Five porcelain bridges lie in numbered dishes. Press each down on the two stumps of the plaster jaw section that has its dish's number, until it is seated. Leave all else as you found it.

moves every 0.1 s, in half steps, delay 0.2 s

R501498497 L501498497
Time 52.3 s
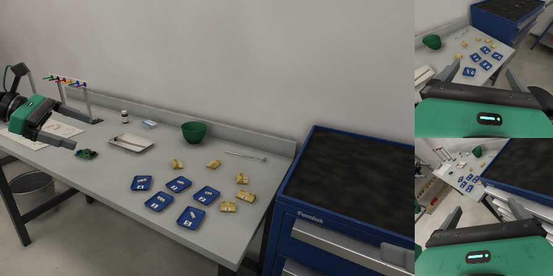C526 R567567307461547579592529528110e594612204 L426565388588545517512513402110e339602321

hold
L503498501503500501500
L507498505508500502500
L511500512511500503500
L516502516516500505500e507496512
L521502521520502507500e512498518
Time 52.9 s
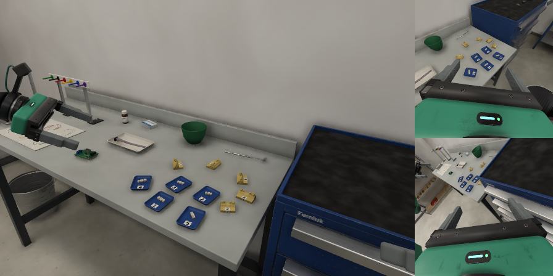C526 R567567307461547579592529528110e594612204 L427565389587545519512517402110e339601321

L524502528525502509500e513496520
L527502533531502510500e513490523
L531502535535502515500e511488524
L536500540541502516500e513484527
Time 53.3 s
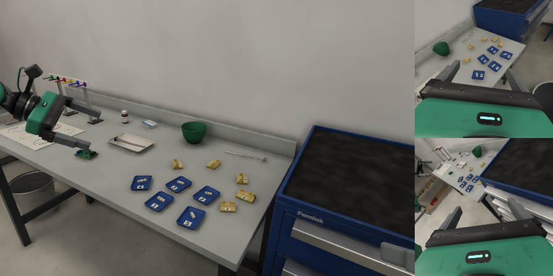C526 R567567307461547579592529528110e594612204 L431566395585547525510532406110e341600324

L538498543545502519500e515486528
L537496546550504520500e515484528
L538492548555506525500e516480530
L540488549561506528500e517478532
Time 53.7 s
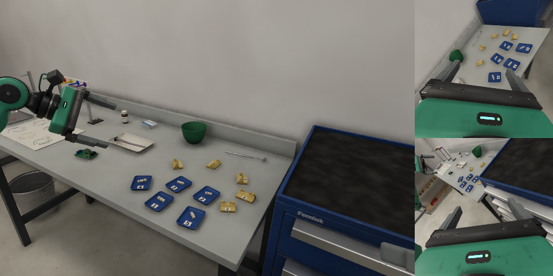C526 R567567307461547579592529528110e594612204 L439566404580548538502559420110e344598329

L541484550566506532500e517476532
L540480551572508536500
L538476552579510539500
L538472552586510544500e514474525
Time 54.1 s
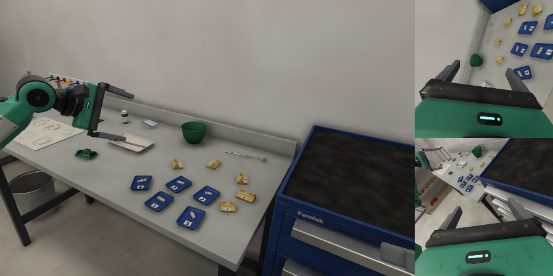C526 R567567307461547579592529528110e594612204 L447564415572543554483587453110e347593336

L540468549593510549500e514470525
L545464539601514554500e512474521
L550466525605518558500e510476518
L555472509609520561500e509474516
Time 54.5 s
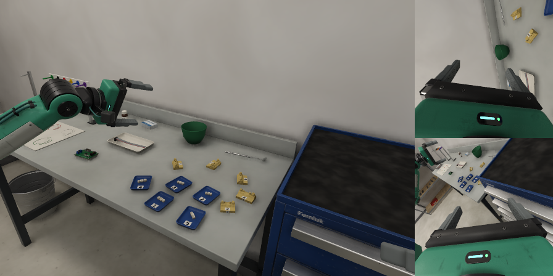C526 R567567307461547579592529528110e594612204 L455559426565526571452587512110e349587341

L562480489613522564500e504478511
L565492469613526564500e506482511
L565504453611530565500e502482508
L562520438610534563500e501480506
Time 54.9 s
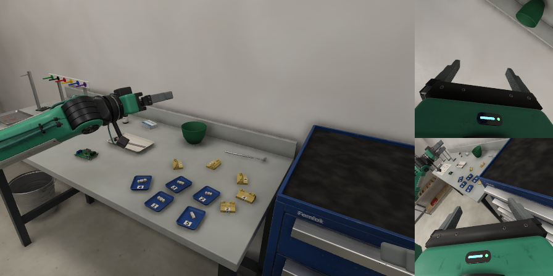C526 R567567307461547579592529528110e594612204 L467554427570498571431524569110e351581344

L557538425606540560500
L547560415602544560500
L534576413597546561500
L518584417596548562500
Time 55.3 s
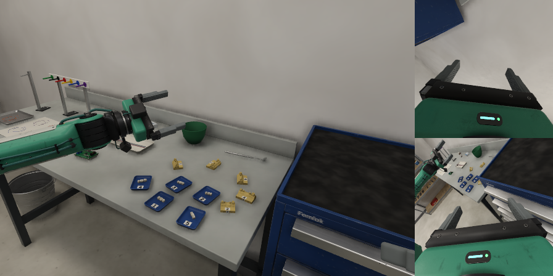C526 R567567307461547579592529528110e594612204 L481562412592489539465432564110e350576345

L500588429596548562500
L483582445589546558500e498466505
L473568467582542553500e498464505
L465548487572534545500e500470504
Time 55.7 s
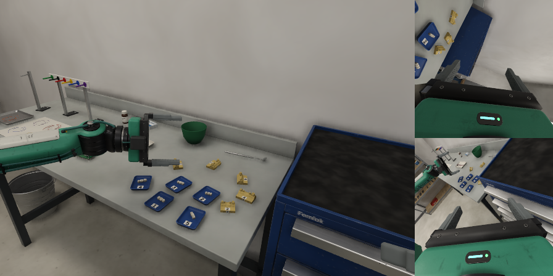C526 R567567307461547579592529528110e594612204 L482580398598516507516401506110e349570345

L461538496564530542500e499474503
L456534504558528539500e499472503
L452530513553526537500e495476498
L448528517550524537500e498478501
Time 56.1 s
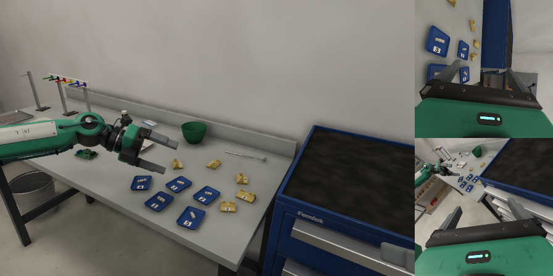C526 R567567307461547579592529528110e594612204 L475589397591541501538417460110e348565345

L445526521545522537500e494482497
L445524524542520534500e495482498
L445522524536518533500e496486497
L445516524531518531500e496488500
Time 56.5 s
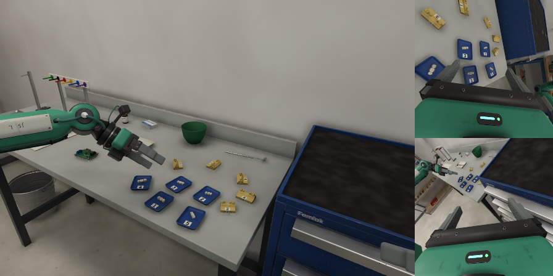C526 R567567307461547579592529528110e594612204 L463596402576565505546452426110e346559344

L446514523528516530500e497490499
L451510523524514528500e495492498
L453508519522512524500e495492498
L457506517519510522500e495494498
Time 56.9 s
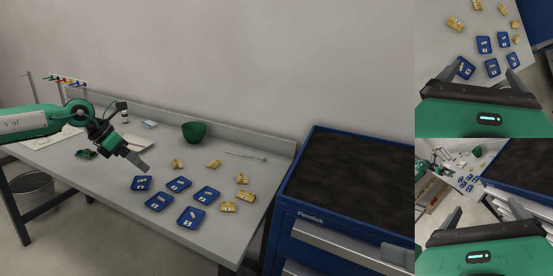C526 R567567307461547579592529528110e594612204 L453599406564576512545476414110e345557343

Re499500503 L462504514515508519500e499492498
L468504513511506517500
L476500511509504513500
L482500505508504510500
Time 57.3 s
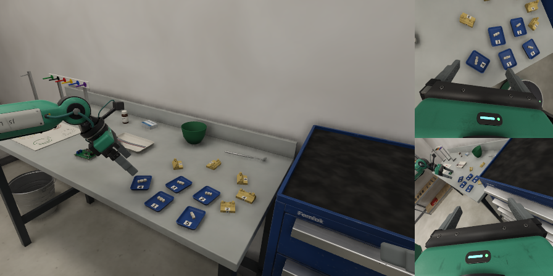C526 R567567307461547579592529528110e594612204 L444601410553583517541493409110e343556342

L488498502506502506500
hold
L499496498501500502500
hold
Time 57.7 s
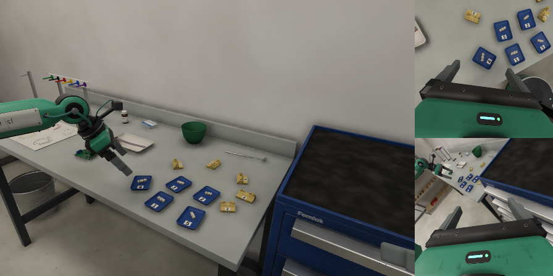C526 R567567307461547579592529528110e594612204 L441601412548585520539500408110e343556341

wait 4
L500496496
hold
hold
L501500497500500500460
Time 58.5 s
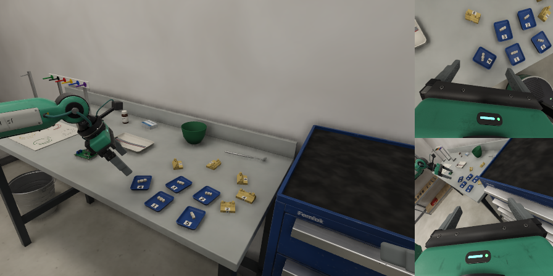C526 R567567307461547579592529528110e594612204 L441601412548586520539500408110e343556341

L506512499500500500460
L510528501500500500460
L513540502500500500460
L513544502500500500460
L513534502500500500472
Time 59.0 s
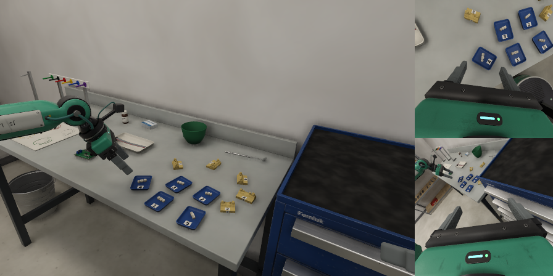C526 R567567307461547579592529528110e594612204 L442604412548586520539500408070e344556342

L507522501
L504510500
hold
hold
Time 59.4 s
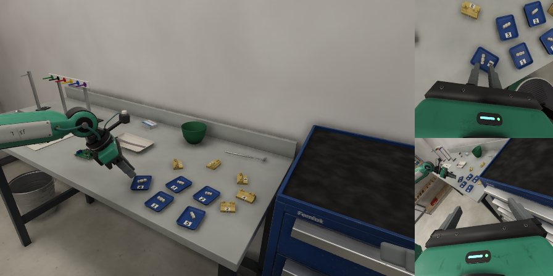C526 R567567307461547579592529528110e594612204 L444612413547586520539500408021e346557344

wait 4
L509506504
L518514508502500499500
Re500500504 L527522512e529496523
L527522512
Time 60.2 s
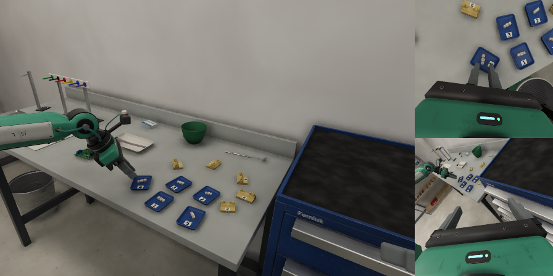C526 R567567307461547579592529528110e594612204 L445613413547586520539500408021e347557345

L525518512
L515518506
L507512501
L502506499
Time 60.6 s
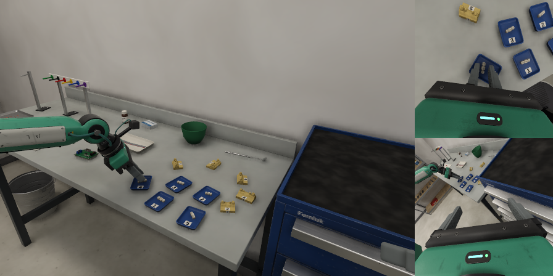C526 R567567307461547579592529528110e594612204 L450618416548585520539500408021e351557349

hold
L499498498
L499498498500500500479
hold
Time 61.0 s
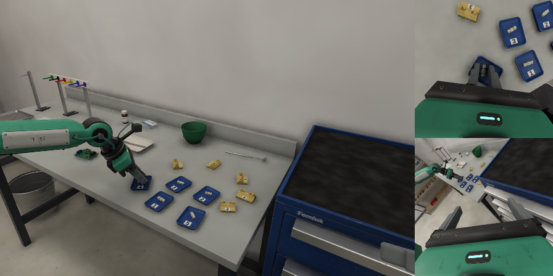C526 R567567307461547579592529528110e594612204 L451620417548585520539500408021e353557349

L501496497
hold
hold
hold
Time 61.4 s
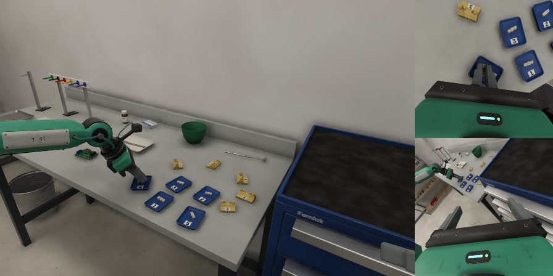C526 R567567307461547579592529528110e594612204 L451620417548585520539500408008e353557349

L505478497500502500500
L513456495500506500500
L543446490501524502500
L572448486501540502500
L600460482500548500500
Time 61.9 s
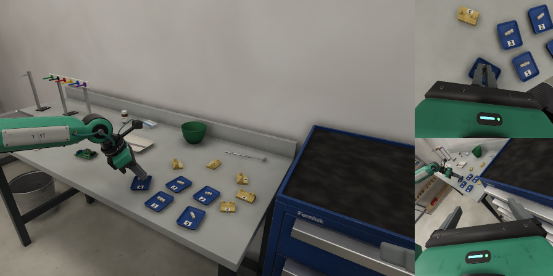C526 R567567307461547579592529528110e594612204 L452616417548585519538500407008e353557350

L613474477499548498500
L621488475500546500500e604496548
L622492474500542500500
L622496474500540500500
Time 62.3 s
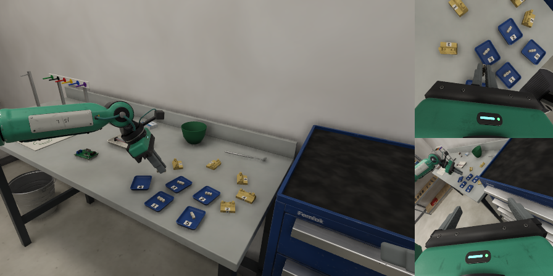C526 R567567307461547579592529528110e594612204 L471608414552586504507500400008e367556358

L621502475500538500500
L622506476502534499500
L619508476502532499500
L610510476500530500500
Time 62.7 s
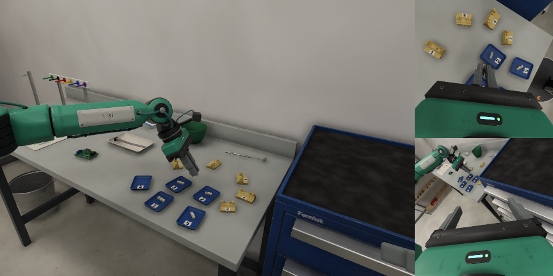C526 R567567307461547579592529528110e594612204 L496608409550586488477500403008e390556366

L599512480500528500500
L580512483502524499500e600508495
L559510486502518499500
R496498497 L534508491502512499500
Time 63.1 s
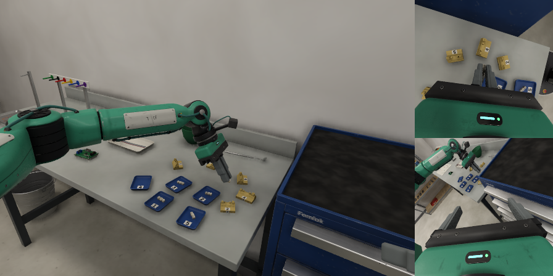C526 R567567307461547579592529528110e594612204 L520610405546586477456500410008e415559369

L519508494500508500500
L508504498
L504502498500502500500
hold
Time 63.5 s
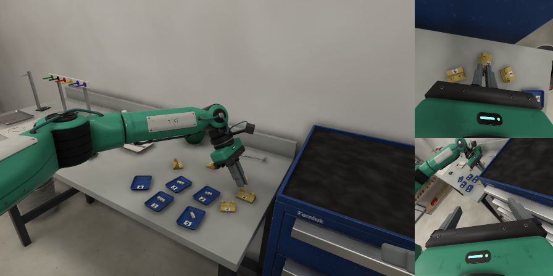C526 R567567307461547579592529528110e594612204 L529612403544586473447500415008e426560368

hold
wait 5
L497498499
L496498500
hold
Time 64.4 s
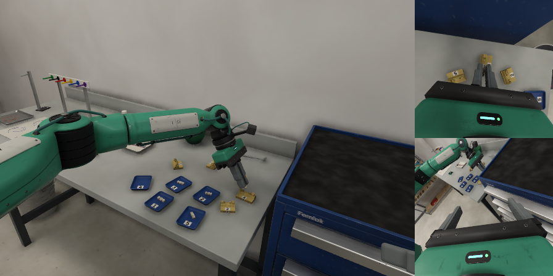C526 R567567307461547579592529528110e594612204 L530613403543586472446500416008e427561367

hold
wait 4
L505500493
L512502489
L516504487
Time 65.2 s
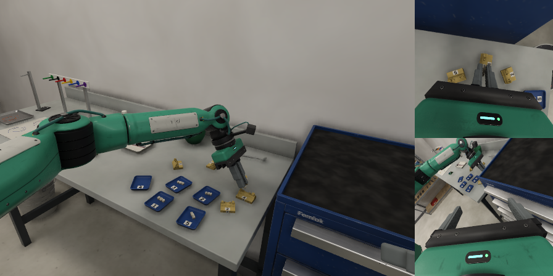C526 R567567307461547579592529528110e594612204 L530613403543586472446500416008e427561367

L515504490
L511504491
L506502494
L501502497
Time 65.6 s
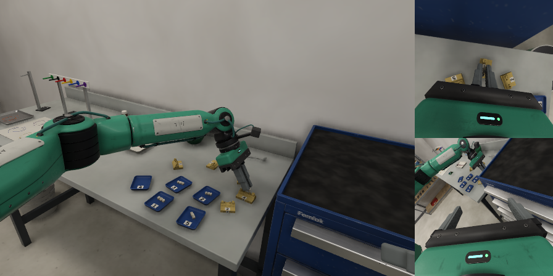C526 R567567307461547579592529528110e594612204 L533614401543586472446500416008e429561367

L498504496
L498504496
L497504499
L497504499
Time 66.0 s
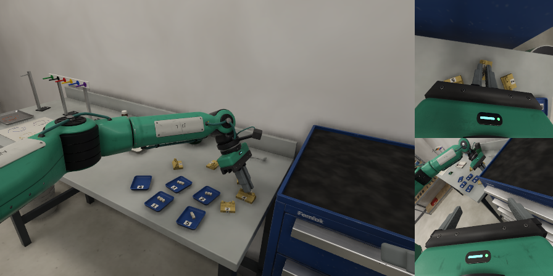C526 R567567307461547579592529528110e594612204 L533615400543586472446500416008e430562367

L499506498
hold
hold
hold
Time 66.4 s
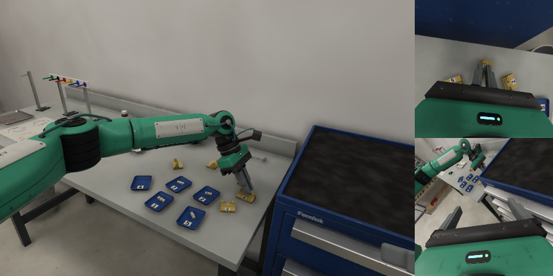C526 R567567307461547579592529528110e594612204 L533616400544586472446500416008e430562367

L499504498
L499506498
L499510498
L499510498
L499514498
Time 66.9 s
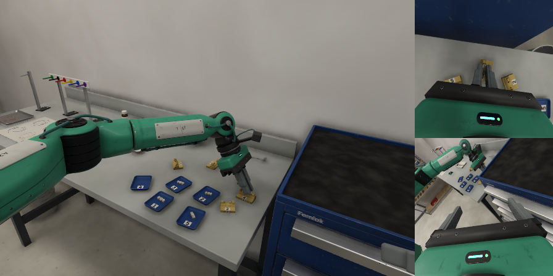C526 R567567307461547579592529528110e594612204 L533617401544586472446500416008e430563367

L499516498
hold
hold
L499508498
L499500498
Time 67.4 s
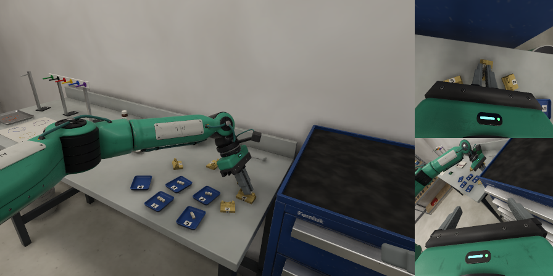C526 R567567307461547579592529528110e594612204 L533617401544585472446501416008e430563367

L499496498
L499494498
L496492497
hold
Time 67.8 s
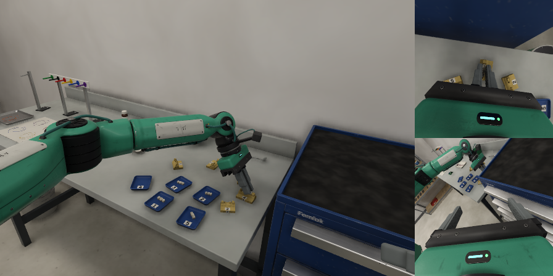C526 R567567307461547579592529528110e594612204 L533617401543586472446500416008e430563367

hold
L499498498
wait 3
L499502498
L499508498
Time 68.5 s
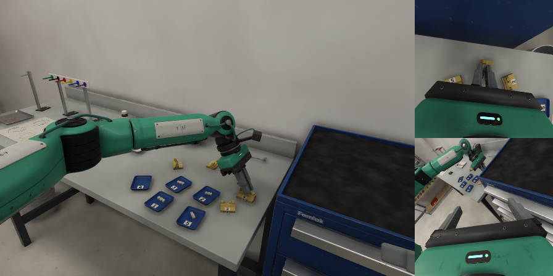C526 R567567307461547579592529528110e594612204 L533616401543586472446500416008e430563367

L499508498
L497506499500500500513
hold
hold
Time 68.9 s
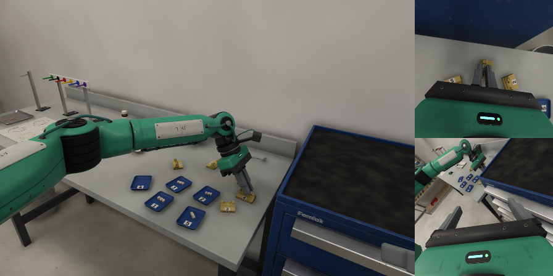C526 R567567307461547579592529528110e594612204 L533617401544586473446500416008e430563367

hold
hold
hold
L499498498
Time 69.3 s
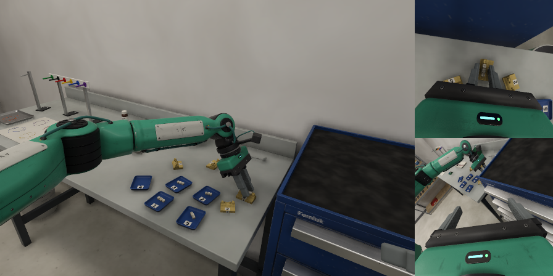C526 R567567307461547579592529528110e594612204 L533618401543586472446500416021e430563367

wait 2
L495478496500502500500
L487458493501506502500
L463448482506520506500
L437452468511534512500
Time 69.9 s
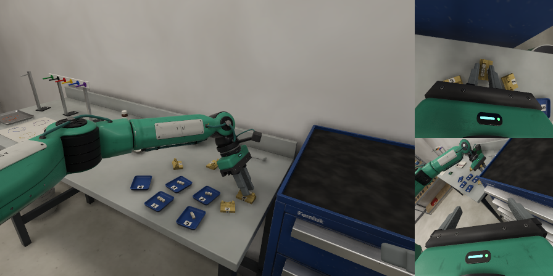C526 R567567307461547579592529528110e594612204 L533616400543586472445500416021e430563367

L412466457513540516500
L401480452513542516500e434468504
L392494450512540514500
L394500449513538511500
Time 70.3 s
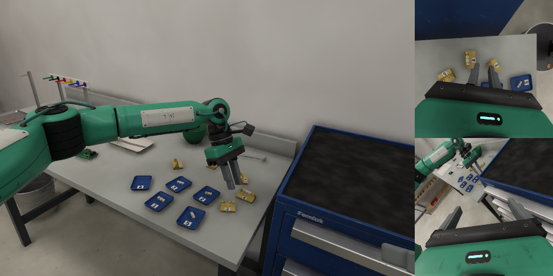C526 R567567307461547579592529528110e594612204 L519608394529591471428501431021e421556368

L403506453512532509500
L421510459508526507500
L441512468506520506500
L461512478505516504500
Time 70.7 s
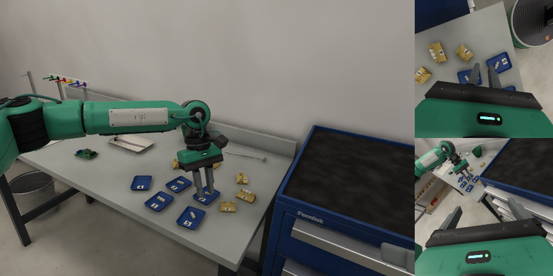C526 R567567307461547579592529528110e594612204 L497609383515596475412501453021e401552368

L478508489504510503500
L488504495
hold
hold
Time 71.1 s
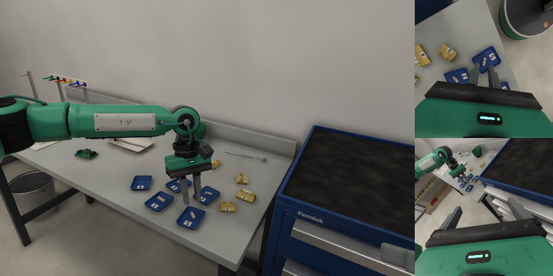C526 R567567307461547579592529528110e594612204 L492611381511597476409500459021e397553367

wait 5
L501498497
hold
L501498497
hold
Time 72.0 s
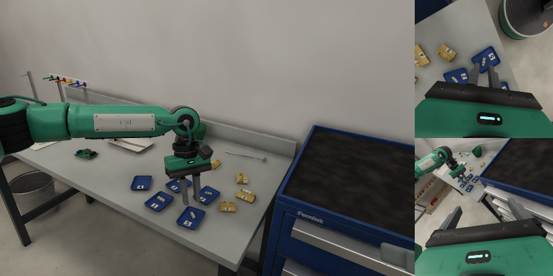C526 R567567307461547579592529528110e594612204 L492611380511597476409500459021e396553367

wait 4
L502508495
L503518489
L504528486
L502530487
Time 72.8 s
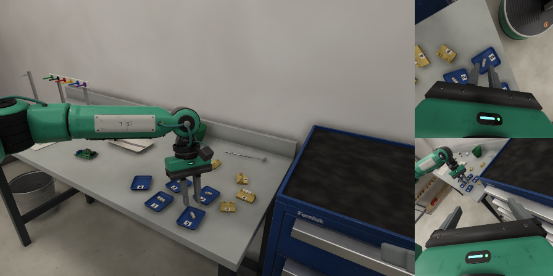C526 R567567307461547579592529528110e594612204 L492613379511597476409500459021e397554368

L500528488500502500500
L502522492
L502514495
L499508498
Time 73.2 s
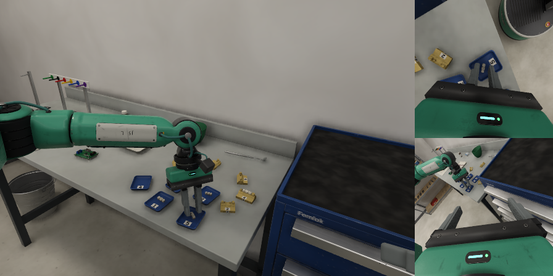C526 R567567307461547579592529528110e594612204 L493618378510597476408500460021e397556368

L497504499
hold
hold
L499498498502500499479
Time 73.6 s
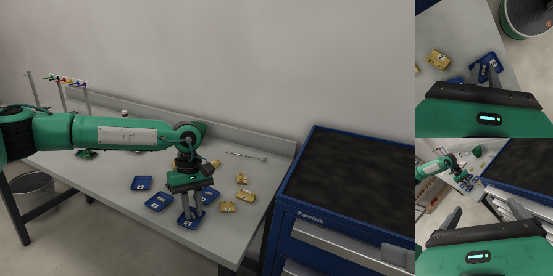C526 R567567307461547579592529528110e594612204 L493620377510597476408500460021e398557368

hold
hold
hold
hold
hold
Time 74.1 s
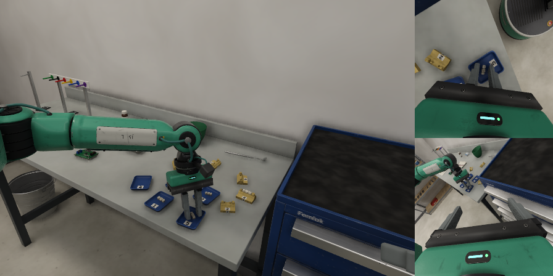C526 R567567307461547579592529528110e594612204 L493620377511597477408501460021e397557368

hold
hold
L502478499498496501500e507486501
L504460503498488501500
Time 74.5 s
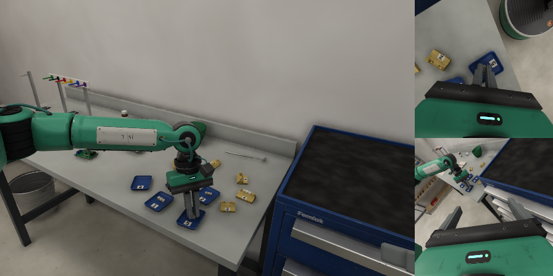C526 R567567307461547579592529528110e594612204 L493620377511597477408501460008e397557368

L510452510501462502500
L515460519503436501500
L523466529502420499500
L528474535501414497500e504484500
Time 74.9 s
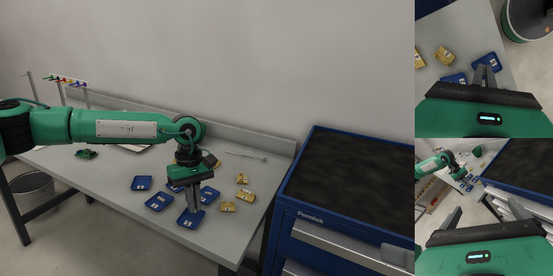C526 R567567307461547579592529528110e594612204 L494614378513597478414499449008e397553368

L535482538502410499500e519480501
L539486542502410499500
L541490546502410499500
L541494550502410499500
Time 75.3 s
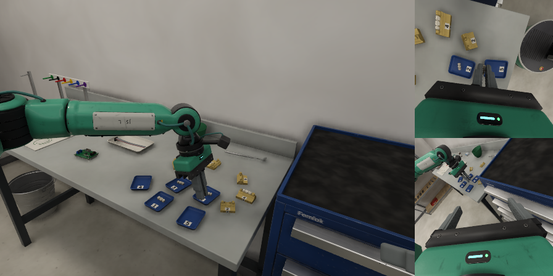C526 R567567307461547579592529528110e594612205 L501609386524597491465500406008e399549368

L542498552500412500500
L546500555502414499500
L550502557502414499500e578488500
L550504557503414501500e589486496
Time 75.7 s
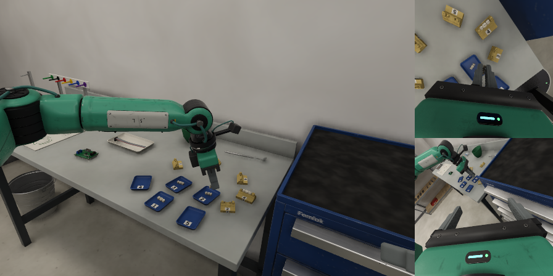C526 R567567307461547579592529528110e594612205 L509608396525597505521500402008e406547368

L550506557503416501500
L548508558503416501500
L545510553502424499500
L539512547502432499500
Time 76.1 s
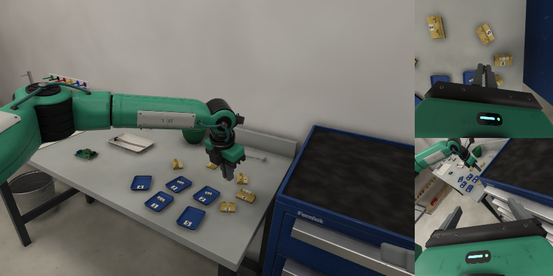C526 R567567307461547579592529528110e594612204 L519609408517597519573500432008e422545367

L528514535503444501500
L520512523503456501500
L512508514502472499500
L504506507500484500500
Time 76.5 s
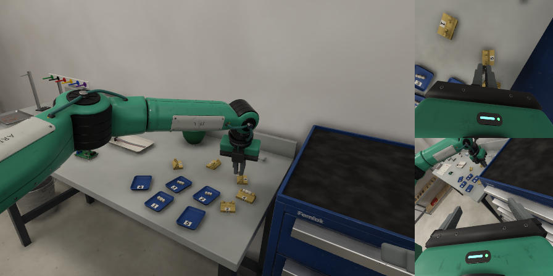C526 R567567307461547579592529528110e594612204 L528612419506597525597500475008e441548364

L499504503500492500500
L500500500500496500500
hold
hold
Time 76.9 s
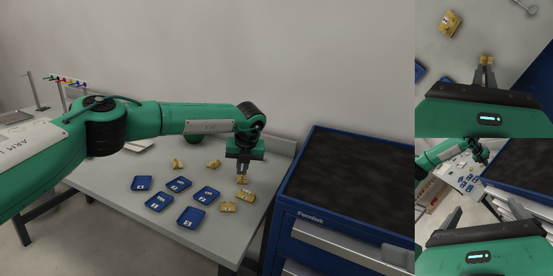C526 R567567307461547579592529528110e594612204 L530614421502597526599500490008e447549362

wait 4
L496498497
L495498498
hold
hold
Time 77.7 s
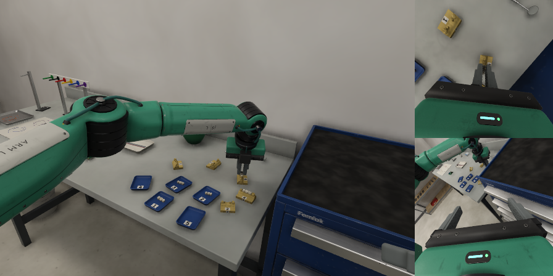C526 R567567307461547579592529528110e594612204 L530614421502597526600501490008e447549362

hold
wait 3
L498500501500498500500
L498502505
L499504507
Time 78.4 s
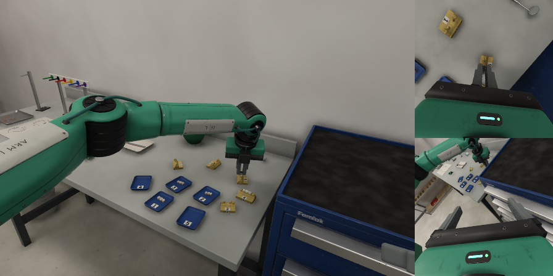C526 R567567307461547579592529528110e594612204 L529614421502597526600500490008e447549362

L498504505
L497504504
L498504501
L500504500
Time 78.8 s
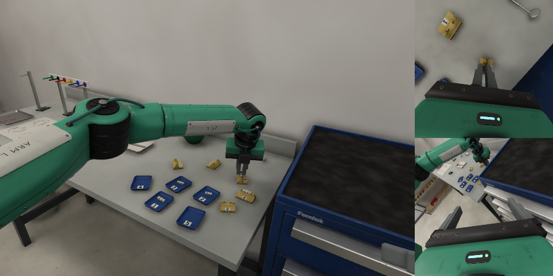C526 R567567307461547579592529528110e594612204 L530615423502597526600501491008e448550361

L499504498
L497504499
L497506499
L497506499
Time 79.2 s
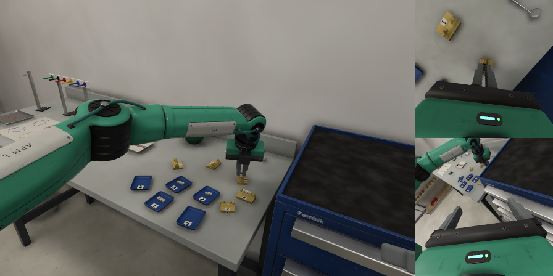C526 R567567307461547579592529528110e594612204 L530616423502597526600501491008e449551361

L498506496
hold
L496504497
hold
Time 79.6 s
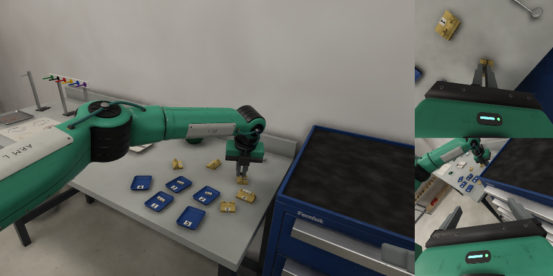C526 R567567307461547579592529528110e594612204 L530617423502597526600501491008e449552361

L497500499
hold
hold
L497502499
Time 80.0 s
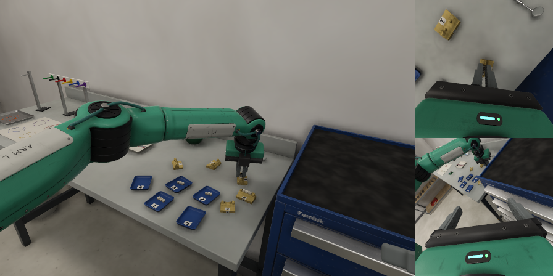C526 R567567307461547579592529528110e594612204 L530617423502597526600501491008e449552361

L497506499
L497510499
L497514499
L497516499
L497520499
hold
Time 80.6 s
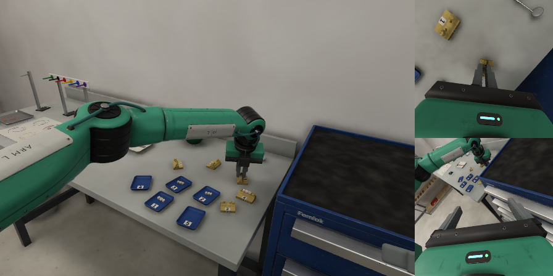C526 R567567307461547579592529528110e594612204 L530618423502596526600500491008e449552361

hold
L497510499
L497502499
L497496499
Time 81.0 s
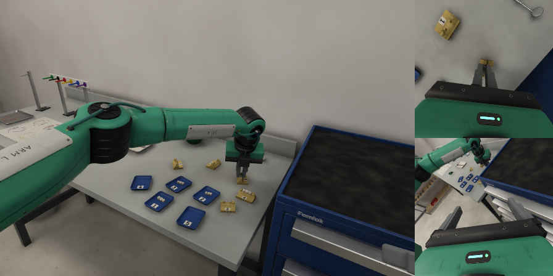C526 R567567307461547579592529528110e594612204 L530618423502596526600500491008e449552361

L497494499499500498500
hold
L496494497
hold
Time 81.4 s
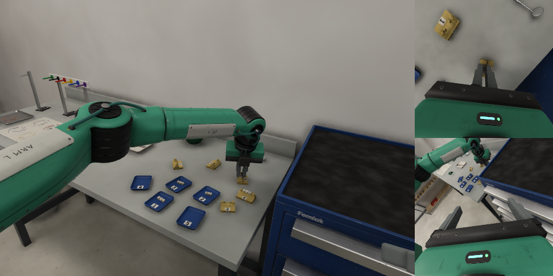C526 R567567307461547579592529528110e594612204 L530617423502597526600500491008e449552361

hold
hold
L499502498
L498508496
L498508496
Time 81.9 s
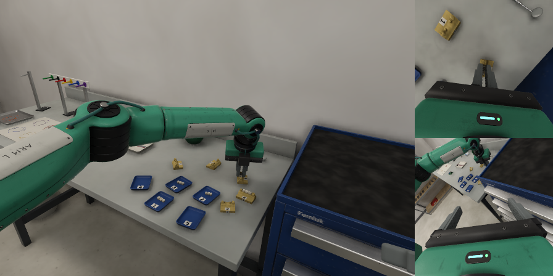C526 R567567307461547579592529528110e594612204 L530617423502597526600500491008e449552361

L496506497500500500513
hold
L497502499
hold
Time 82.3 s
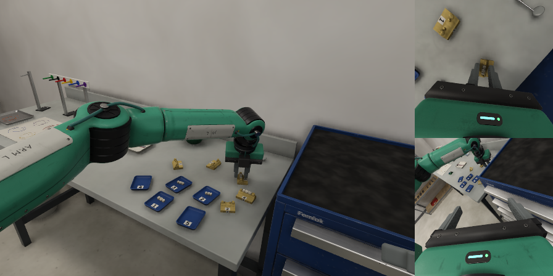C526 R567567307461547579592529528110e594612204 L530619423502597526600500491021e449552362

hold
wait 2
L496480497500498500500
L493462492502492499500
L485452485506472499500
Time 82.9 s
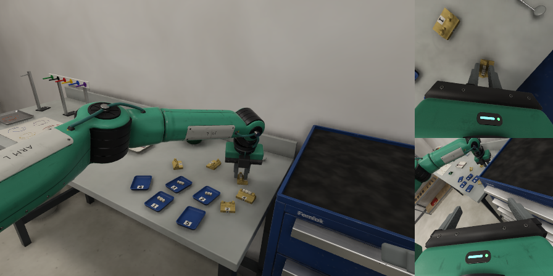C526 R567567307461547579592529528110e594612204 L530619423502597526600500491021e449553362

L477458479512450500500
L467466470514434504500
L463478461514426504500e508470493
L458488457515426506500
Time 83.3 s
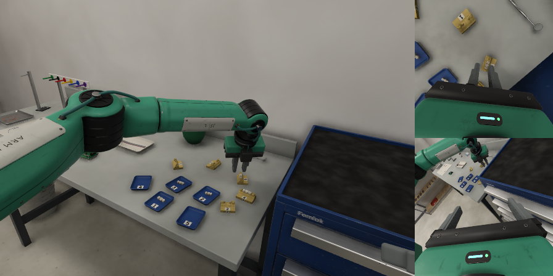C526 R567567307461547579592529528110e594612204 L527610420495595531599500516021e446547362

L453494453514426508500
L449500448512426509500
L449506448510428510500
L452510454509436511500
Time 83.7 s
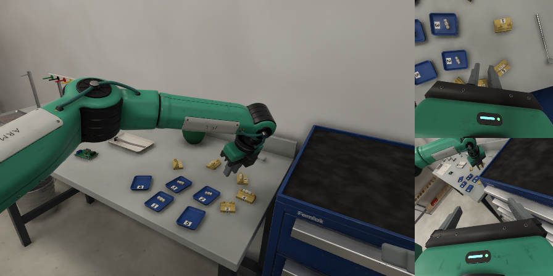C526 R567567307461547579592529528110e594612204 L518608411474591532577500564021e446541361

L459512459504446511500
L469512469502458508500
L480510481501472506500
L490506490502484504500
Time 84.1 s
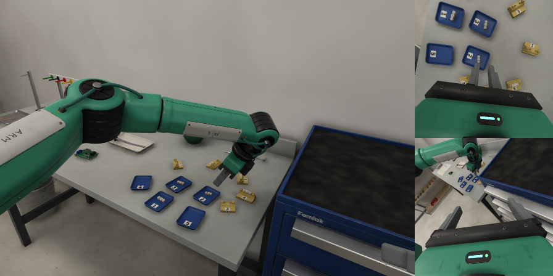C526 R567567307461547579592529528110e594612204 L509611401455587520540500592021e447542361

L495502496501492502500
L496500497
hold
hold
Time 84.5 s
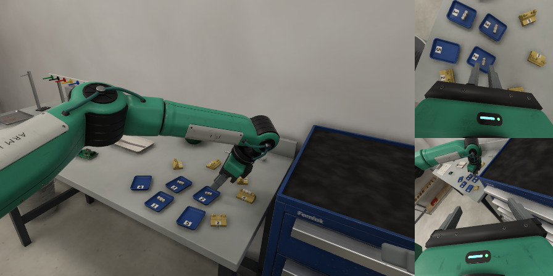C526 R567567307461547579592529528110e594612204 L507612400452586517533500595021e448543361

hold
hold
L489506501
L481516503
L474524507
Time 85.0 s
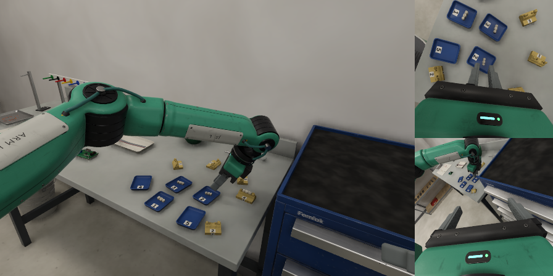C526 R567567307461547579592529528110e594612204 L507612400452586517533500595021e448543361

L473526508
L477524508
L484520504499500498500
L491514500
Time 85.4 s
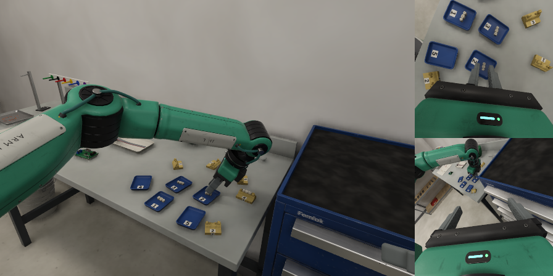C526 R567567307461547579592529528110e594612204 L502617402451586517533500595021e444545363

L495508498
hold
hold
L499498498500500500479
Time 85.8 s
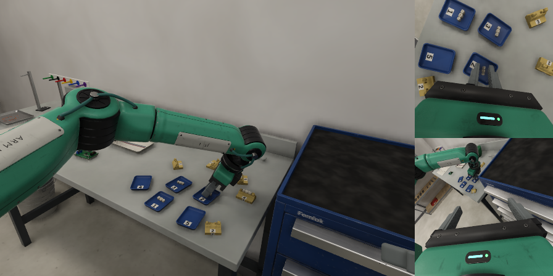C526 R567567307461547579592529528110e594612204 L501620402452586517533500595021e443546363

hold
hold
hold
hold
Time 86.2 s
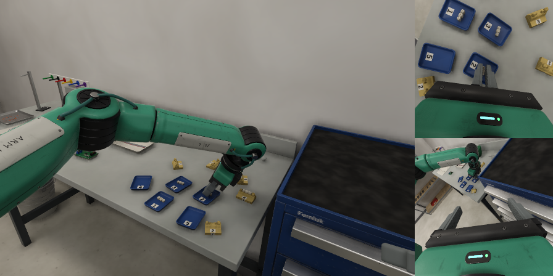C526 R567567307461547579592529528110e594612204 L501620402452586517533500595007e443547363

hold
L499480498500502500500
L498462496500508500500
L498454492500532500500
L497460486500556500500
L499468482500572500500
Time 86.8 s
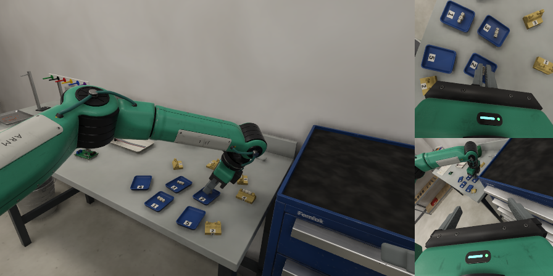C526 R567567307461547579592529528110e594612204 L501617402452586518535500594007e442544363

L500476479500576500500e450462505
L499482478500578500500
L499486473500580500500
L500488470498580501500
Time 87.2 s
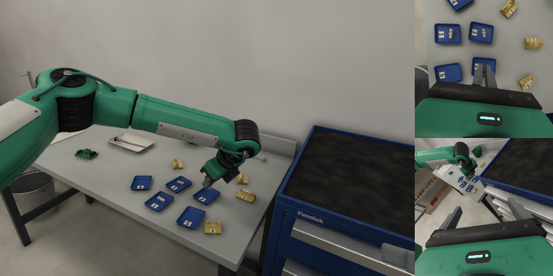C526 R567567307461547579592529528110e594612204 L501610399465586538573500568007e432536364

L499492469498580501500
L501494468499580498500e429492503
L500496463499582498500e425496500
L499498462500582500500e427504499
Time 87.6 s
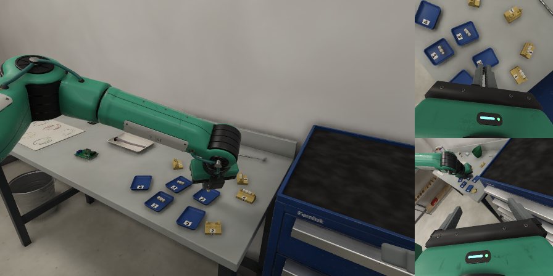C526 R567567307461547579592529528110e594612204 L502608393491586550599501517007e418532365

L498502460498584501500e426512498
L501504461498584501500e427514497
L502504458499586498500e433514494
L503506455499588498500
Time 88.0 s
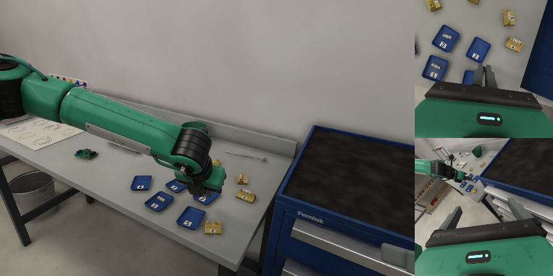C526 R567567307461547579592529528110e594612204 L502608384524586545587501451007e398533365

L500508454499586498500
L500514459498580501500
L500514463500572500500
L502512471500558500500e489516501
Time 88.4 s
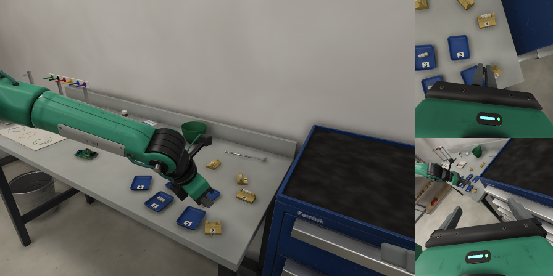C526 R567567307461547579592529528110e594612204 L502609376544586525549500413007e389535364

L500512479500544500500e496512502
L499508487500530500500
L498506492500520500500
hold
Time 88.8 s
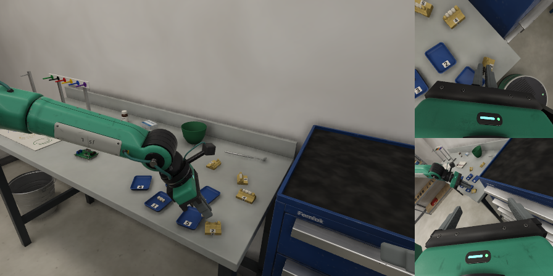C526 R567567307461547579592529528110e594612204 L503613370551586503506500400007e386539364

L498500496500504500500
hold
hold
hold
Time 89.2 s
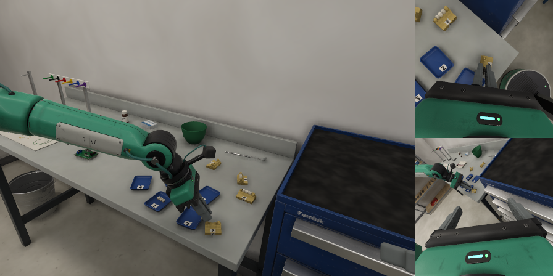C526 R567567307461547579592529528110e594612204 L503613370551586500499500400007e385540364

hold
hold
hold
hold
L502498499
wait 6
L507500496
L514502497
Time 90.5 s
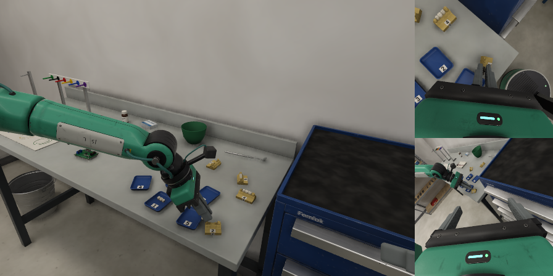C526 R567567307461547579592529528110e594612204 L503613370551586500499500400007e386540364

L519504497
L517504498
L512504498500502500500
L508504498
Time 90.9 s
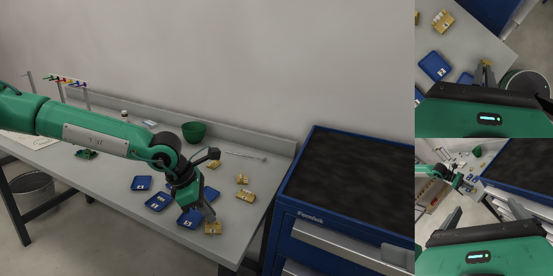C526 R567567307461547579592529528110e594612204 L506614369551586500499500400007e388540365

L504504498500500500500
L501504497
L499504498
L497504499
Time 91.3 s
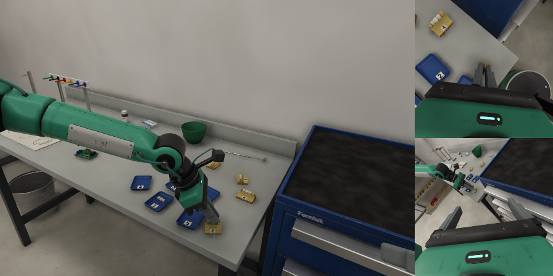C526 R567567307461547579592529528110e594612204 L508615369551586499499500400007e391541365

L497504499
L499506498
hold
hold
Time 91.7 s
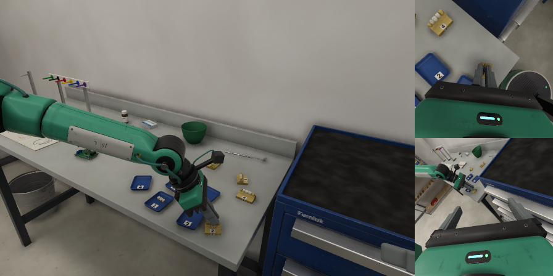C526 R567567307461547579592529528110e594612204 L507616369551586499499500400007e391541365

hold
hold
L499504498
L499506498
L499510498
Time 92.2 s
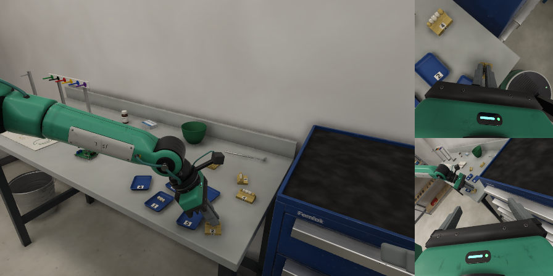C526 R567567307461547579592529528110e594612204 L508617369551586499499500400007e391541365

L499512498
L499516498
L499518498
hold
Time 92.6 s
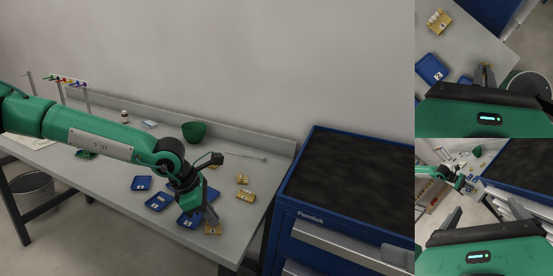C526 R567567307461547579592529528110e594612204 L508617369552586500499500400007e391542365

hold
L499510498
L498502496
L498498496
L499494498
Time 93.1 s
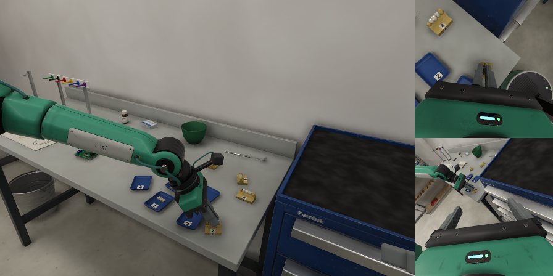C526 R567567307461547579592529528110e594612204 L508617369552586500499500400007e391542365

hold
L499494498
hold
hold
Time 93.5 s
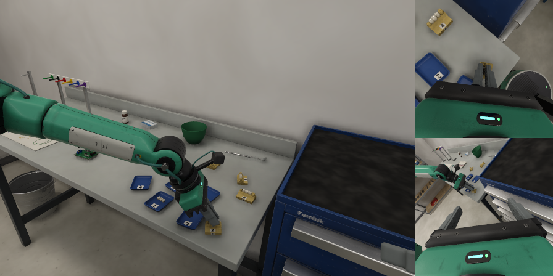C526 R567567307461547579592529528110e594612204 L508617369551586499499500400007e391542365

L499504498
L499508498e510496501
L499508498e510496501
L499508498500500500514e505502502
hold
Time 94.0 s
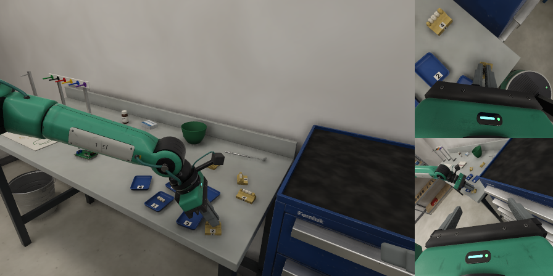C526 R567567307461547579592529528110e594612204 L508617369551586499499500400007e391541365

hold
hold
L498496496
hold
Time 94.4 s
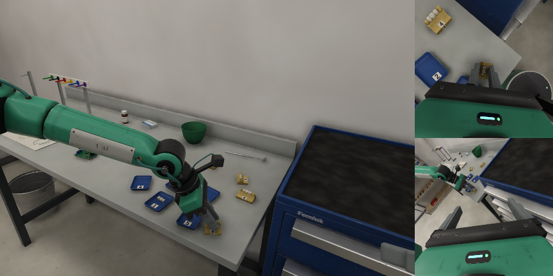C526 R567567307461547579592529528110e594612204 L508619369551586499499500400021e391541365

hold
hold
L496476500500502500500
L487456505500506500500
L462448523500522500500
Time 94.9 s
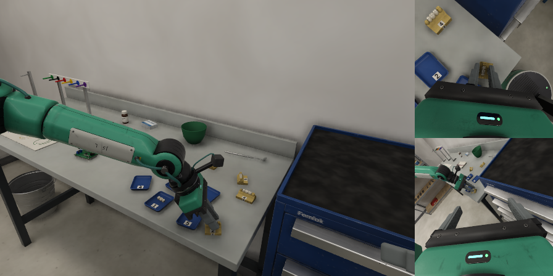C526 R567567307461547579592529528110e594612204 L507618369551586499498500400021e391541365

L435458543500538500500
L409474559500544500500
L399488565499546498500
L393500568499544498500e450526484
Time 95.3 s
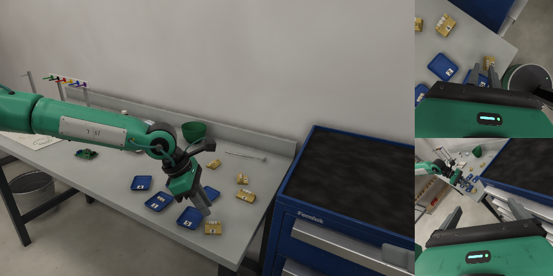C526 R567567307461547579592529528110e594612204 L500609374550586492484500401021e383542363

L395506567500540500500
L405510559500534500500
L418514550498530501500
L441514537501522502500
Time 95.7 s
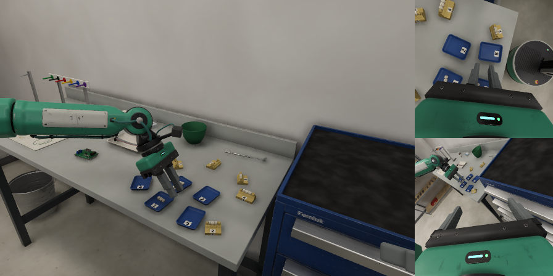C526 R567567307461547579592529528110e594612204 L479609388547585477455500411021e371548360

L462510523501516502500
L481506511501510502500
L490504503
L497500499500502500500
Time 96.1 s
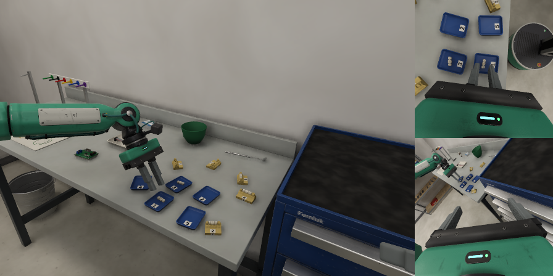C526 R567567307461547579592529528110e594612204 L465612397542585468440500420021e369551359

hold
hold
hold
hold
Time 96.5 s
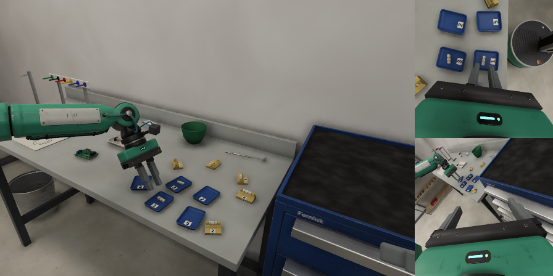C526 R567567307461547579592529528110e594612204 L464612397541585468439500421021e369551359

L510506492
L517514486
L522522481
L522524481
L516522484502500499500e512500505
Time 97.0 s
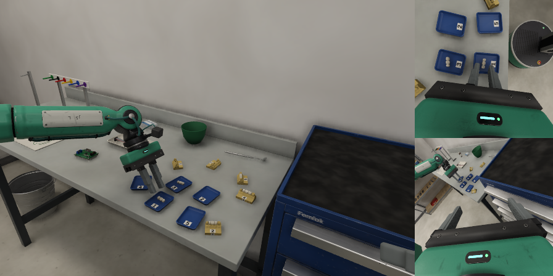C526 R567567307461547579592529528110e594612204 L467614396541585468439500421021e370552359

L512516489
L506510494
L503506496
hold
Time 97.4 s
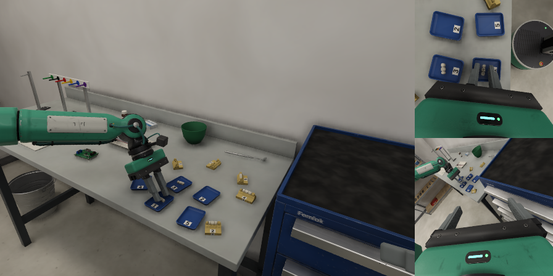C526 R567567307461547579592529528110e594612204 L470619393541585468439500421021e372552360

hold
L501496497500500500479
hold
L499498498
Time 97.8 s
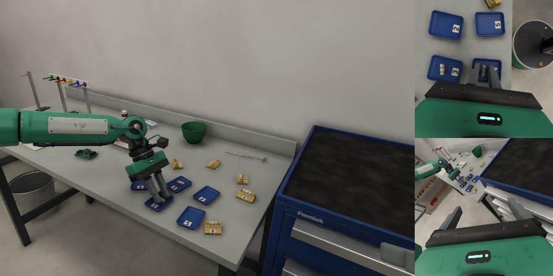C526 R567567307461547579592529528110e594612204 L470620393541585468439500421017e372552360

hold
hold
hold
L502478499501498502500
L505458504501492502500
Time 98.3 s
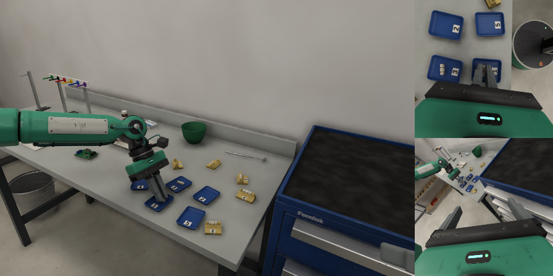C526 R567567307461547579592529528110e594612204 L470620393541585468439500421008e372552360

L517448518500468500500
L527452533500444500500
L540462549502430499500
L549474560502424499500e519474506
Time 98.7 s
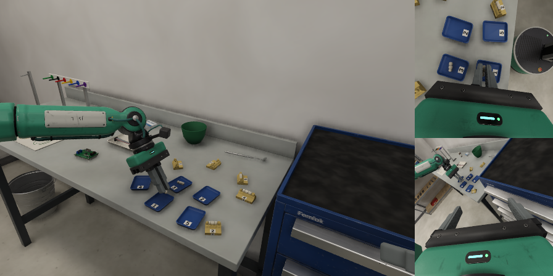C526 R567567307461547579592529528110e594612204 L473611397546586477457500410008e371550360

L555484568502424499500e539470513
L558488573502426499500
L563494577502428499500
L564500579502430499500
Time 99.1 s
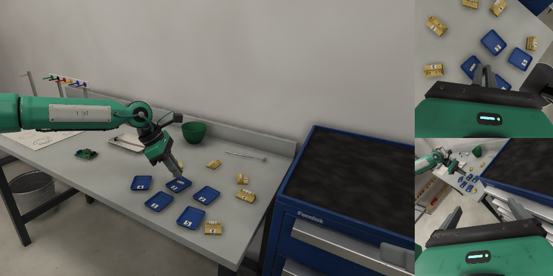C526 R567567307461547579592529528110e594612204 L483608409552586501502500400008e374546361

L565504581503434501500
L565506581503436501500e613474518
L561510574503440501500e617480513
L554512564504448500500e610492508
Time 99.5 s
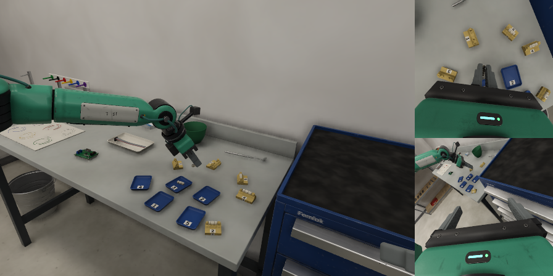C526 R567567307461547579592529528110e594612204 L496608426545586525549499413008e390541365

L541514550503458501500e593504503
L528512539503466501500e579508502
L517510523502476499500e555504500
L509508511502486499500e534506500
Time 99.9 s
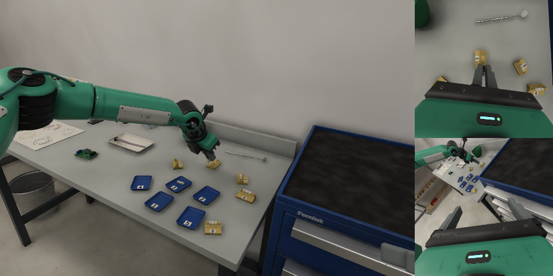C526 R567567307461547579592529528110e594612204 L506611439534586539576500435008e411538367

L502504504500492500500
L498502501
hold
hold
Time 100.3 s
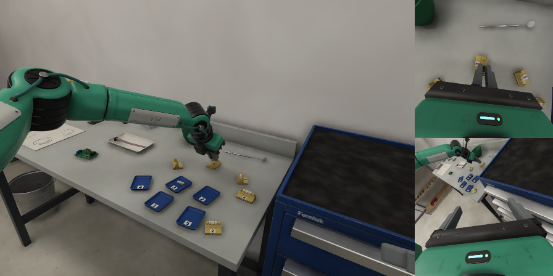C526 R567567307461547579592529528110e594612204 L508613441530585543582500443008e418538367

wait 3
L504500503
L508502510
L509504513
L509504511
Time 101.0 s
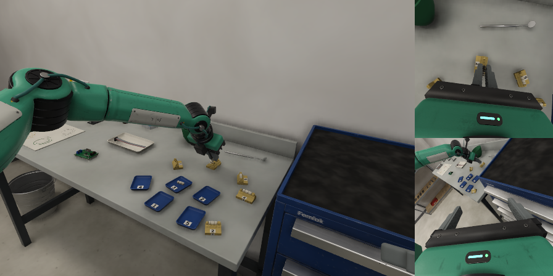C526 R567567307461547579592529528110e594612204 L509613442530585543582500443008e419539367

L507506508502498499500
L502504504
L501502502
L499502498
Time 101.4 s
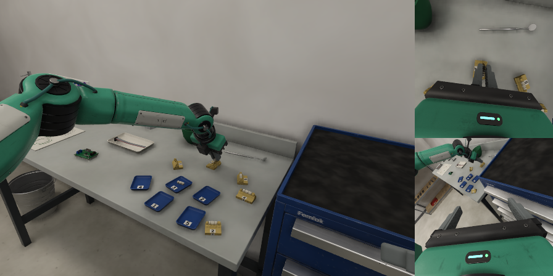C526 R567567307461547579592529528110e594612204 L511614445530585543582500443008e423541367

L499504498
L498506496
L499506498
L499506498
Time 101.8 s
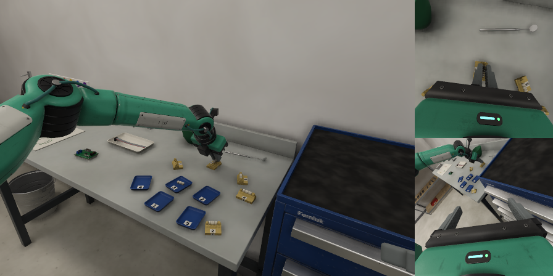C526 R567567307461547579592529528110e594612204 L511615445530585543582500443008e423542367

hold
hold
hold
L498504496
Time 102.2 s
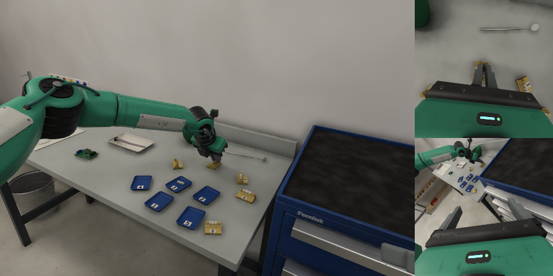C526 R567567307461547579592529528110e594612204 L511616445530585543582500443008e423543367

L498506496
L498508496
L499512498
L499516498
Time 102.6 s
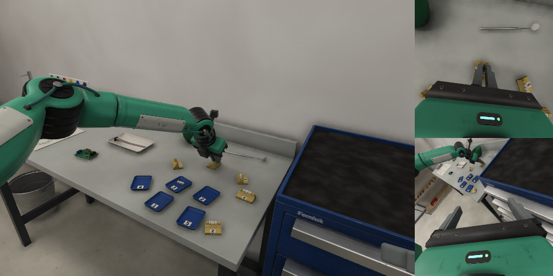C526 R567567307461547579592529528110e594612204 L511617445530585544583500444008e423543367

L499518498
hold
hold
L499510498
L499502498
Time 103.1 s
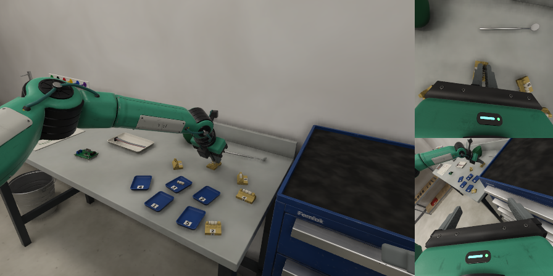C526 R567567307461547579592529528110e594612204 L511617445530584544583500444008e423543367

L499498498
L499494498
hold
hold
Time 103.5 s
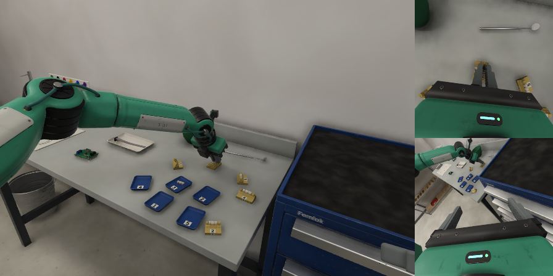C526 R567567307461547579592529528110e594612204 L511617445530585543583500443008e423543367

hold
hold
L496494497
hold
hold
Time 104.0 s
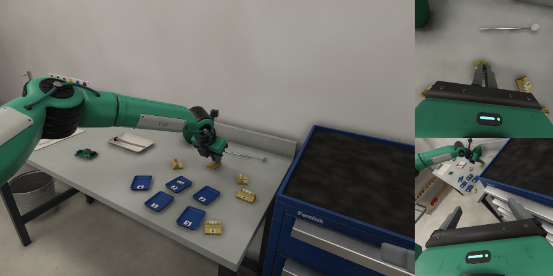C526 R567567307461547579592529528110e594612204 L511617445530585543582500443008e423543367

hold
L499504498
L498508496
L498508496
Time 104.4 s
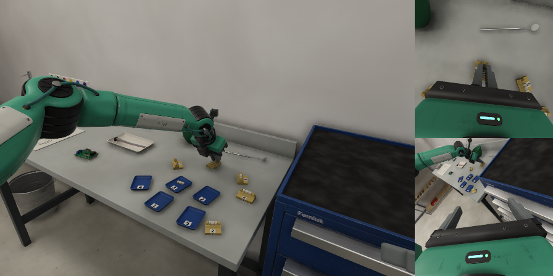C526 R567567307461547579592529528110e594612204 L511616445530585543582500443008e423542367

L499506498501500502513
hold
L499502498498500501500
hold
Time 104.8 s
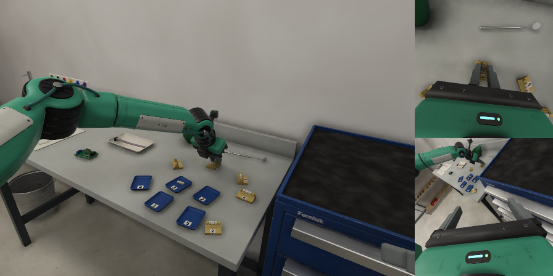C526 R567567307461547579592529528110e594612204 L511618445529585544583501443021e424543367

hold
hold
hold
hold
hold
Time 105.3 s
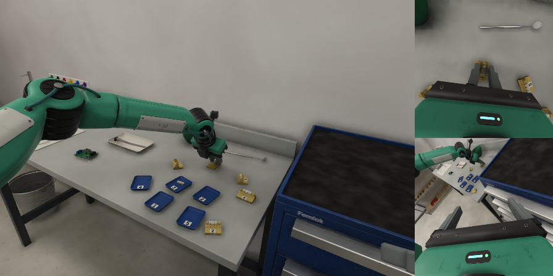C526 R567567307461547579592529528110e594612204 L511618445529586543583500443021e423543367

L499500498
hold
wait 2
L495478496502504499500
L491458491502510499500
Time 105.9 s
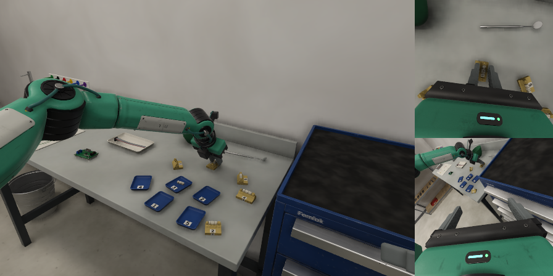C526 R567567307461547579592529528110e594612204 L511618445529586543582500443021e424544367

L479452482500532500500
L467460473498556501500
L453472464498572501500
L443480454499578498500
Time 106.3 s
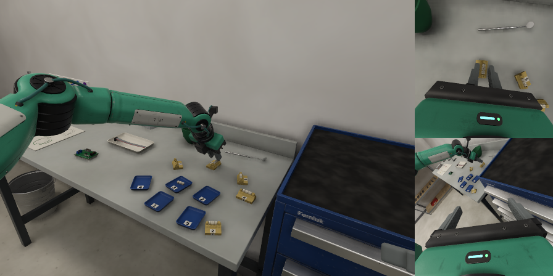C526 R567567307461547579592529528110e594612204 L508611442535585538573501431021e413542368

L433488445499582498500
L429496441499582498500
L426502436498582501500
L423506435498580501500e452524492
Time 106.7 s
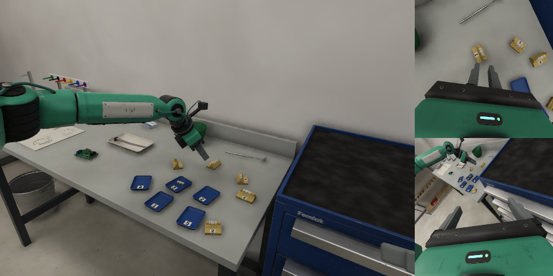C526 R567567307461547579592529528110e594612204 L498608435549585518533501406021e399546367

L430508440497570499500e464518492
L442510448497560499500e477518495
L458514461498546501500e492514498
L473512476498532501500
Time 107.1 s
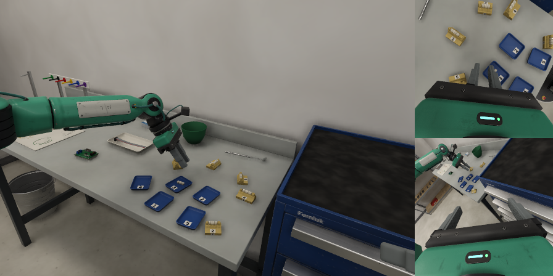C526 R567567307461547579592529528110e594612204 L482609421551585487474501403021e385552365

L486506487498518501500
L493502492500510500500
hold
hold
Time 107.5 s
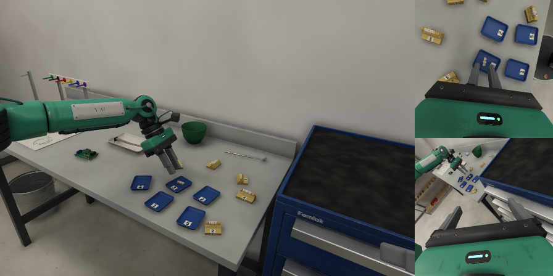C526 R567567307461547579592529528110e594612204 L477611417547585477456500410021e385553365

hold
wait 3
L508506493
L517516489
L525524486
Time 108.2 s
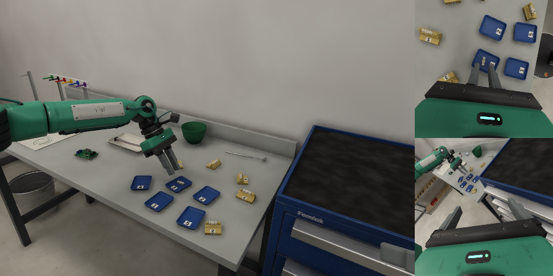C526 R567567307461547579592529528110e594612204 L476612417546585476454500411021e385553365

L525526486
L519522489
L511518491
L506512494
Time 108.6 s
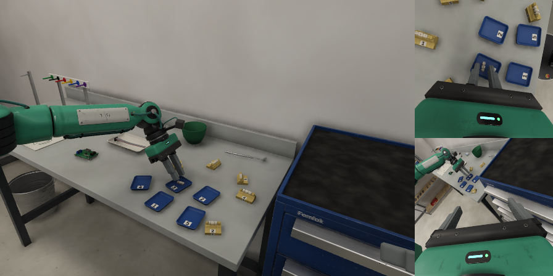C526 R567567307461547579592529528110e594612204 L481617415546585476454500411021e388556366

L503506496
hold
hold
L498498496500500500479
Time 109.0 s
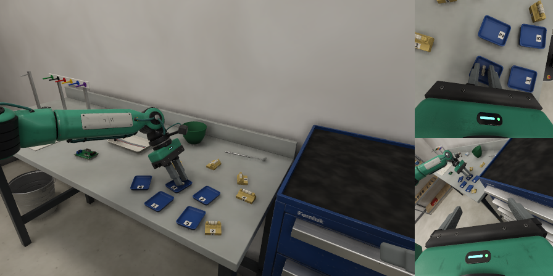C526 R567567307461547579592529528110e594612204 L483620414546585476454500411021e388557366

hold
L499498498
hold
hold
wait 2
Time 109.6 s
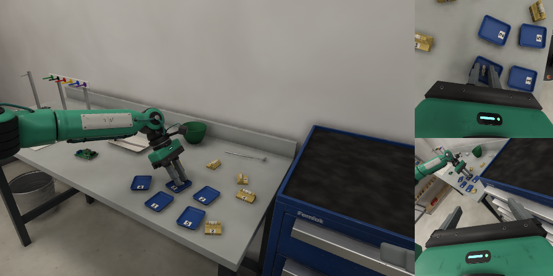C526 R567567307461547579592529528110e594612204 L482620414546585476454500411020e388557366

hold
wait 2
L499478498499498498500
L498460501499490498500
L497452506500466500500
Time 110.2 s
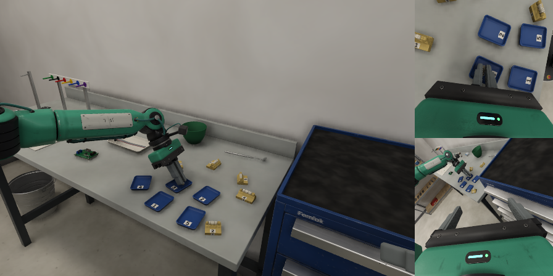C526 R567567307461547579592529528110e594612204 L482620414546585476454500411007e388557366

L497456511501442502500
L495464516500424500500e455468484
L493472520502416499500e459464484
L491480525502414499500e475464488
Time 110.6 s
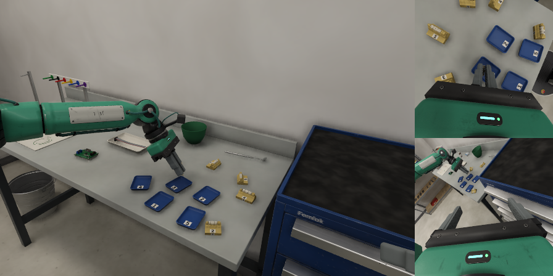C526 R567567307461547579592529528110e594612204 L482611416551585490482500402007e382553364

L490486528500414500500
L490492531500412500500
L491494533502412499500
L490498535502412499500
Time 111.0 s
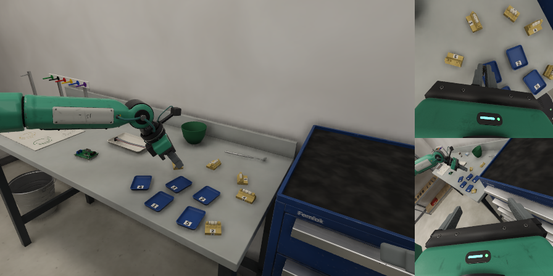C526 R567567307461547579592529528110e594612204 L480608423546585525549500413007e376544361

L488502536500412500500
L485504540500412500500e566478516
L485508540501412502500e579484518
L488510536501420502500e582488516
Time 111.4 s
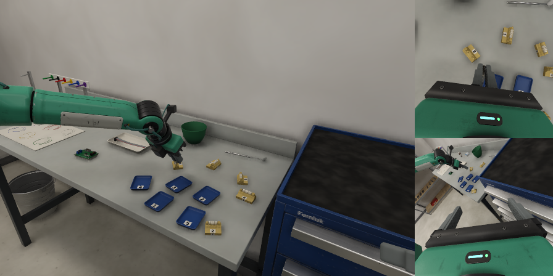C526 R567567307461547579592529528110e594612204 L478608430526585545587499451007e381540363

L489512529501428502500
L491512521500444500500
L494512515500458500500
L496508509500472500500
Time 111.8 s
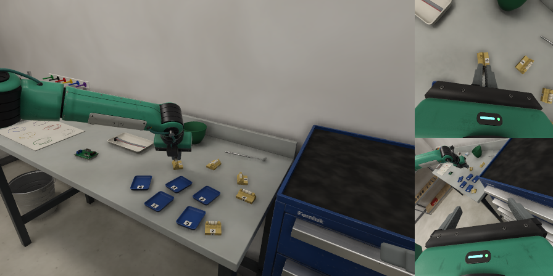C526 R567567307461547579592529528110e594612204 L475611437498585552600500504007e396537366

L497506504500482500500
L497502499500490500500
L499500498
hold
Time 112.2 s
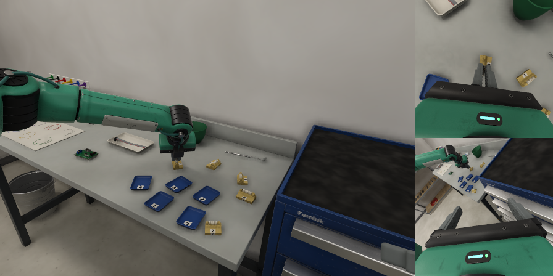C526 R567567307461547579592529528110e594612204 L475613439488585551597500522007e403539367

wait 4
L497500504
L495502512503498501500
L493506516
L494506515
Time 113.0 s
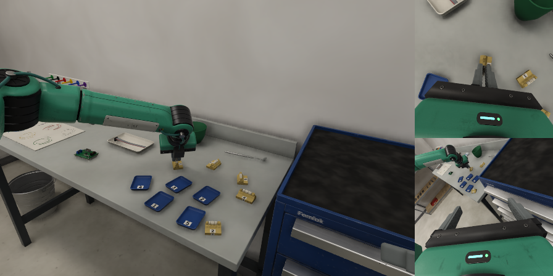C526 R567567307461547579592529528110e594612204 L474613440488585551597500523007e404539367

L495506512
L497504506
L498504501
L499504498
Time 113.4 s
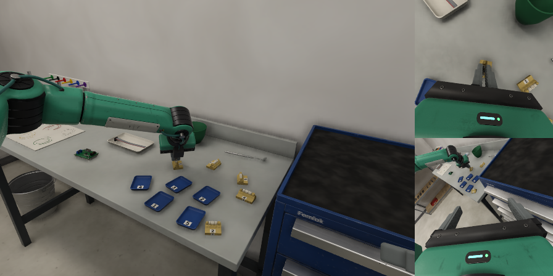C526 R567567307461547579592529528110e594612204 L474615443487585551597500524007e405540367

L499504498
L499504498
L499506498
L499506498
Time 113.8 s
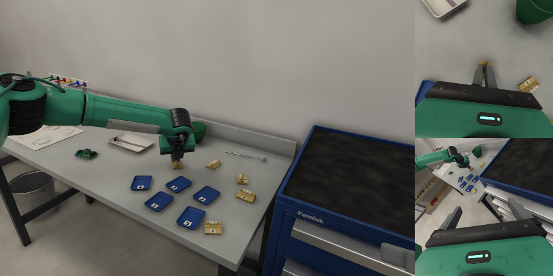C526 R567567307461547579592529528110e594612204 L474616443487585552597500524007e405541367

hold
hold
hold
L499500498
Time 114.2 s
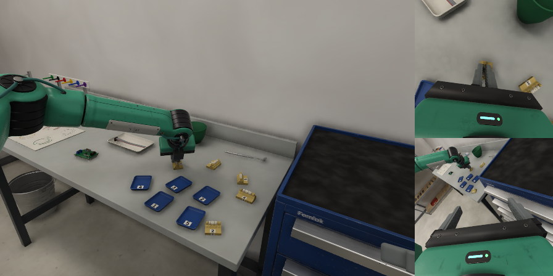C526 R567567307461547579592529528110e594612204 L474617443487585552597500524007e406542367

hold
L499502498
L499506498
L499510498
L499514498
L499518498
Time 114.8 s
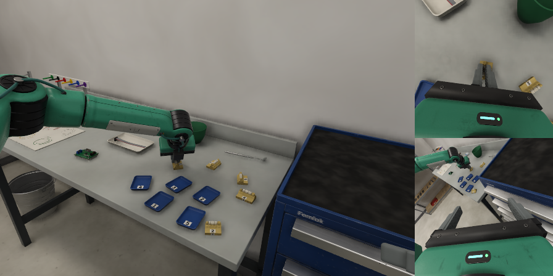C526 R567567307461547579592529528110e594612204 L474617443487585552597500524007e406542367

L499520498497500499500
hold
hold
L498510496
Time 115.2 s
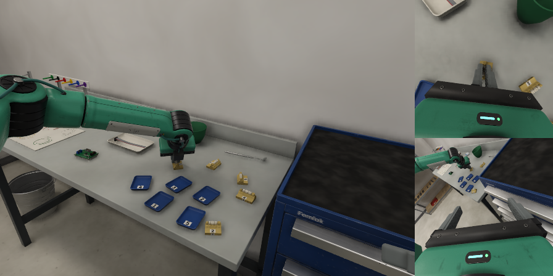C526 R567567307461547579592529528110e594612204 L474617443487584552597500524008e406542367

L498502496
L499496498
L499494498
hold
hold
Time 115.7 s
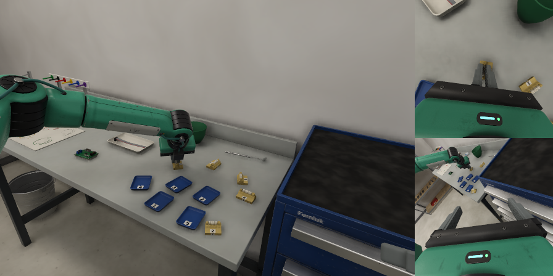C526 R567567307461547579592529528110e594612204 L474617443487585551597500524008e406542367

hold
hold
L497496499
hold
hold
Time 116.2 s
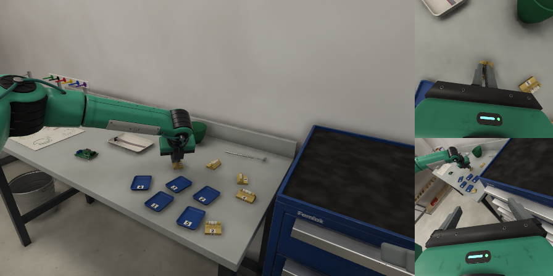C526 R567567307461547579592529528110e594612204 L474617443487585551597500524008e405542367

hold
L498502496
L498508496
L499508498
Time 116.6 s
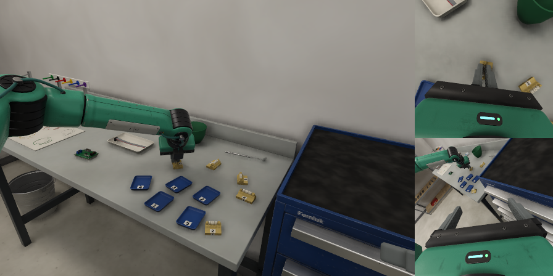C526 R567567307461547579592529528110e594612204 L473617443487585551597500524008e405542367

L501506497500500500513
hold
hold
hold
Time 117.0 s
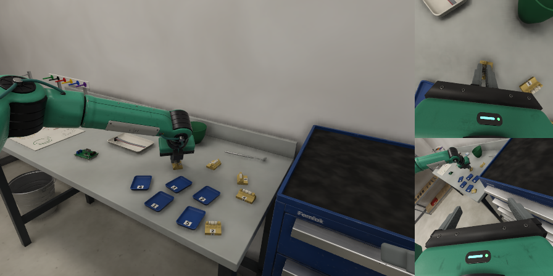C526 R567567307461547579592529528110e594612204 L473618443487585551597500524021e406543367

L499492498
L498478496
L497460495
L496434489e492466493
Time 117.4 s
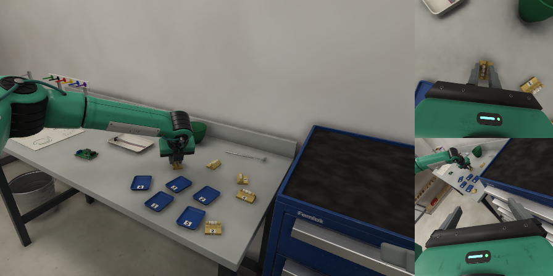C526 R567567307461547579592529528110e594612204 L473618443487585551597500524021e405542367

L493416479500500500540
L488404466500500500540
L483408457500500500540
L482418455500500500540
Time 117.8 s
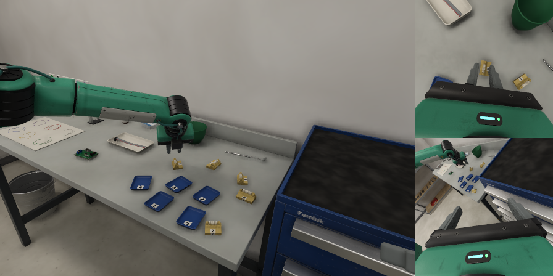C526 R567567307461547579592529528110e594612204 L472604440488585551597500524035e402536366

L483432457500500500540
L488452466500498500524
L491470475
L496484484498500501500
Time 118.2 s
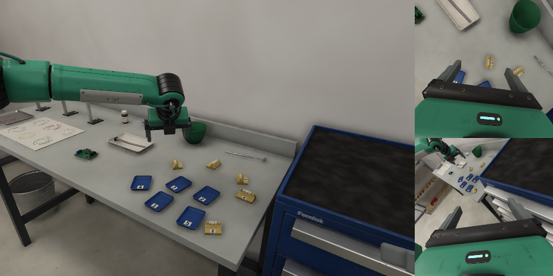C526 R567567307461547579592529528110e594612204 L469588432488585552597499524110e393529363

hold
L499498498
hold
hold
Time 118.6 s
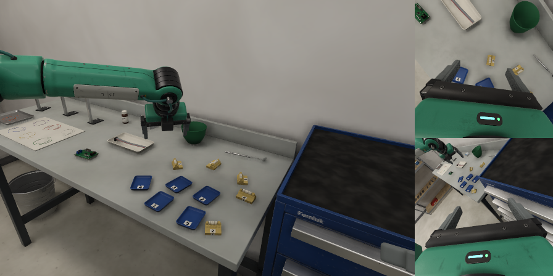C526 R567567307461547579592529528110e594612204 L468586429487585551597500524109e391528362

hold
hold
hold
hold
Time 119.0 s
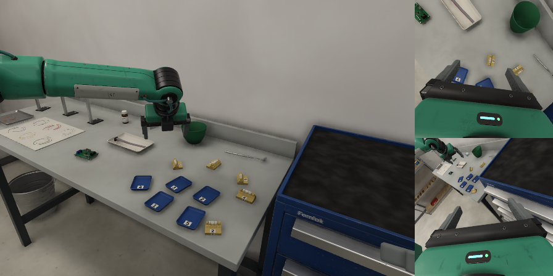C526 R567567307461547579592529528110e594612204 L468586429487585551597500524109e391528362

hold
hold
hold
hold
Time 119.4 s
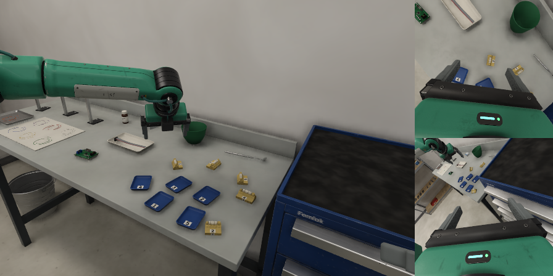C526 R567567307461547579592529528110e594612204 L468586429487585551597500524109e391528362

done
